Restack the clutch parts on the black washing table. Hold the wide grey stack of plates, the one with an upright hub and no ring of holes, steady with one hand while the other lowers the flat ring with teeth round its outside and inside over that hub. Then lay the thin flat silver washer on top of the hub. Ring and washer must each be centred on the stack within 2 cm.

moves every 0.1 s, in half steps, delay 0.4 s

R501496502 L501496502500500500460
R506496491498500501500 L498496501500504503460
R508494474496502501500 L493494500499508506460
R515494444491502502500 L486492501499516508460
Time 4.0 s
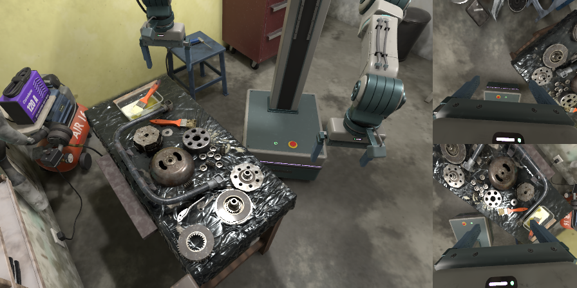C551 R463620421500600500401500513110e462582510 L574639346500600500401500513110e608576430

R520492417487502502500 L477488500500524513460
R526490391484504505500 L470484497499532516460
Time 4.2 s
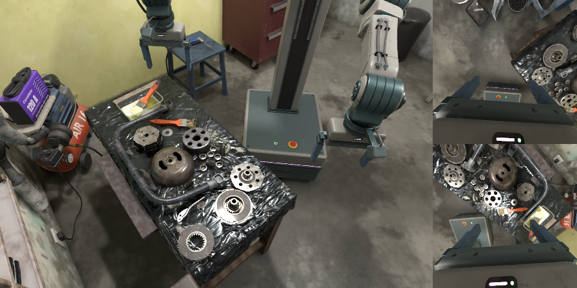C551 R463620420500600500401500513110e462582509 L574639346500600500401500514109e608576430

R530488373481504504500 L464482495497538520500
R532488363479506506500 L459480496496542521500
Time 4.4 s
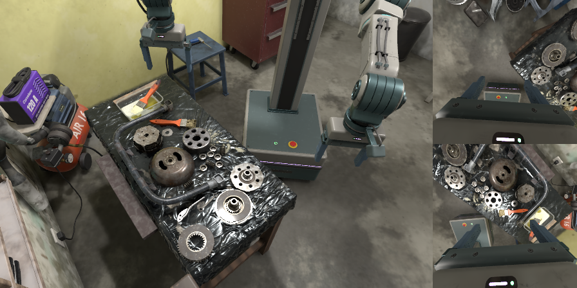C551 R463619417500600498401500514110e464584506 L573638346498600500401498517070e608576430

R534486359478504504500 L458478497496542521500
R533486360476504505500 L458474497496542521500
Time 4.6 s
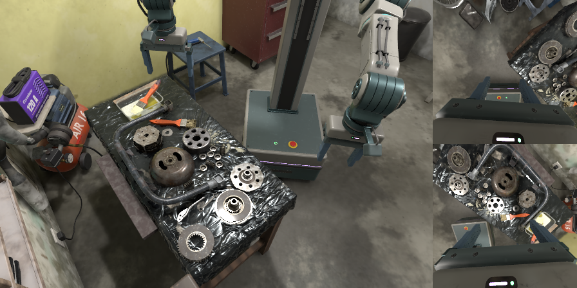C551 R465619408499600494401500515110e470588499 L570637346494600500403494525042e608575429

R533486360476504505500 L458472497493542520500
R533486360476506505500 L459472498491542522500
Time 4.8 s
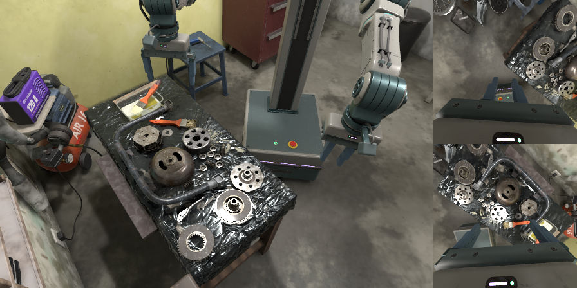C551 R467618397498599488401500516110e477591489 L567636345488599500408489536030e608575429

R534486359476506505500 L457472500491542522500
R533486358476506505500 L457470500490542523500
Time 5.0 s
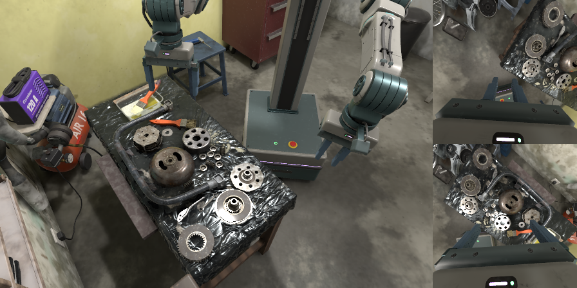C551 R470617385497598482402500517110e483593480 L563634345482598501413484548030e607574428

R533486358478504507500 L456470498490542523500
R532484359479504506500 L458468497487540522500
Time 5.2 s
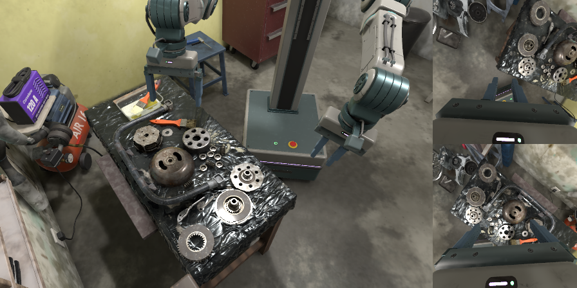C551 R472617374495597476402500519110e489592471 L559632344477597501421481558030e607573428

R533484360478504504500 L459466498487540522500
R530484367478506504500 L460466500484538522500
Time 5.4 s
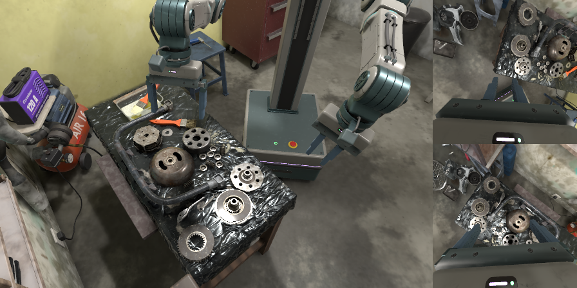C551 R475616362493595470402500521110e495591463 L556630344471596502430478568030e607572427

R529486378478506504500 L460464500484538522500
R524488399481504504500 L459462498482538523500
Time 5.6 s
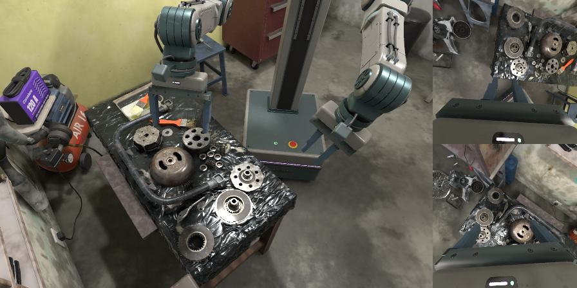C551 R478615350491593465402499522110e500588455 L552628343465594502440476576030e607571426

R518490424485502504500 L459460498482538523500
R513492450 L460460500480538523500
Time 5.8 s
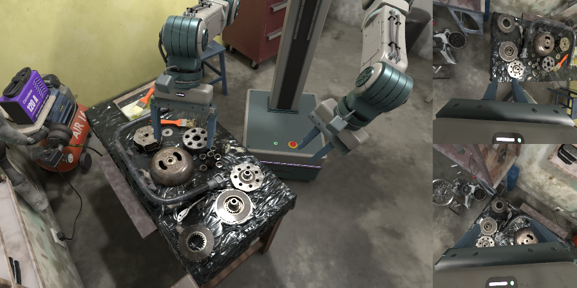C551 R480614338490591460403500523110e504584447 L548626343460591503451476583030e606570425

L460458500480536523500
L461458502478536524500
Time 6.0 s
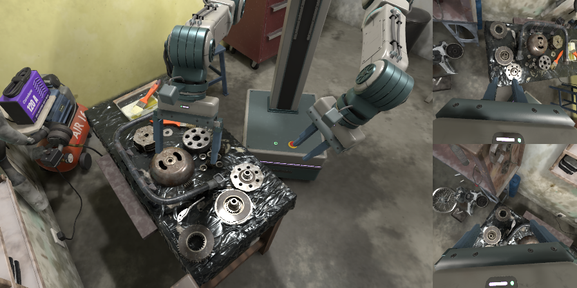C551 R482613329489589455403500524110e507580441 L545623343454589503462477589030e606569425

L463456500477534522500
L464458499477532522500
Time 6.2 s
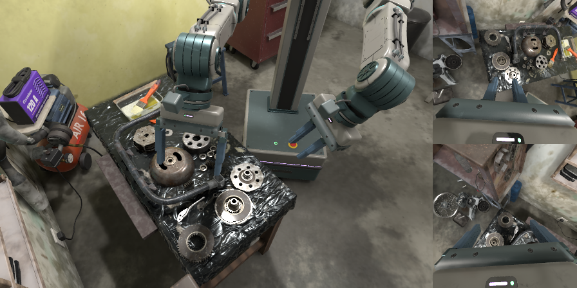C551 R483613323488587452403500525110e509577438 L541620343449586504473480594030e606568424

L467460500478530521500
L473466500482524519500
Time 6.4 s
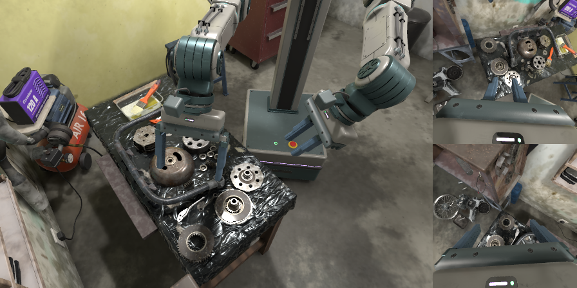C551 R483613322488587452403500525110e509577437 L538617342444583504484484597030e605567424

L481472502485518514500
L490480503492512509500
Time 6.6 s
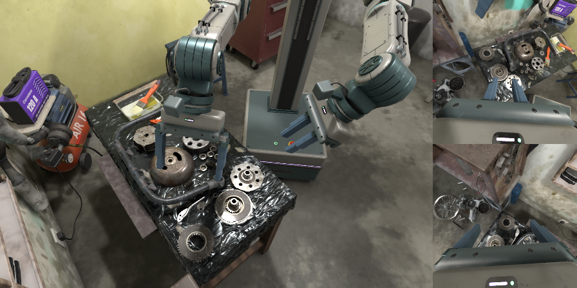C551 R483613322488587452403500525110e509577437 L534613342439579505495490599030e605566423

hold
L500494503
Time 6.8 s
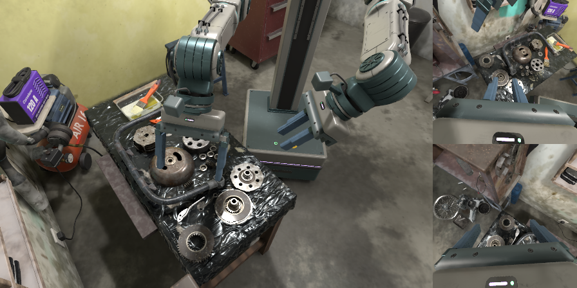C551 R483613322488587452403500525110e509577437 L532611342435576505503496600030e605565422

hold
hold
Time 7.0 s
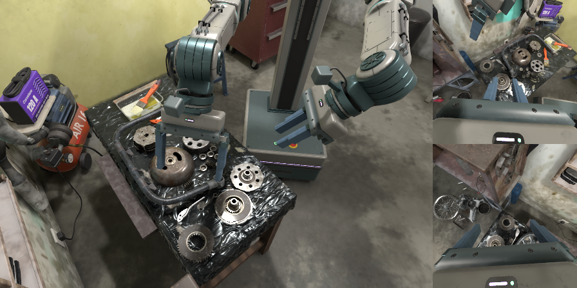C551 R483613322488587452403500525110e509577437 L530609342433574505507499600030e604565422

hold
hold
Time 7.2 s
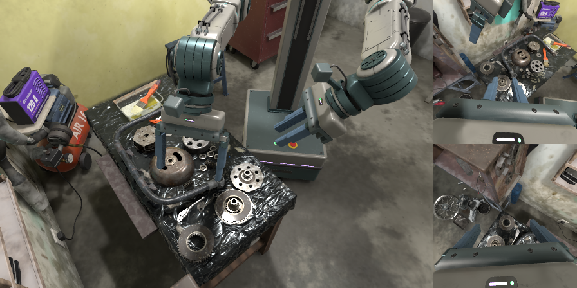C551 R483613322488587452403500525110e509577437 L530609342433574506508499600030e604565422

hold
R502494503 L504494505
R504494505 L505492506
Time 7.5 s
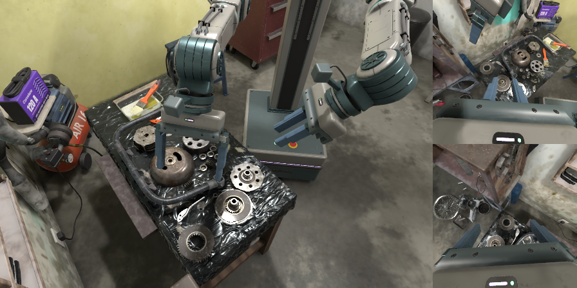C551 R483613322488587452403500525110e509577437 L530609342433574506508499600030e605565422

R505494504
hold
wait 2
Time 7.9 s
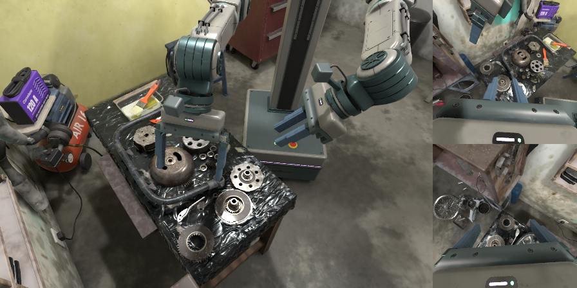C551 R483613322488587452403500525110e509577437 L530608342433574506508499600030e604565422

L502498503
R502500503 L502502503
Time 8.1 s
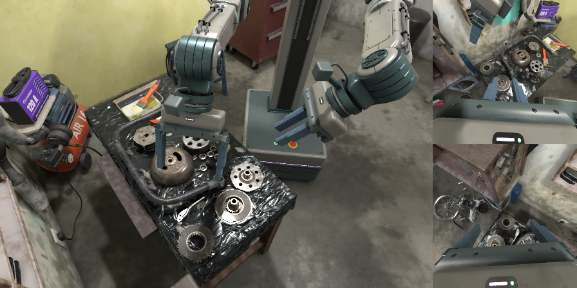C551 R484612322488587452403500525110e509577437 L530608342433574506508500600030e604565422

R502508503e500510497 L502510503e502510496
R502520503e500522497 L504520502e502522496
R501532502e501534494 L504532502e502534496
R501540502e501540494 L503540500e501540494
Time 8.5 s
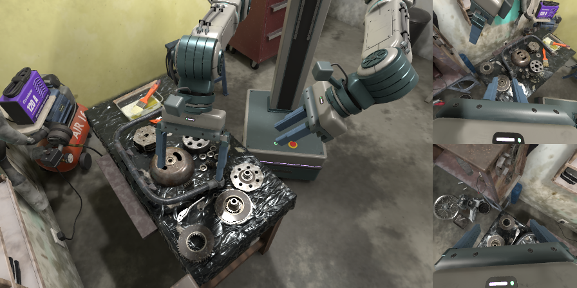C551 R484613322488587452403500525110e509577437 L530608342433574506508499600030e604565422

R501550502e501548494 L501550502e501546494
R501558502e500552497 L502560503e501550494
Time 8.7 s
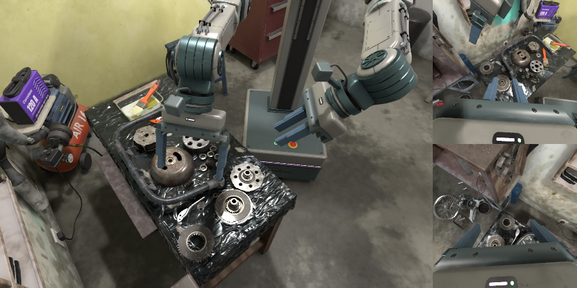C551 R484614323488587452403500525110e509579437 L530609342433574506508500600030e604567422

R501564502e500554497 L502564503e504552495
R501562502e502554496 L502564503e504552495
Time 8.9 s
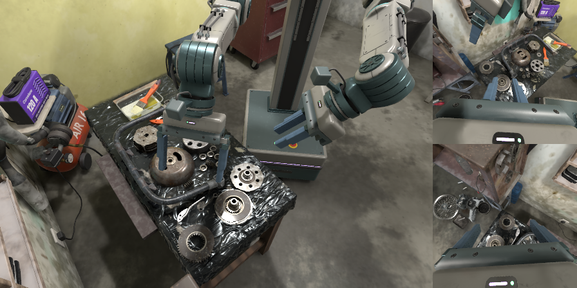C551 R484617323488587452403500525110e509582437 L530612342433574506508500600030e604571422

R502560503e502554496 L504560502e502552493
R502556503e502554496 L504556502e501552494
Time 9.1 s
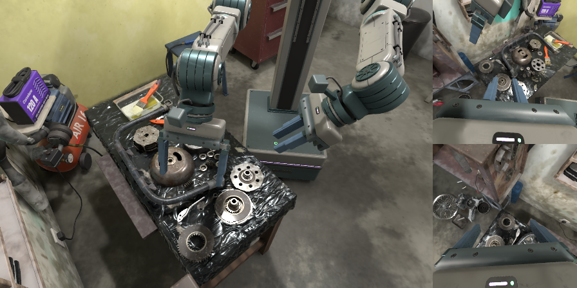C551 R484621323488587452403500525110e509587437 L530617342433574506508499600030e604575422

R504554502e502554496 L504554502e501552494
R503554500e502554496 L502554503e501552494
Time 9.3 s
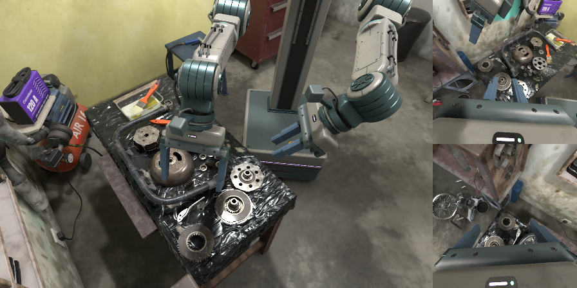C551 R484627322488587452403500525110e509592437 L530623342433574506508499600030e605580422

R501554502e502554496 L502554503e501552494
R501556502e500554497 L501554502e501552494
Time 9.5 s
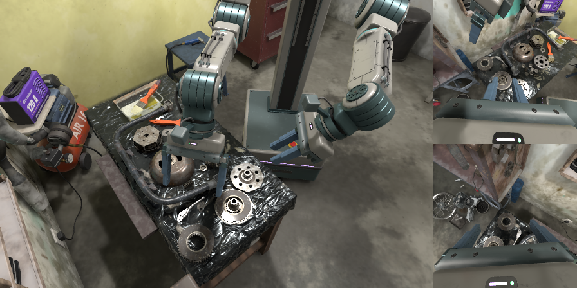C551 R484632323488587452403500525110e509597437 L530628342433574506508499600030e605585422

R501556502e500554497 L501556502e501552494
R502556503e502554496 L501556502e501552494
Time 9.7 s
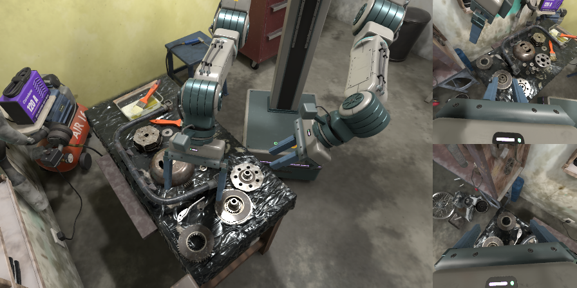C551 R484637323488587452403500525110e509602437 L530633342433574506508499600030e605590422

R501552502e502554496 L502554503e502552496
R501552502e502554496 L502554503e502552496
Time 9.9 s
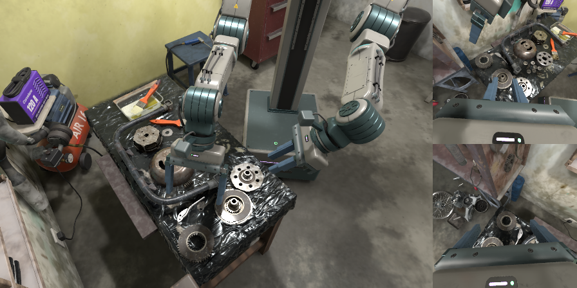C551 R484642323488587452403500525110e509606437 L531638342433574506508499600030e605595422

R501554502e502554496 L502554503e502554496
R501556502e500554497 L502554503e502554496
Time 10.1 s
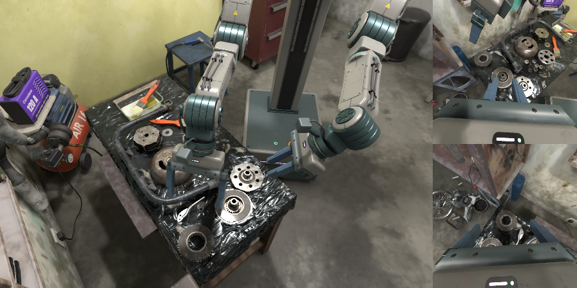C551 R484647323488587452403500525110e509611437 L530643342433574506508499600030e605599422

R501556502e500554497 L502554503e502552496
R502550503e502552496 L501552502e502552496
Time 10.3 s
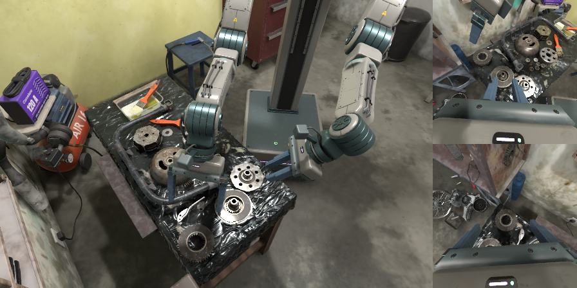C551 R484652323488587452403500525110e509616437 L530647342433574506508500600030e605604422

R502552503e502554496 L501554502e501552494
R502554503e502554496 L501556502e501552494
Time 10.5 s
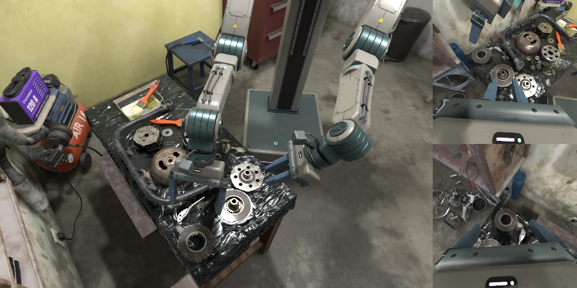C551 R484657323488587452403500525110e509621437 L530652342433574506508499600030e605609422

R503554500e502554496 L502554503e502552496
R503554500e502552496 L504552502e502552496
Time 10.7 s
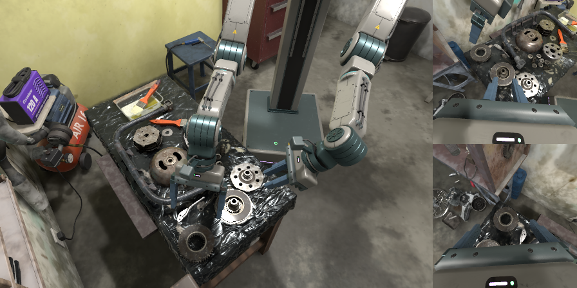C551 R484662323488587452403500525110e509626437 L530657342433574506508499600030e605614422

R503552500e502552496 L504552502e502552496
R501552502e500552497 L503552500e502552496
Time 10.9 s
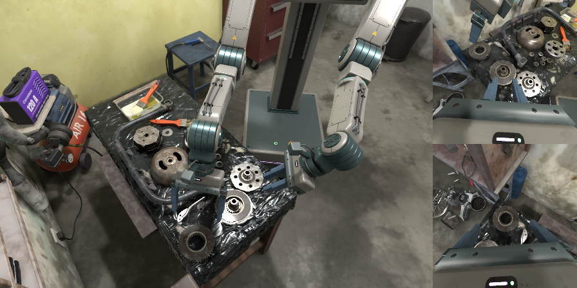C551 R484666323488587452403500525110e509630437 L530662342433574506508500600030e605618422

R501552502e500554497 L501552502e502552496
R501550502e500554497 L501550502e500552497
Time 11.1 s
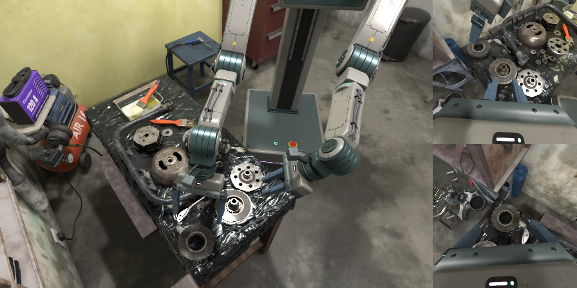C551 R484671323488587452403500525110e509635437 L530667342433574506508499600030e605623422

R501546502e500554497 L501546502e500554497
R501538502e499548496 L502538503e499550498
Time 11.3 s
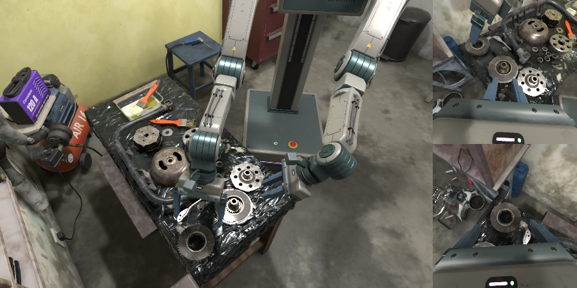C551 R484676323488587452403500525110e509640437 L531671342433574506508499600030e605628422

R501528502e499536496 L502528503e500538497
R501516502e500522497 L501518502e500520497
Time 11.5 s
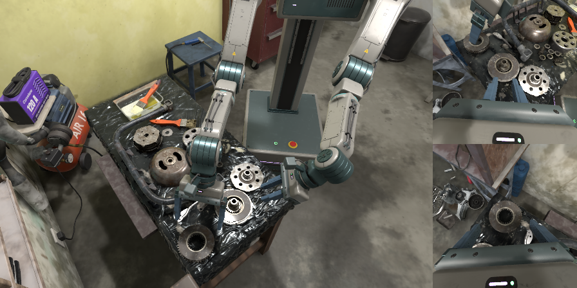C551 R484680323488587452403500525110e509644437 L531676342433574506508499600030e605633422

hold
hold
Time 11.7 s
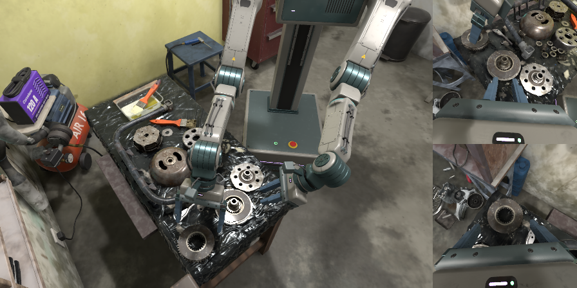C551 R484684323488587452403500525110e509649437 L530680342433574506508499600030e605637422

hold
L494512502
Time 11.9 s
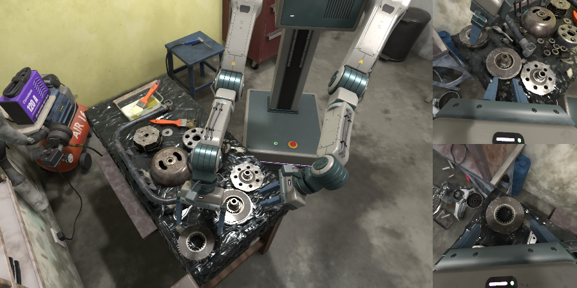C551 R484687323488587452403500525110e509652437 L531682342433574506508500600030e604640422

L487524502
L482534503498500501500
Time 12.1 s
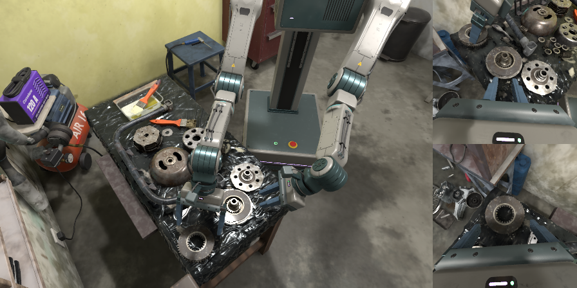C551 R484687323488587452403500525110e509652437 L530683342433574506508500600030e604641422

L480536503
L481534504
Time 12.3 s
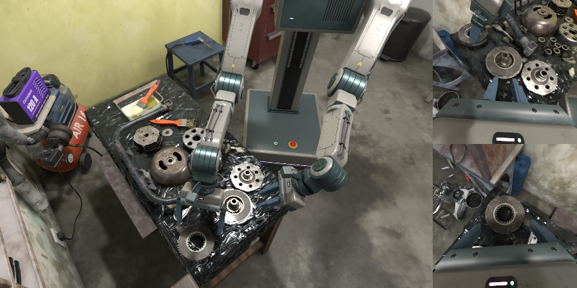C551 R484687323488587452403500525110e509652437 L530684342433574506508500600030e604640422

L484526505
L490516503
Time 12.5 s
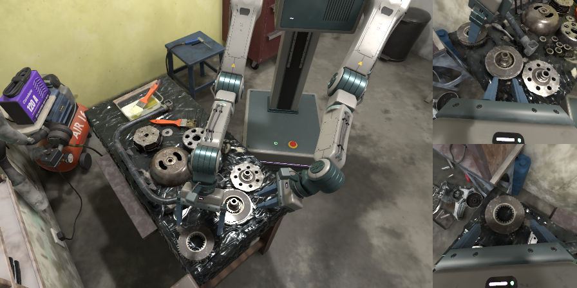C551 R484688323488587452403500525110e509652437 L529687342433574506508500600030e604639421

hold
hold
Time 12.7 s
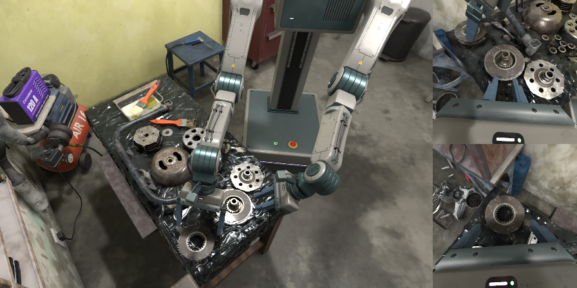C551 R484688323488587452403500525110e509652437 L527690342432573506508500600030e604638420

hold
hold
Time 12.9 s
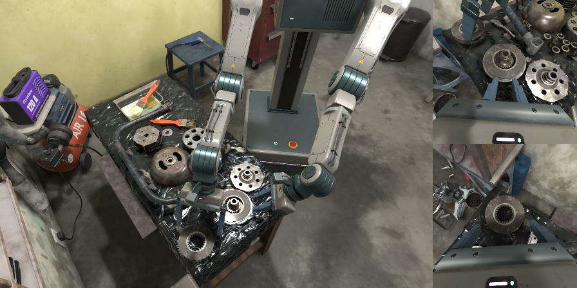C551 R484688323488587452403500525110e509652437 L525692343432573506508500600030e603636420

hold
L502498503
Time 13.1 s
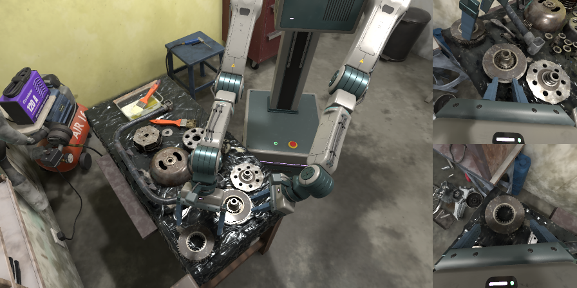C551 R484688323488587452403500525110e509652437 L525692342432573505508500600030e603636419

L502502503
L502504503
L502504503
L502504503
L502506503
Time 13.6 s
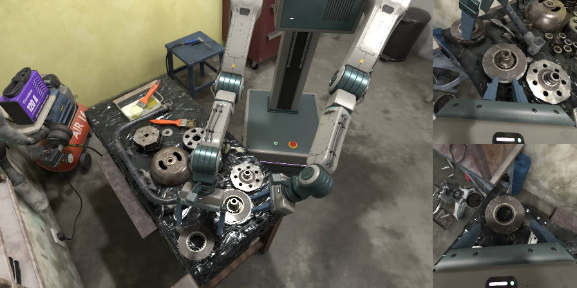C551 R484688323488587452403500525110e509652437 L525693343432573505508500600030e603636419

hold
hold
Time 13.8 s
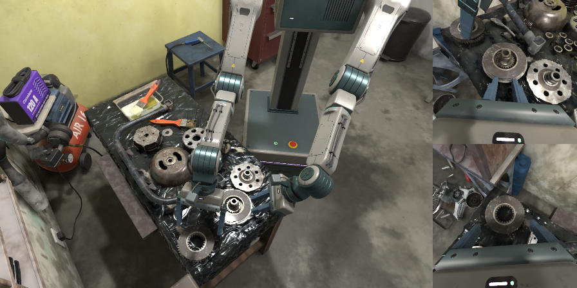C551 R484688323488587452403500525110e509652437 L525693342432573505508500600030e603635419

hold
R500512497
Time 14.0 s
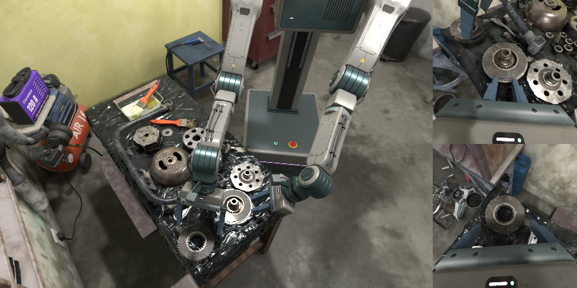C551 R484687323488587452403500525110e509652437 L525693342432573505508501600030e603635419

R498524494500502500500
R498534487
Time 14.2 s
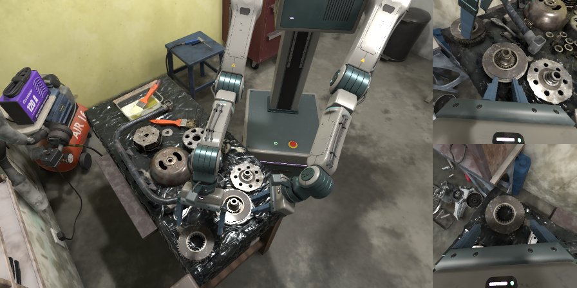C551 R484687323488587452403500525110e509652437 L525693342432573505508501600030e604635419

R494534479
R494528472
R492518469
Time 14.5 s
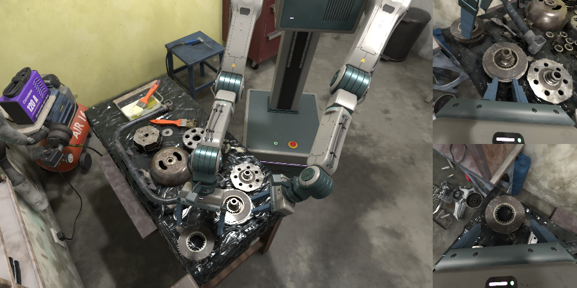C551 R484688322488587452403500525110e509652437 L525693342432573505508501600030e604635419

R493510468
R494502472
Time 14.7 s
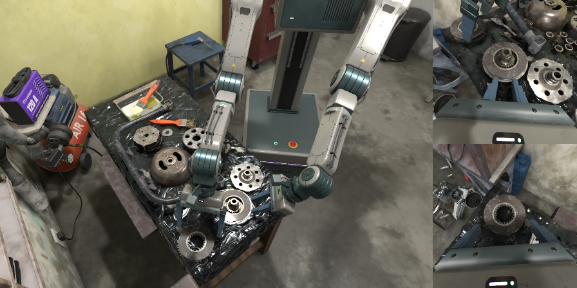C551 R483692321487587452403500526110e509651436 L525693342432573505508501600030e604635419

R496500481
hold
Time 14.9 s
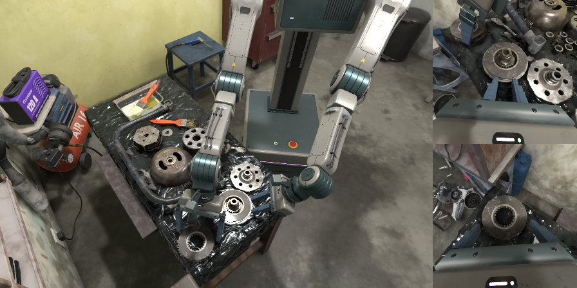C551 R483694319487587452403500526110e509648433 L525693342432573505508501600030e604635419

hold
hold
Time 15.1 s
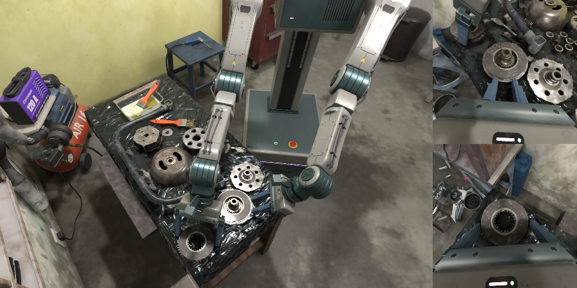C551 R482695316487587452403500526110e509644430 L525693342432573505508501600030e604635419

hold
hold
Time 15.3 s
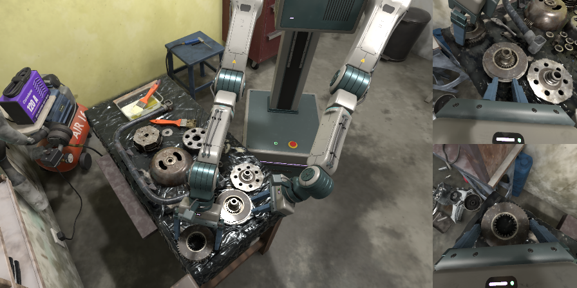C551 R482695314487587452403500526110e509643429 L525693342432573505508501600030e604635419

hold
hold
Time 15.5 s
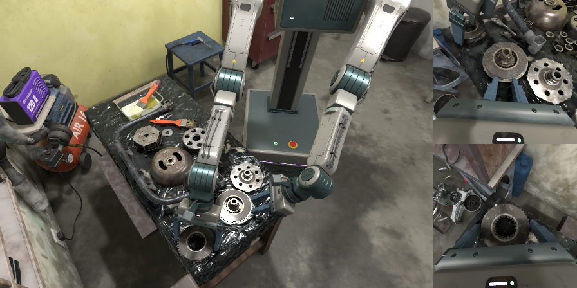C551 R481695314487587452403500526110e509643429 L525693342432573505508501600030e604635419

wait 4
R500498500500500500486
hold
hold
R501496502
hold
hold
hold
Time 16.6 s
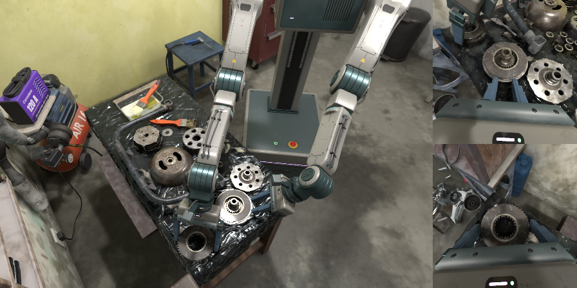C551 R481695314487587452403500526106e509642429 L525693342432573505508501600030e604635419

hold
R501494502
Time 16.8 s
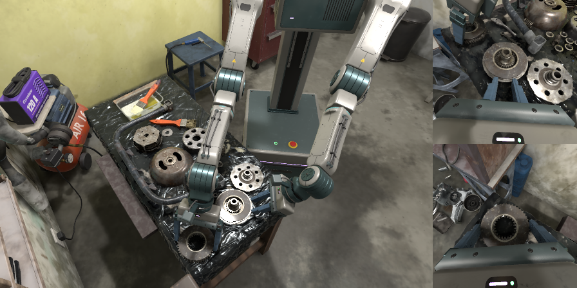C551 R481695314487587452403500526106e509642429 L525693342432573505508501600030e604635419

R501480502
R501460502
R502432503
R506414505 L500502507
R514412515498494501500
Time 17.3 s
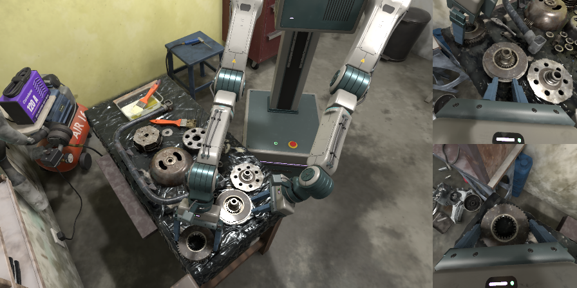C551 R481695314487587452403500526106e509643429 L525693342432573505508501600030e604635419

R524424525498486501500
R529446528498474501500
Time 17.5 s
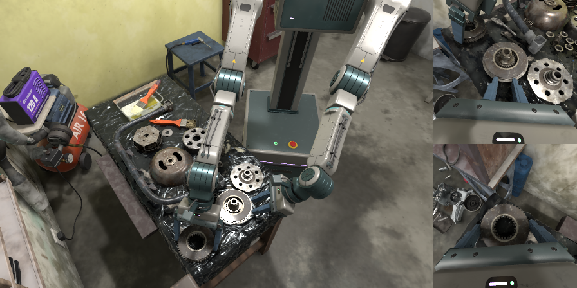C551 R481692314487587452403500526106e509643429 L525694342432573505508501600030e604635419

R532464529500464500500
R533480530500458500500
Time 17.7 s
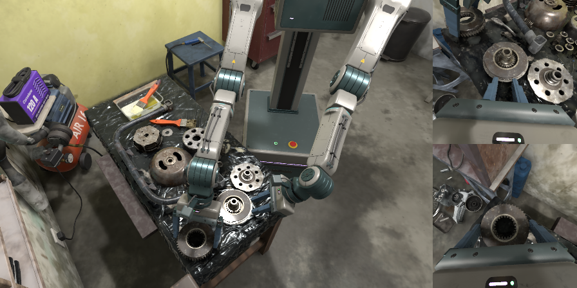C551 R482685314487587452403500526106e509643430 L525694342432573505508501600030e604635419

R537488532500454500500 L500504507
R540492537500454500500
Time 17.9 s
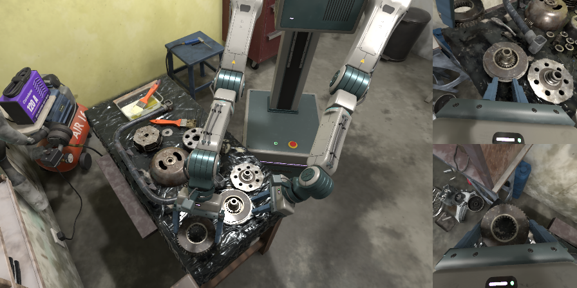C551 R484680317489587451402500521106e509646432 L525694342432573505508501600030e604635419

R543494540500454500500
R542496543499454498500
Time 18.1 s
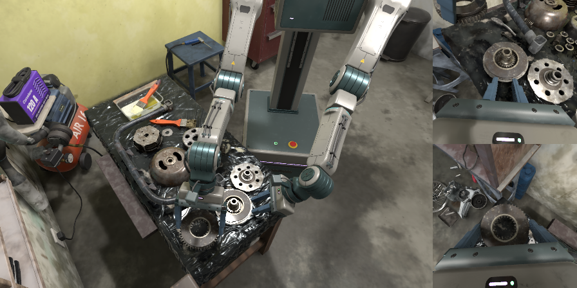C551 R486677319494587450401500511106e508648434 L525694342432573505508501600030e604635419

R542496543499454498500
R542496543500454500500 L500504507500500497500
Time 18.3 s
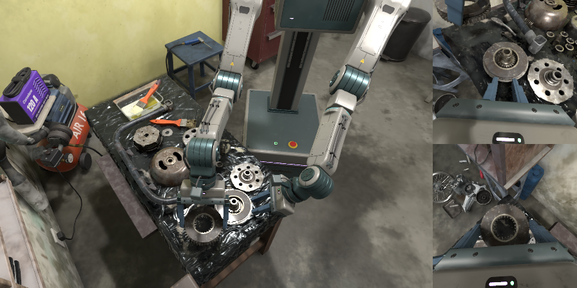C551 R489677321501587450400500498106e507650436 L525694342432573505508501600030e604635419

R542496543500454500500
R544496545500454500500
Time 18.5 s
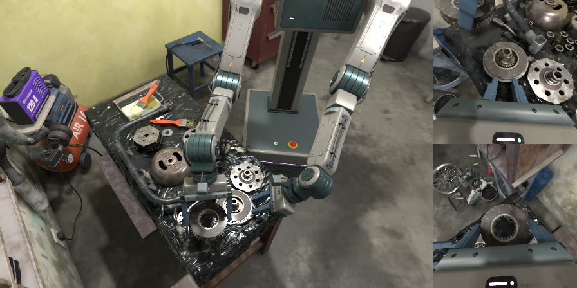C551 R493677325507587451401500484106e507652438 L525694342432573505508501600030e604635419

R544496545500456500500
R544496545500456500500
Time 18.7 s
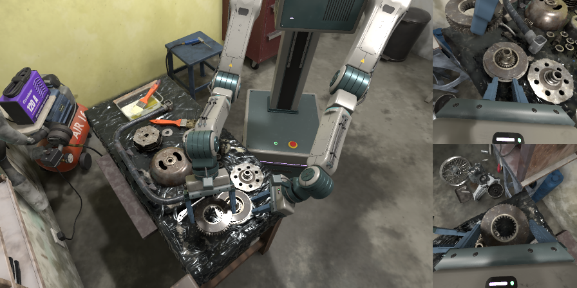C551 R496677328515586452404500471106e506654440 L525694342432573505508501600030e604635419

R541496544500456500500
R537496540499458498500
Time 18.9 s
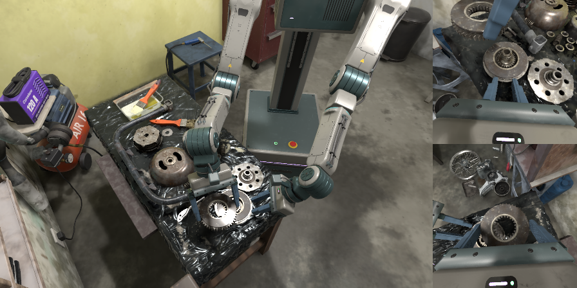C551 R500677332521587454409500459106e506656442 L525694342432574504508501600030e603635419

R530496533499464498500
R522504523500474500500
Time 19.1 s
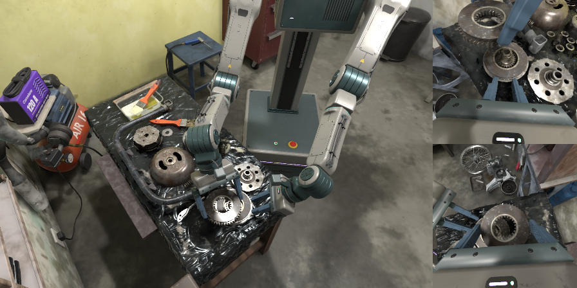C551 R503676335526587457415500448106e506657444 L525694342433574504508501600030e603635419

R515510516
R510510510
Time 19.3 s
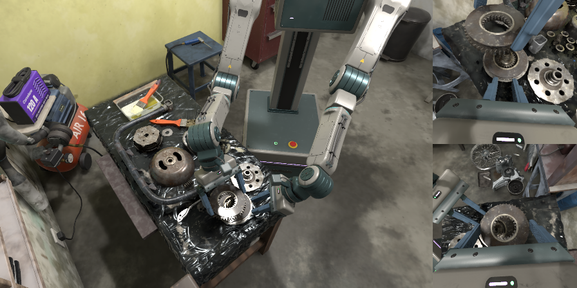C551 R506677339531587461422500437106e506658445 L525694342433574504508501600030e603635419

R505504506500498500500
hold
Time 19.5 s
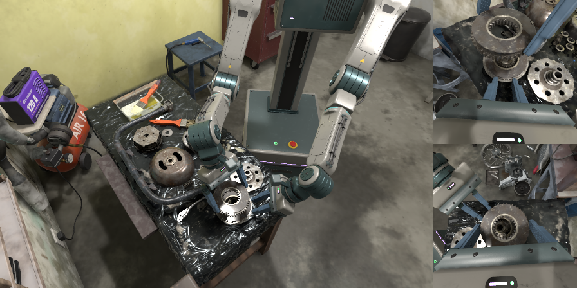C551 R509677342536586464429500430106e506659445 L525694342433574504508501600030e603635419

hold
hold
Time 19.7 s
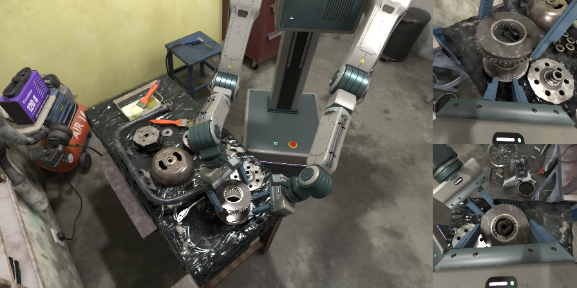C551 R510678343537587466432500427106e506659446 L525694342433574504508501600030e603635419

R503512498
R506530498
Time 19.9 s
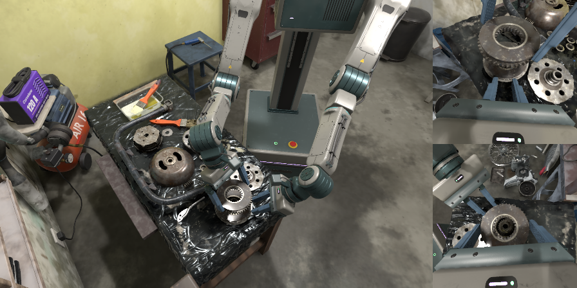C551 R510679343537587466432500427106e506660446 L525694342433574504508501600030e603635419

R506548498
R504554499
R503548500
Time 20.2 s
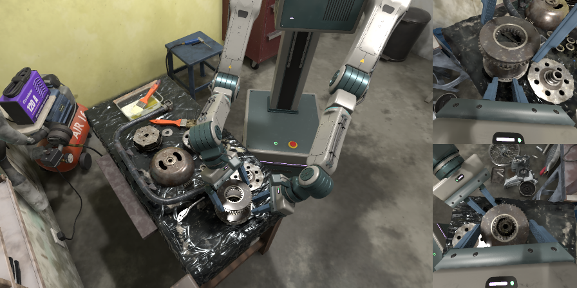C551 R510679343537587466432500426106e506660446 L525694342433574504508501600030e603635419

R501538502
hold
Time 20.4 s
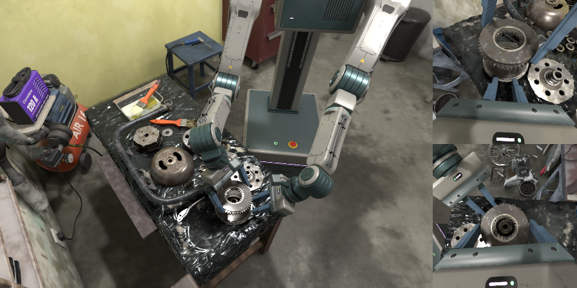C551 R511682343537587466432500426106e507660447 L525694342433574504508501600030e603636419

R501508502 L500502507
hold
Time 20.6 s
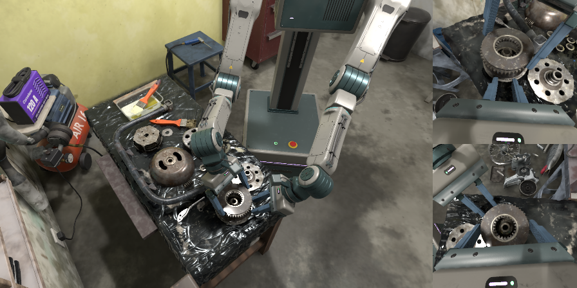C551 R511687342537587466432500426106e508661448 L525694342433574504508501600030e603636419

hold
L500504507
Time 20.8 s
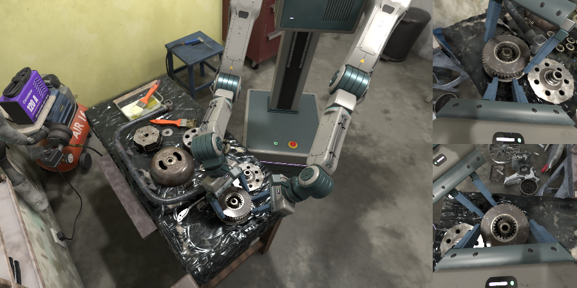C551 R511690343537587466432500426106e508662448 L525694342433574504508501600030e603636419

hold
R501496502
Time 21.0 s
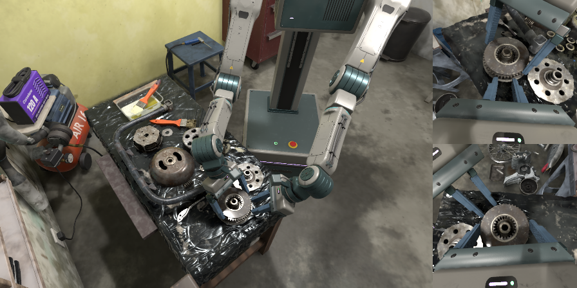C551 R511691343537586466432500426106e508662448 L525694342433574504508501600030e603636419

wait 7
R501498502500500500510
hold
R501494502
R501480502
R500460503
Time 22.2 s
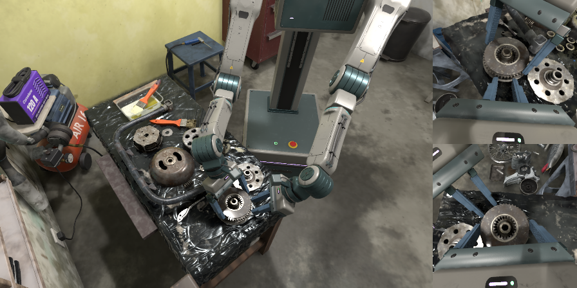C551 R511691343537586466432500427106e508662448 L525694342433574504508501600030e603636419

R491434512
R484422525500504500460 L502502506
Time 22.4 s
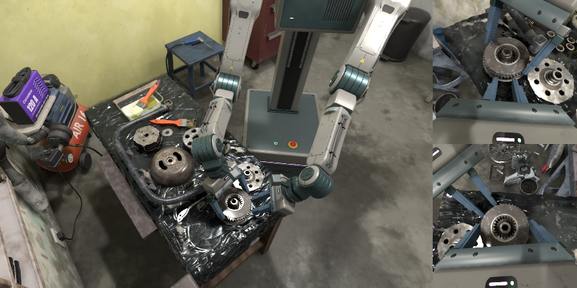C551 R511691343537586466432500427110e508662448 L525694342433574504508501600030e603636419

R477438530500518500460 L512490506
R472462533500532500460 L526478505
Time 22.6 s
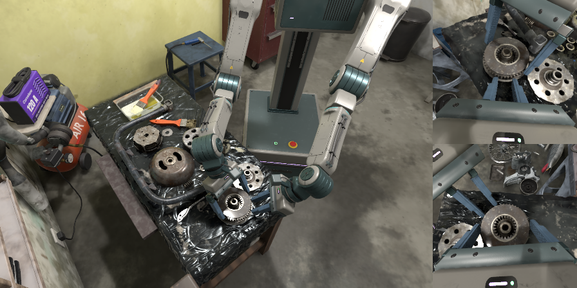C551 R511689343537586466432500427110e508661448 L525694342433574504508501600030e603636419

R467482540500542500500 L546464501
R462490549500546500460 L568454497500500500540
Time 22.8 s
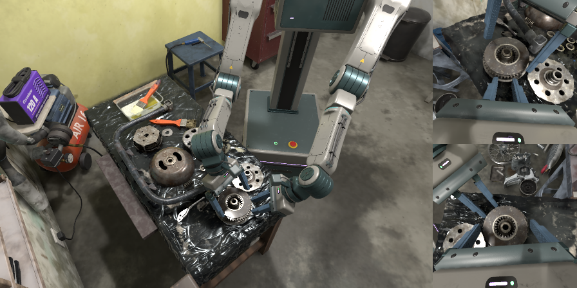C551 R510684344537586466432500427110e506661448 L525694342433574504508501600030e603636419

R455494556500548500500 L591452494501500502540
R453498560500548500500 L605452494500500500540
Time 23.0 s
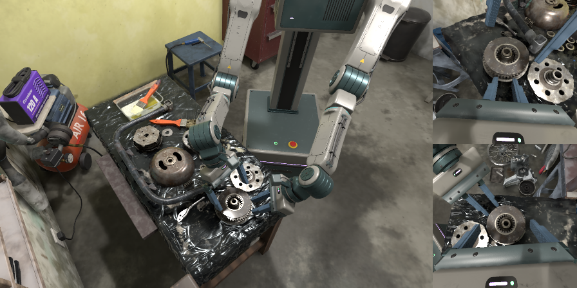C551 R508679346535586464428500430104e504662451 L526693342433574505508501600030e604638420

R451498562500548500500 L606454495500500500540
R450498563500548500500 L598460497500500500540
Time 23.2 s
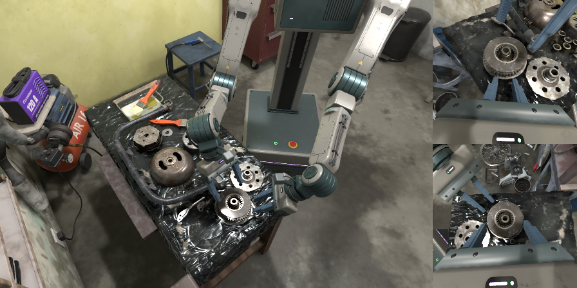C551 R505678349530586460420500440070e503665455 L530690342433574505508501600030e605641422

R450498563500548500500 L578466497501500502540
R451498564500548500500 L556476498500500500540
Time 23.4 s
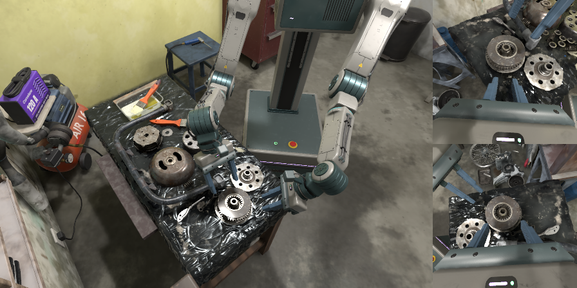C551 R501677354525586456413500451066e500667461 L537687342433574505508501600030e609646424

R451498564500548500500 L533484498500500500540
R451498564500548500500 L516492501500502500520
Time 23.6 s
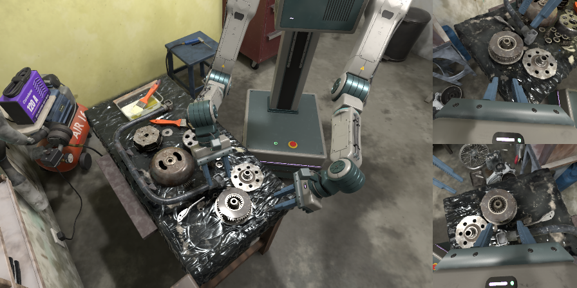C551 R497678359518586453407500464053e497669467 L546683341433574504507501600030e613649424

R449496566500548500500
R449496566500548500500
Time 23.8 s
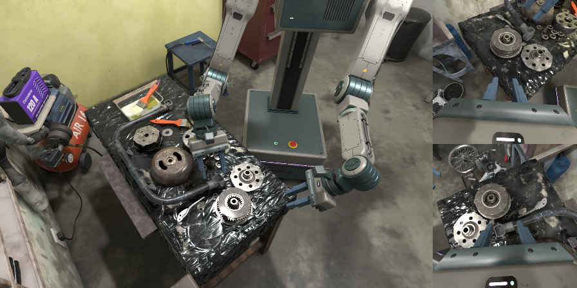C551 R493678364512586451403500477053e494671473 L552680341433574505507501600049e616650424

R451496564500548500500
R449498566501548502500
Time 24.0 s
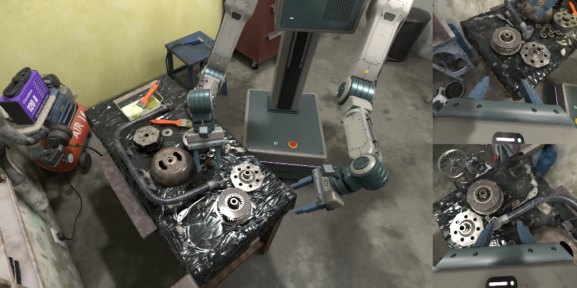C551 R489678369505586450400500491053e491672478 L555680340433574505507501600080e617651424

R450498567501548502500
R450498567501548502500
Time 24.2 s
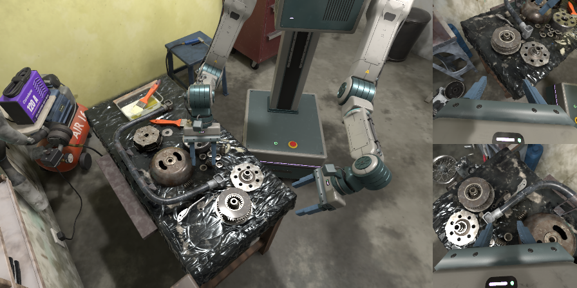C551 R484678375498586450400500505053e488672484 L555679340433574505508500600080e617651424

R450496567500550500500
R450496567500548500500
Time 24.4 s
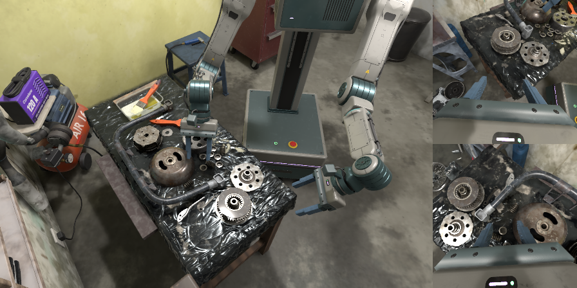C551 R480677380491586450402501519053e485671489 L555679340433574505508500600080e617650424

R450496567500548500500
R452498569500548500500
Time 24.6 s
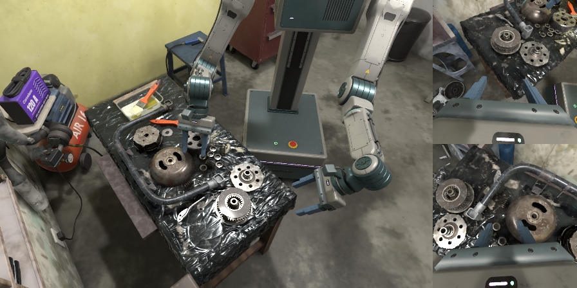C551 R476678385484587453405500532053e482671493 L555679340433574505508500600080e617650424

R452498569500550500500
R452496569501548502500
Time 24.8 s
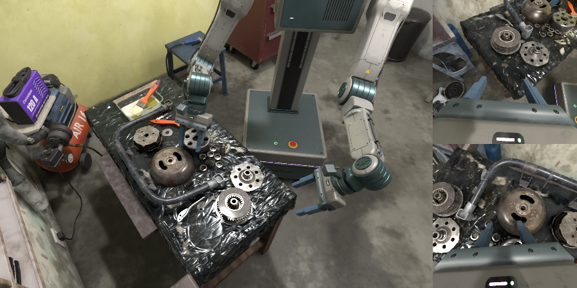C551 R472678391477587455411500545053e479669498 L555679340433574505508500600080e617650424

R452496569501548502500
R453496568501548502500
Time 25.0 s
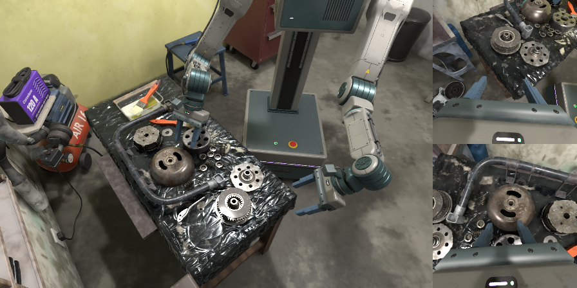C551 R468678396472587459418500557053e475667502 L555679340433574505508500600080e617650424

R458498564500548500500
R463500558500548500500
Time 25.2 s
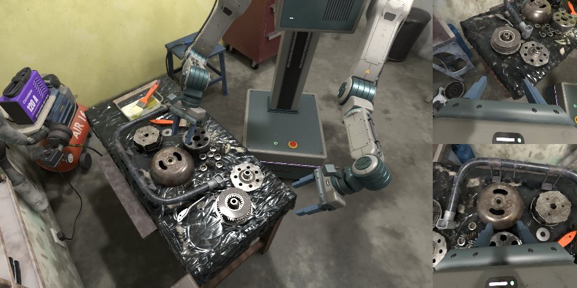C551 R463678402466587463427500568053e472665506 L555679340433574505508500600080e617650424

R467506550500544500500
R471514544500538500500
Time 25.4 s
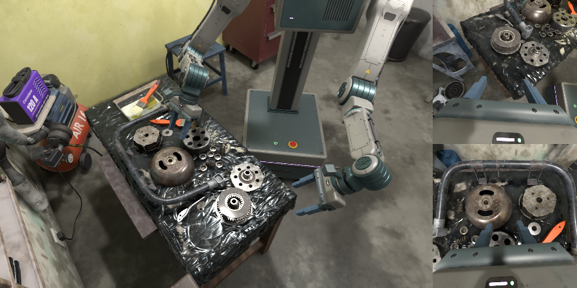C551 R459678408461587469437500577053e468663509 L555679340433574505508500600080e617650424

R471536544
R472554543501512502500
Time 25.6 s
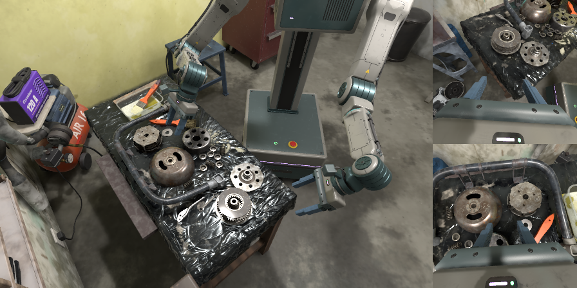C551 R456678413457587474448500586053e465660512 L555679340433574505508500600080e617650424

R478558534
R487550522
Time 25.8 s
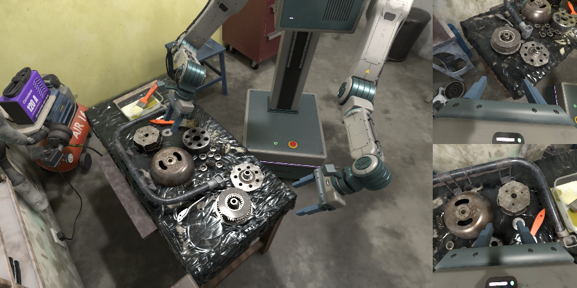C551 R453678417454587480459500591053e464659513 L555679340433574505508500600080e617650424

R496530511
hold
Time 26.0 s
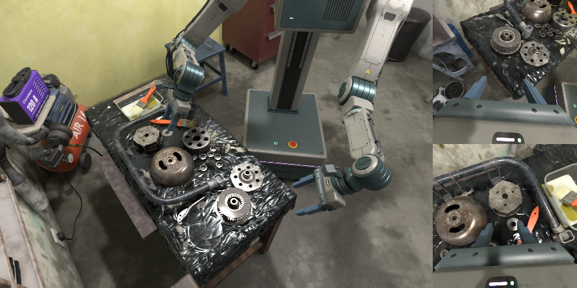C551 R451682420453587483466500594053e462657517 L555679340433574505508500600080e617650424

hold
hold
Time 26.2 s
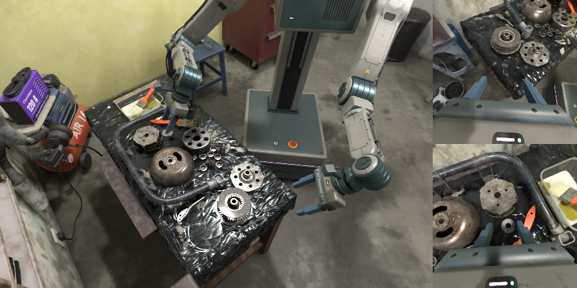C551 R449687423453586484467499594053e462657520 L555679340433574505508501600080e617650424

hold
hold
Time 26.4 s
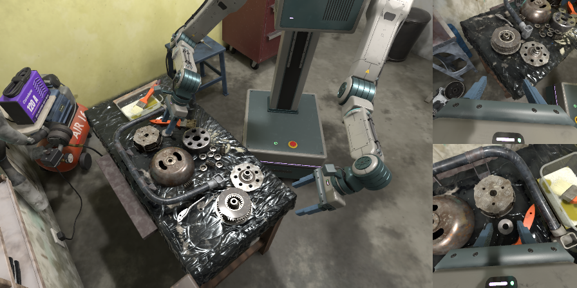C551 R448690424452586484467499594053e463657521 L555679340433574505508500600080e617650424

hold
L500498500
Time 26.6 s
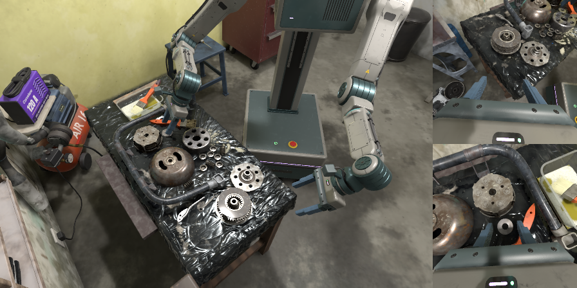C551 R448690424452587484467499594053e463657521 L555679340433574505508500600080e617650424

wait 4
R494508499497500500500
R490522497
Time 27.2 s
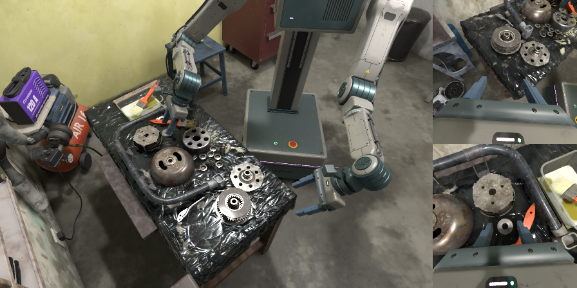C551 R448690424452587484467499594053e463657521 L555680340433574505508500600080e617650424

R489530498
R496530501
R498518501
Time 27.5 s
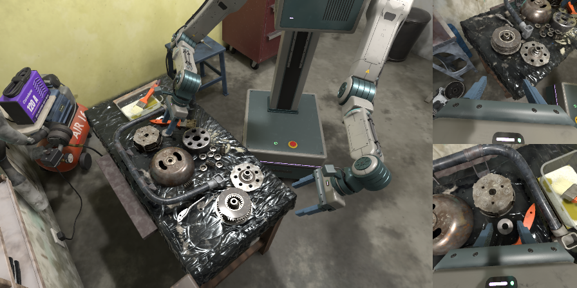C551 R448690424453586484467500594053e463657521 L555680340433574505508500600080e617650424

hold
hold
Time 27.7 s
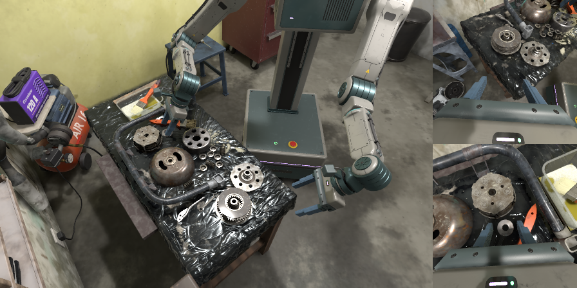C551 R447693423453587483467500594053e464658522 L555680340433574505508501600080e617650424

R501498502
hold
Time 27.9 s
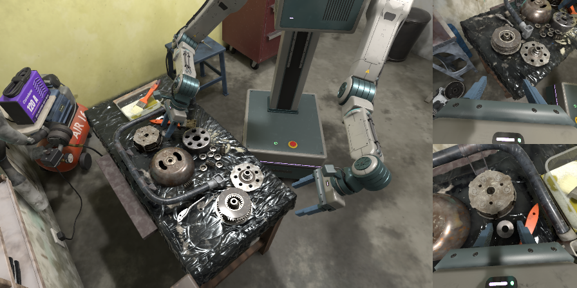C551 R447695423453586483467500594053e465659522 L555680340433574505508500600080e617650424

hold
R501498502
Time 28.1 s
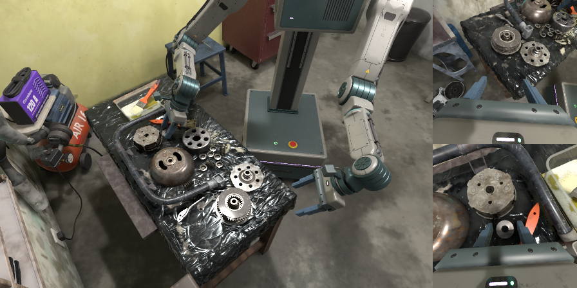C551 R446696423453586483467500594053e465659522 L555680340433574505508501600080e617650424

R501500502502500499500
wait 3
R501496502500500500479
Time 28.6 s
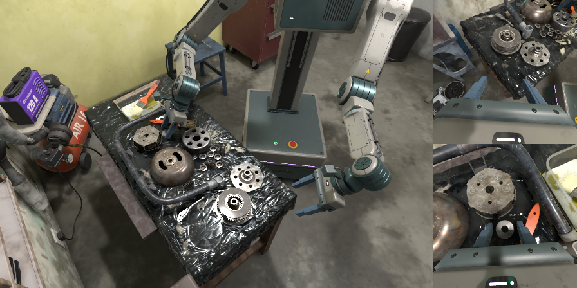C551 R446696424453587483467500594053e465659522 L555680340433574505508501600080e617650424

hold
hold
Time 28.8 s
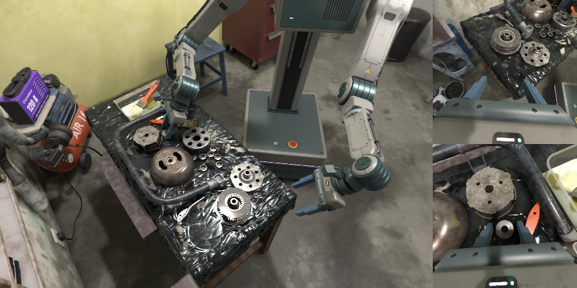C551 R446696424453587484467500594053e465659522 L555680340433574505508500600080e617650424

hold
hold
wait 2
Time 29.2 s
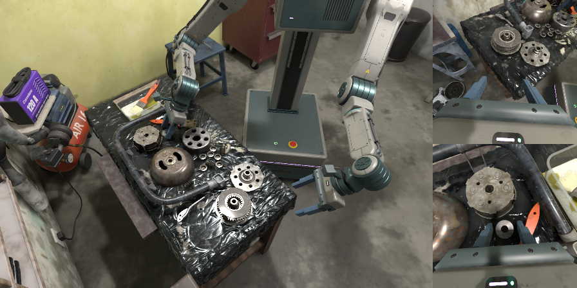C551 R446696424453587484467500594051e465659522 L555680340433574505508501600080e617650424

R501496502500500500490
R501494502
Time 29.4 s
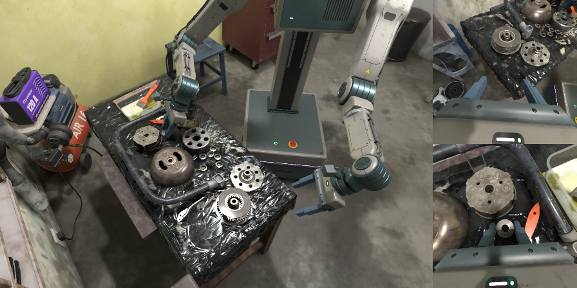C551 R446696424453587484467500594040e465659522 L555680340433574505508500600080e617650424

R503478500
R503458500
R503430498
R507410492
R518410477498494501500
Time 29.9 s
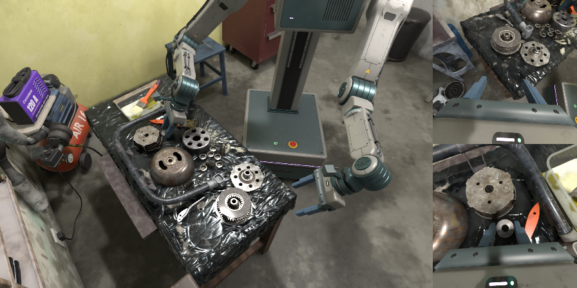C551 R446696424453587484467500594040e464658522 L555680340433574505508500600080e617650424

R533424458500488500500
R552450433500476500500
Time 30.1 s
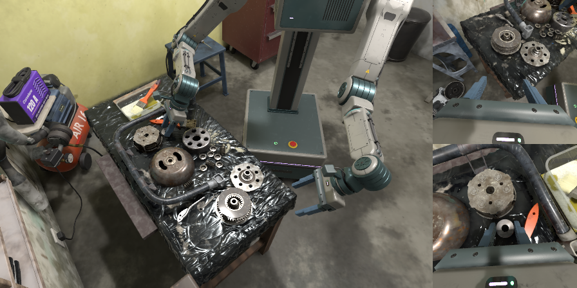C551 R447692423453587484467500594040e462656521 L555680340433574505508500600080e617650424

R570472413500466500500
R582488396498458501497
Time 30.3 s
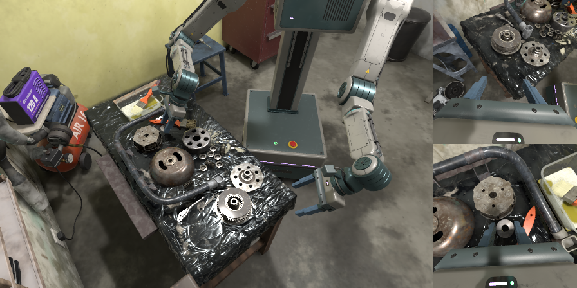C551 R447685423453587483467500594041e459654519 L555680340433574505508501600080e617650424

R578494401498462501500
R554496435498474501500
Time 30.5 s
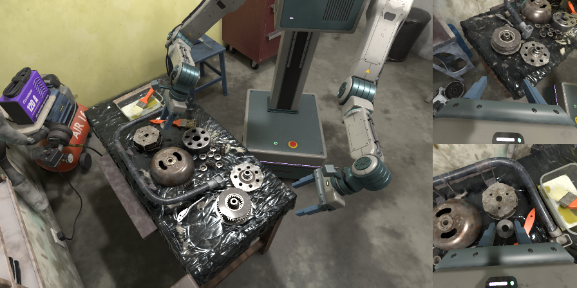C551 R450679419454587482463500593041e462657513 L555680340433574505508501600080e617650424

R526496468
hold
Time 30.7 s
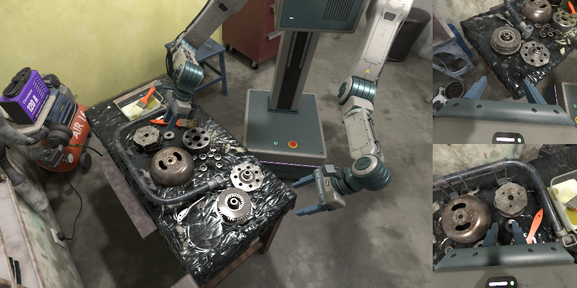C551 R455678411457587477454500589030e471665505 L555680340433574505508500600080e617650424

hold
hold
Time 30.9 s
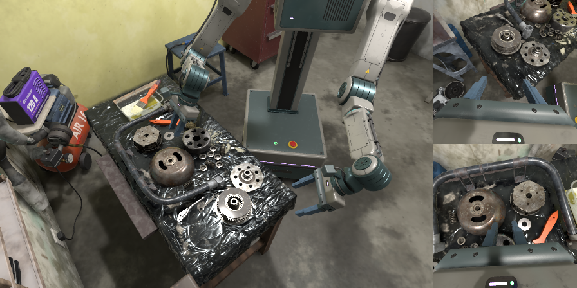C551 R462677403459587472444500583030e479670498 L555680340433574505508500600080e617650424

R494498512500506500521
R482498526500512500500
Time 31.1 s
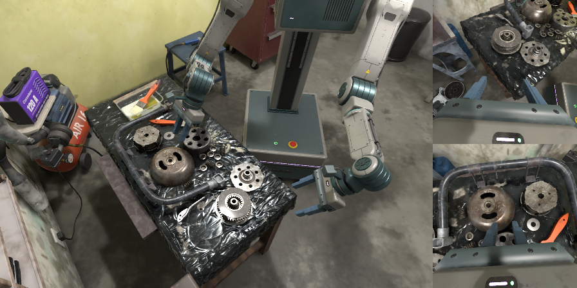C551 R464677401460587471442500581032e480670497 L555680340433574505508500600080e617650424

R468500547500522500500
R454502562500530500500
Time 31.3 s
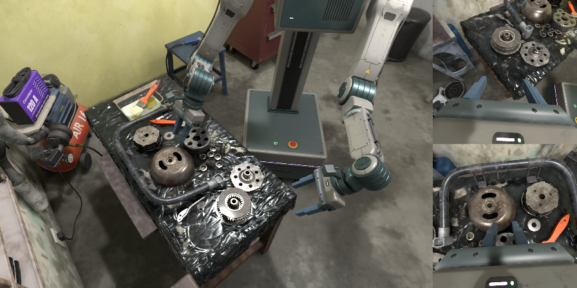C551 R464677401460587471441500581032e480670497 L555680340433574505508501600080e617650424

R450508570501536502500
R450516567501538502500
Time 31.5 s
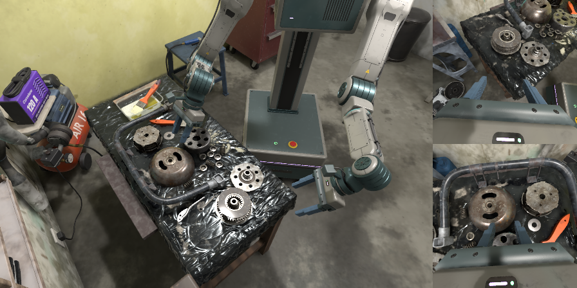C551 R463677401459587471443500582053e479670498 L555680340433574505508500600080e617650424

R457534560501530502500
R466550551
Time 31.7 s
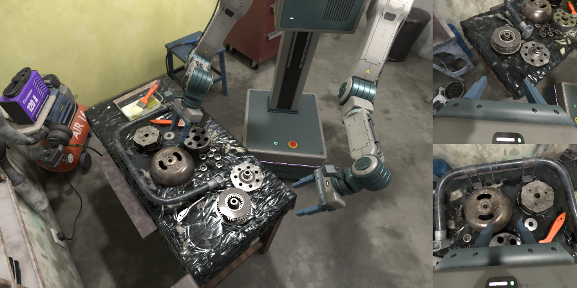C551 R460678405458587474448500585053e475667502 L555680340433574505508500600080e617650424

R475554536
R485546524
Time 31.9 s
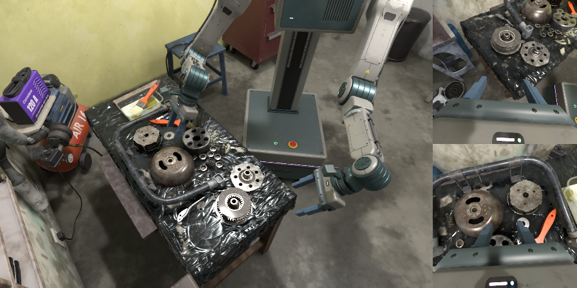C551 R456679411455587479457500590053e470664507 L555680340433574505508501600080e617650424

R494528512
R499514506
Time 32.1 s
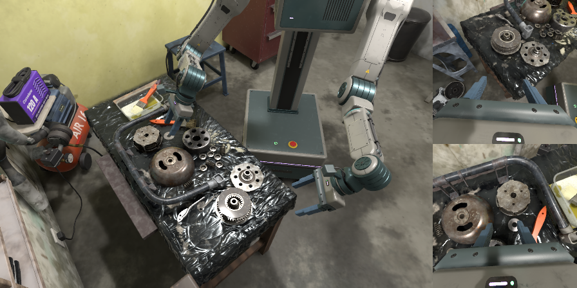C551 R452682416453587483465500594053e468662512 L555680340433574505508500600080e617650424

hold
hold
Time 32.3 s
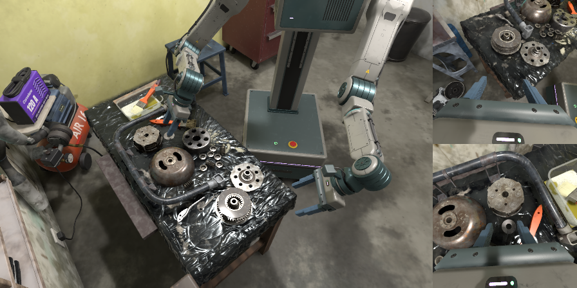C551 R450687418453587484467500594053e467661515 L555680340433574505508501600080e617650424

hold
R498510501497500500500
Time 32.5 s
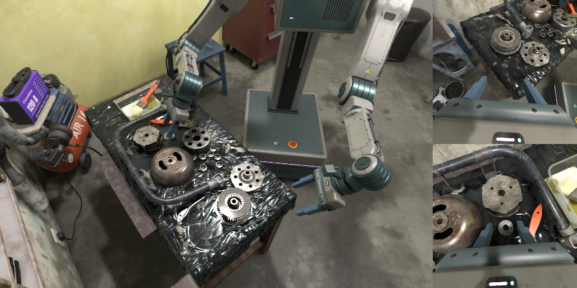C551 R449689419453587484467499594053e467662516 L555680340433574505508501600080e617650424

R496524501
R496532501
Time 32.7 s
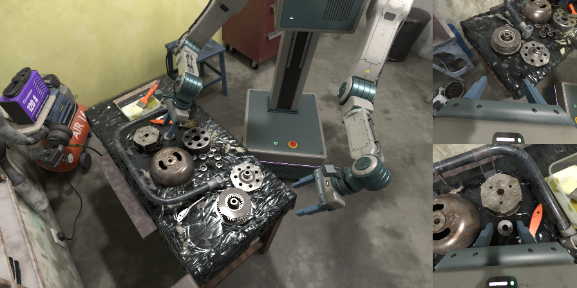C551 R449690419453587484467499594053e467662516 L555680340433574505508500600080e617650424

R498532501
R500520500
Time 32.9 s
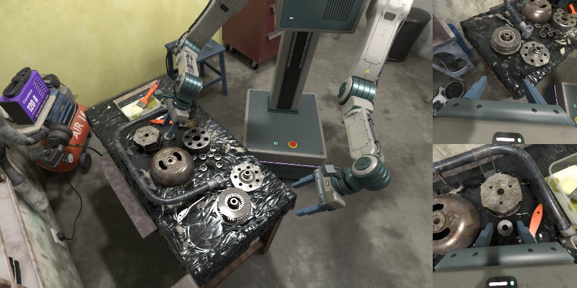C551 R449690419453587483467500594053e467662517 L555680340433574505508501600080e617650424

hold
hold
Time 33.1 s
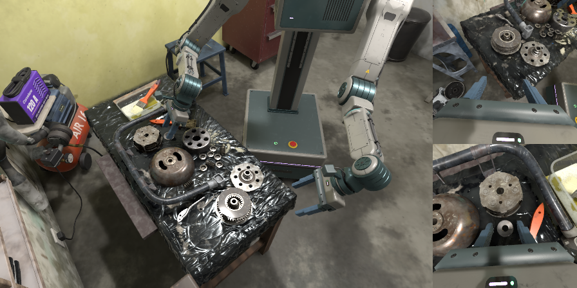C551 R449693419453587483467501594053e468662517 L555680340433574505508501600080e617650424

R501498502
hold
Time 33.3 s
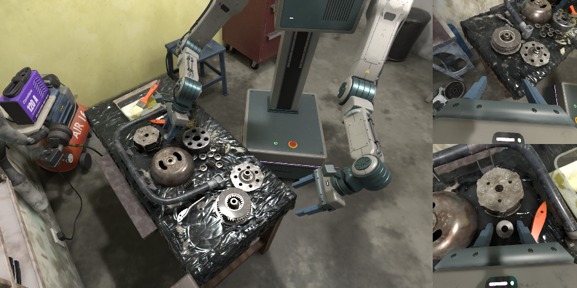C551 R449696419453587483467501594053e469663518 L555680340433574505508501600080e617650424

hold
R501496502500500500479
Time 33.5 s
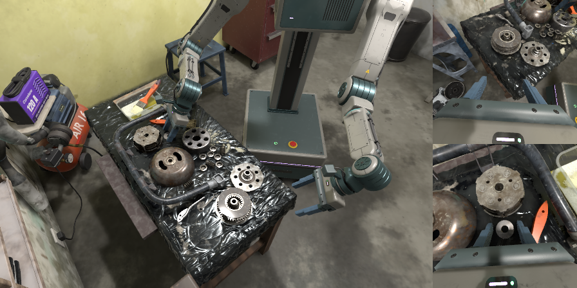C551 R449696419453587483467501594053e470663518 L555680340433574505508501600080e617650424

hold
hold
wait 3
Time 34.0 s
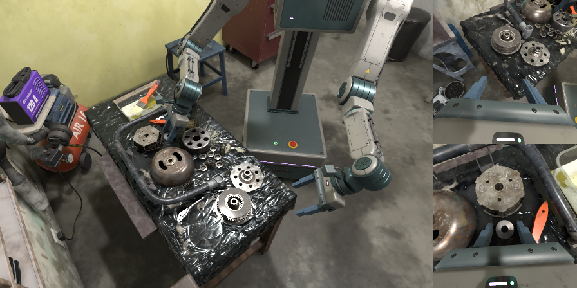C551 R449696419453587483467501594053e470663518 L555680340433574505508500600080e617650424

hold
R501498502500500500490
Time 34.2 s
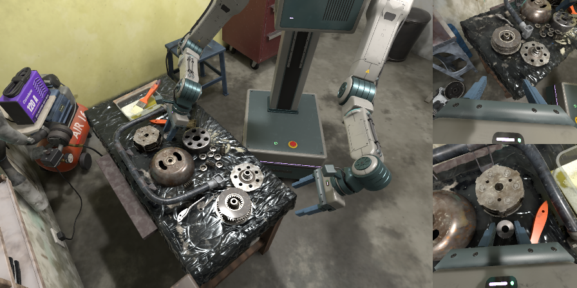C551 R449696419453587483467501594040e470663518 L555680340433574505508500600080e617650424

R501488502
R501472502
R502446499
R505420496
R513410488500498500500
R524414472500494500500
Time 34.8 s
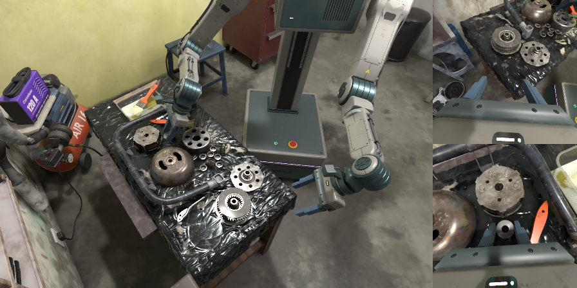C551 R449696419453587483467500594040e469663518 L555680340433574505508500600080e617650424

R540434450500484500500
R556460428500472500500
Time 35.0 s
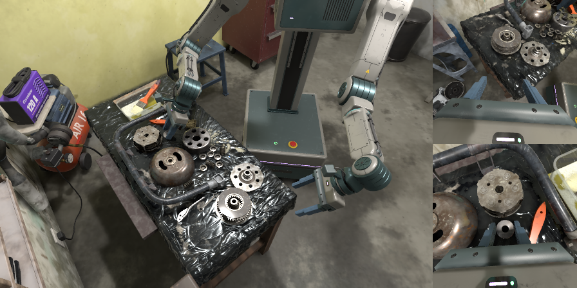C551 R449691419453587483467501594040e466661517 L555680340433574505508500600080e617650424

R570480410501462502500
R582490399500458503500
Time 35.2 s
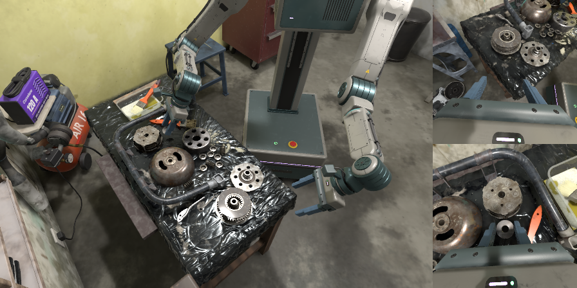C551 R450684418453587483466501594040e464659513 L555680340433574505508501600080e617650424

R588494391498456501500
R592494389498456501500
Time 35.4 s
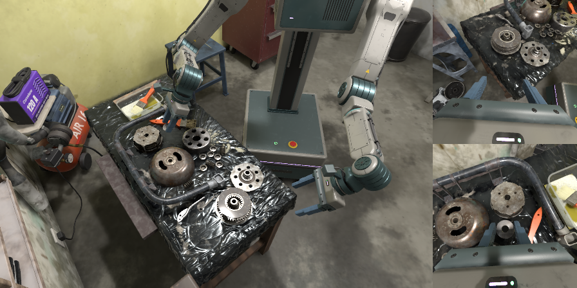C551 R453679414454587480462501592040e469663507 L555680340433574505508501600080e617650424

R590496387500454500500
R592496386500454500500
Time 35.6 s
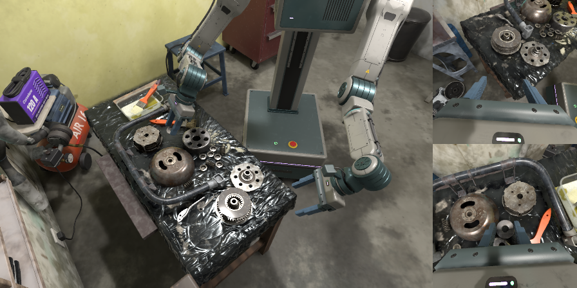C551 R458678406457587476452500588040e478669499 L555680340433574505508501600080e617650424

R593496388500456500500
R593496388498456501500
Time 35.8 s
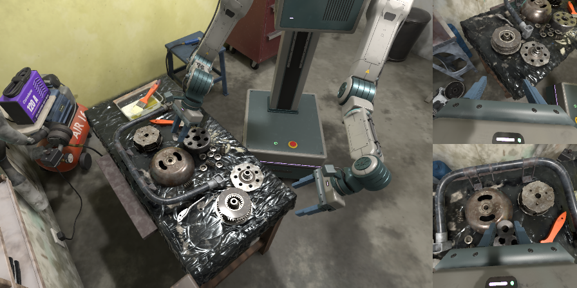C551 R466677397460587471441500581040e488673491 L555680340433574505508501600080e617650424

R592496389498456501500
R593496390500456500500
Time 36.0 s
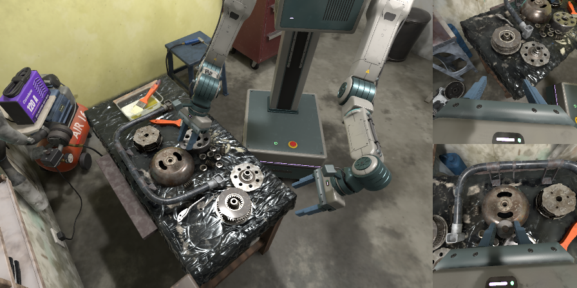C551 R473677387464587466431500572040e497675483 L555680340433574505508501600080e617650424

R593496390500456500500
R594494389499456498500
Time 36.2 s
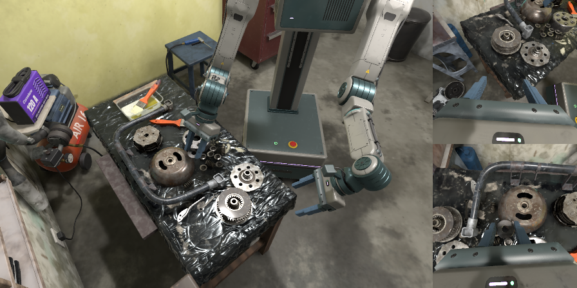C551 R480678378469587462423500563040e505675475 L555680340433574505508501600080e617650424

R589494396497456500500
R581494404497460500500
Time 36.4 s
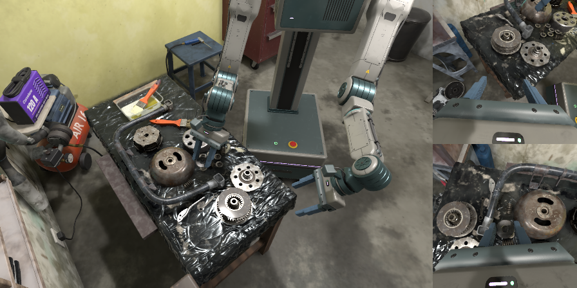C551 R488678369473587458415500553040e512674468 L555680340433574505508501600080e617650424

R565500426500468500500
R543508450500480500500
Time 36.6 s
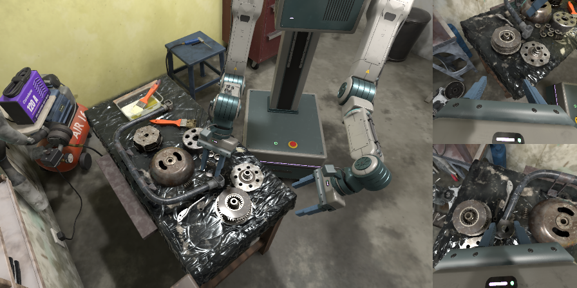C551 R495678359479587455409500542040e518672461 L555680340433574505508501600080e617650424

R524512475
R510510490
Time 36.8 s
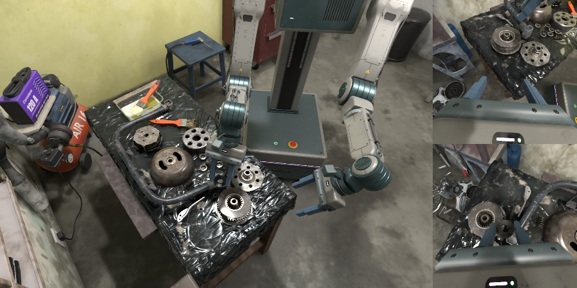C551 R503677350485587453405500530040e523669455 L555680340433574505508500600080e617650424

hold
hold
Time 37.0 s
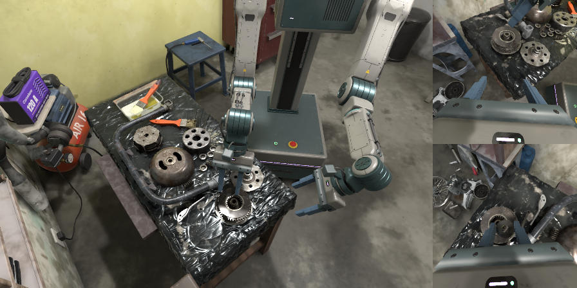C551 R508678344489587452402500521040e525667452 L555680340433574505508501600080e617650424

hold
hold
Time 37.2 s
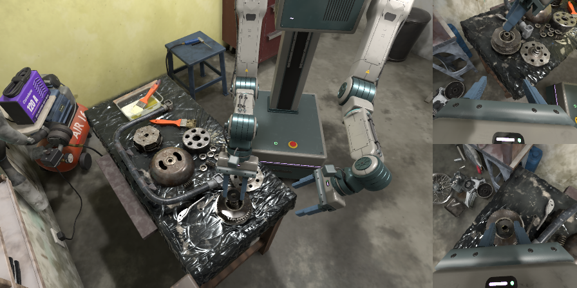C551 R510679342491587451402500519040e526667451 L555680340433574505508500600080e617650424

hold
R500496503
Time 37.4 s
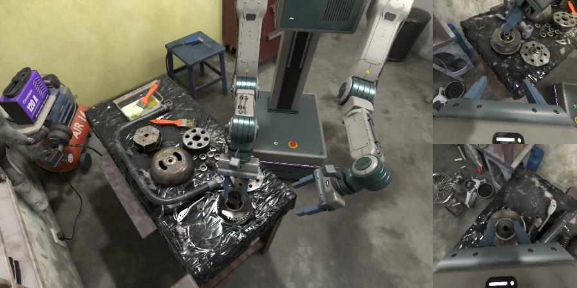C551 R510680342491587451402500519040e526667451 L555680340433574505508500600080e617650424

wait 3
R498510501
R498524501
R498532501
R501528502
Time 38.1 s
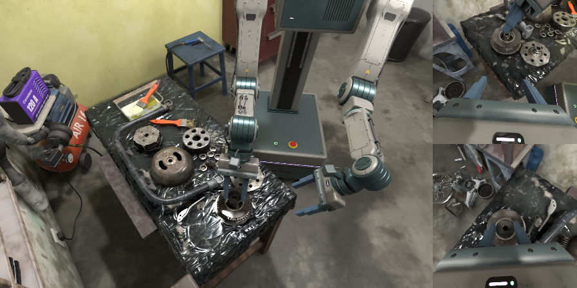C551 R510679342491587451402500519040e526667451 L555680340433574505508500600080e617650424

R501518502
hold
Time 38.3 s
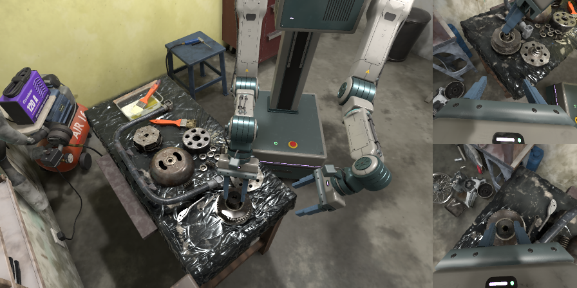C551 R510681342491587451402500519040e526667452 L555680340433574505508501600080e617650424

hold
hold
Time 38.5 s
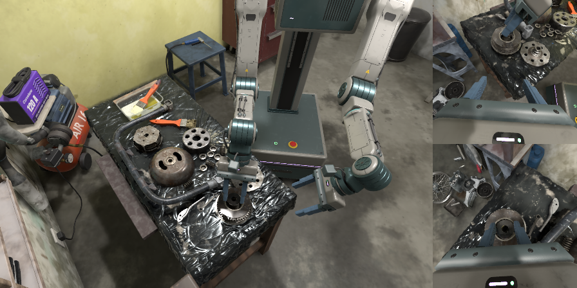C551 R509684342491587451402500519040e526668453 L555680340433574505508500600080e617650424

R501496502500500500520
hold
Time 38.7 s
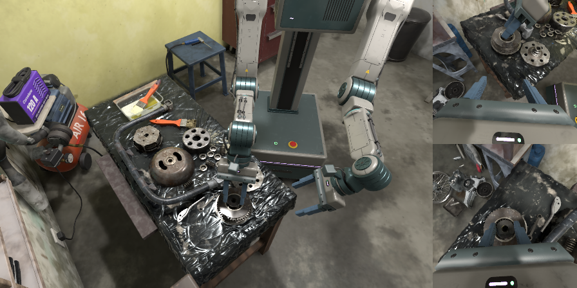C551 R510685342491587451402500519040e526668453 L555680340433574505508500600080e617650424

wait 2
R501494502
R501480502
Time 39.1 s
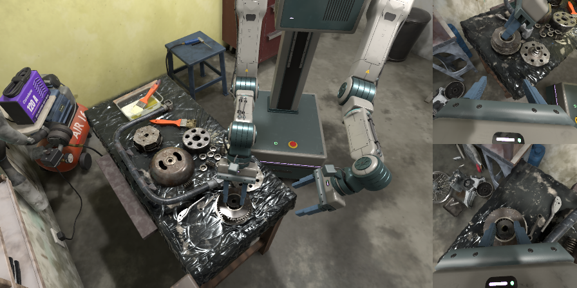C551 R510685342491587451402500519040e526668453 L555680340433574505508501600080e617650424

R501460502500500500520
R503436510
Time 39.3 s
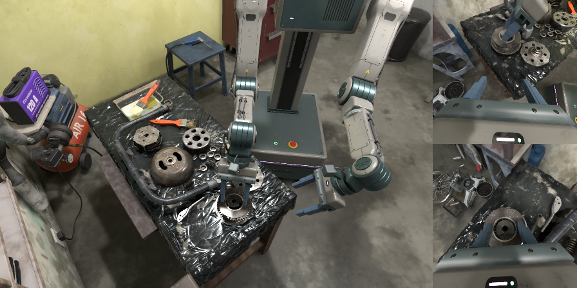C551 R510685342491587451402500519060e526668453 L555680340433574505508500600080e617650424

R504420522
R508412537
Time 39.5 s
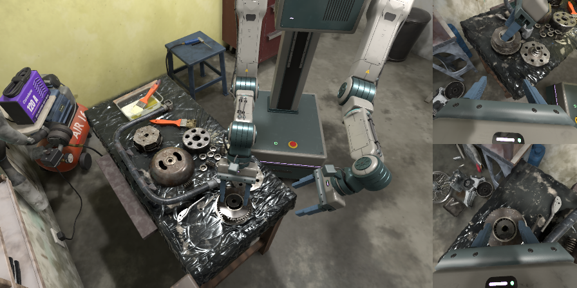C551 R510685342491587451402500519060e526668453 L555680340433574505508500600080e617650424

R509412548
R510426547
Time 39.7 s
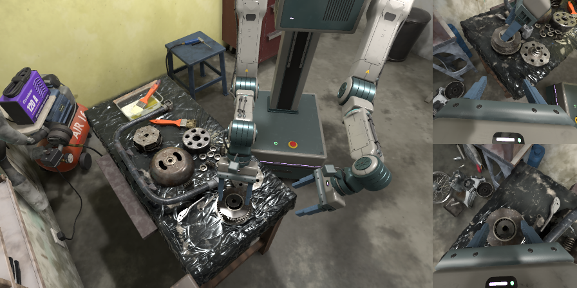C551 R510682342491587451402500519080e526667452 L555680340433574505508500600080e617650424

R509444538
R505466524
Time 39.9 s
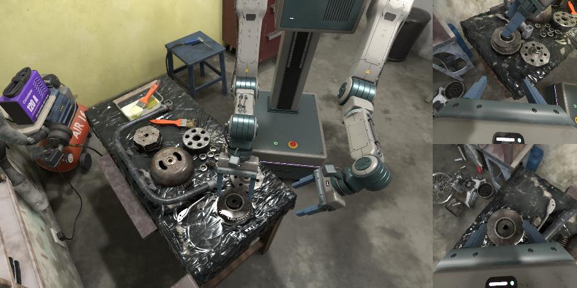C551 R510675344491587451402500519080e526667451 L555680340433574505508500600080e617650424

hold
hold
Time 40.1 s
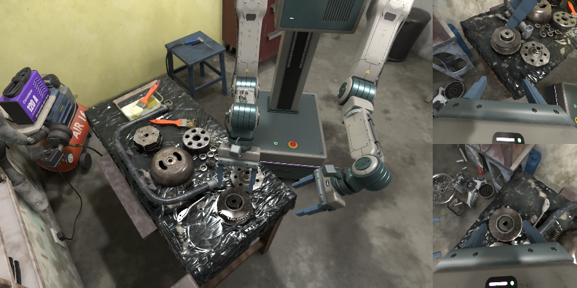C551 R511668348491587451402500519080e526667451 L555680340433574505508500600080e617650424

hold
hold
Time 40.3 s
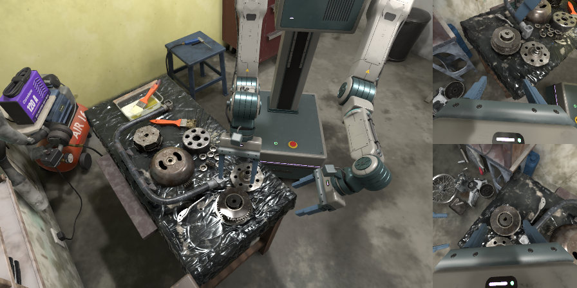C551 R511664351491587451402500519080e527667451 L555680340433574505508501600080e617650424

hold
hold
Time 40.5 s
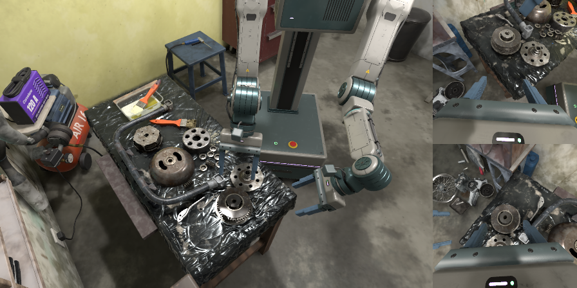C551 R511663351491587451402500519080e527667451 L555680340433574505508500600080e617650424

hold
hold
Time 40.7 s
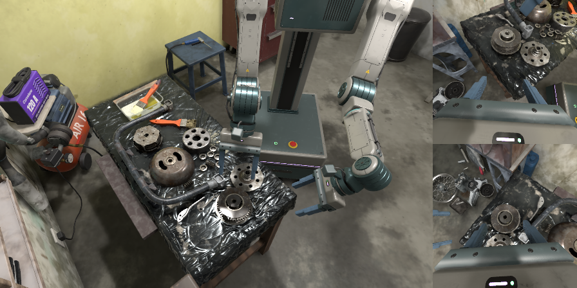C551 R511663351491587451402500519080e527667451 L555680340433574505508500600080e617650424

hold
hold
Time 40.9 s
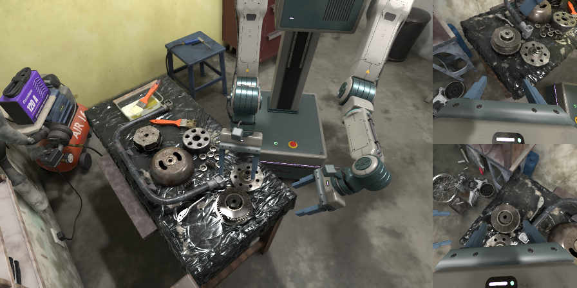C551 R511663351491587451402500519080e527667451 L555680340433574505508501600080e617650424

hold
hold
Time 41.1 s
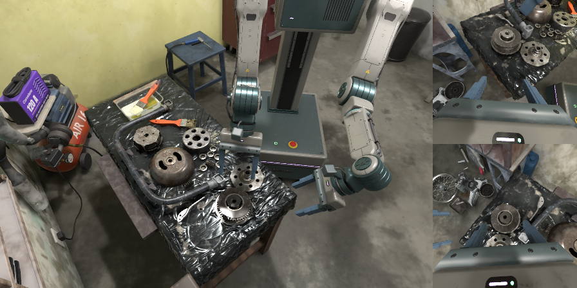C551 R511663351491587451402500519080e527667451 L555680340433574505508501600080e617650424

hold
hold
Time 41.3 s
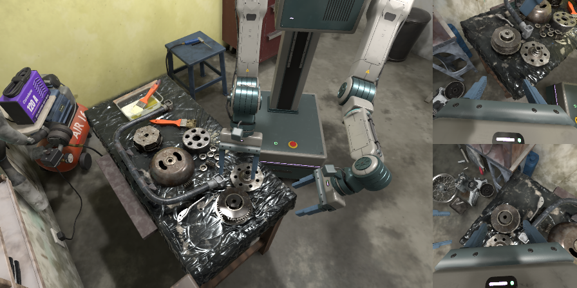C551 R511663351491587451402500519080e527667451 L555680340433574505508501600080e617650424

done
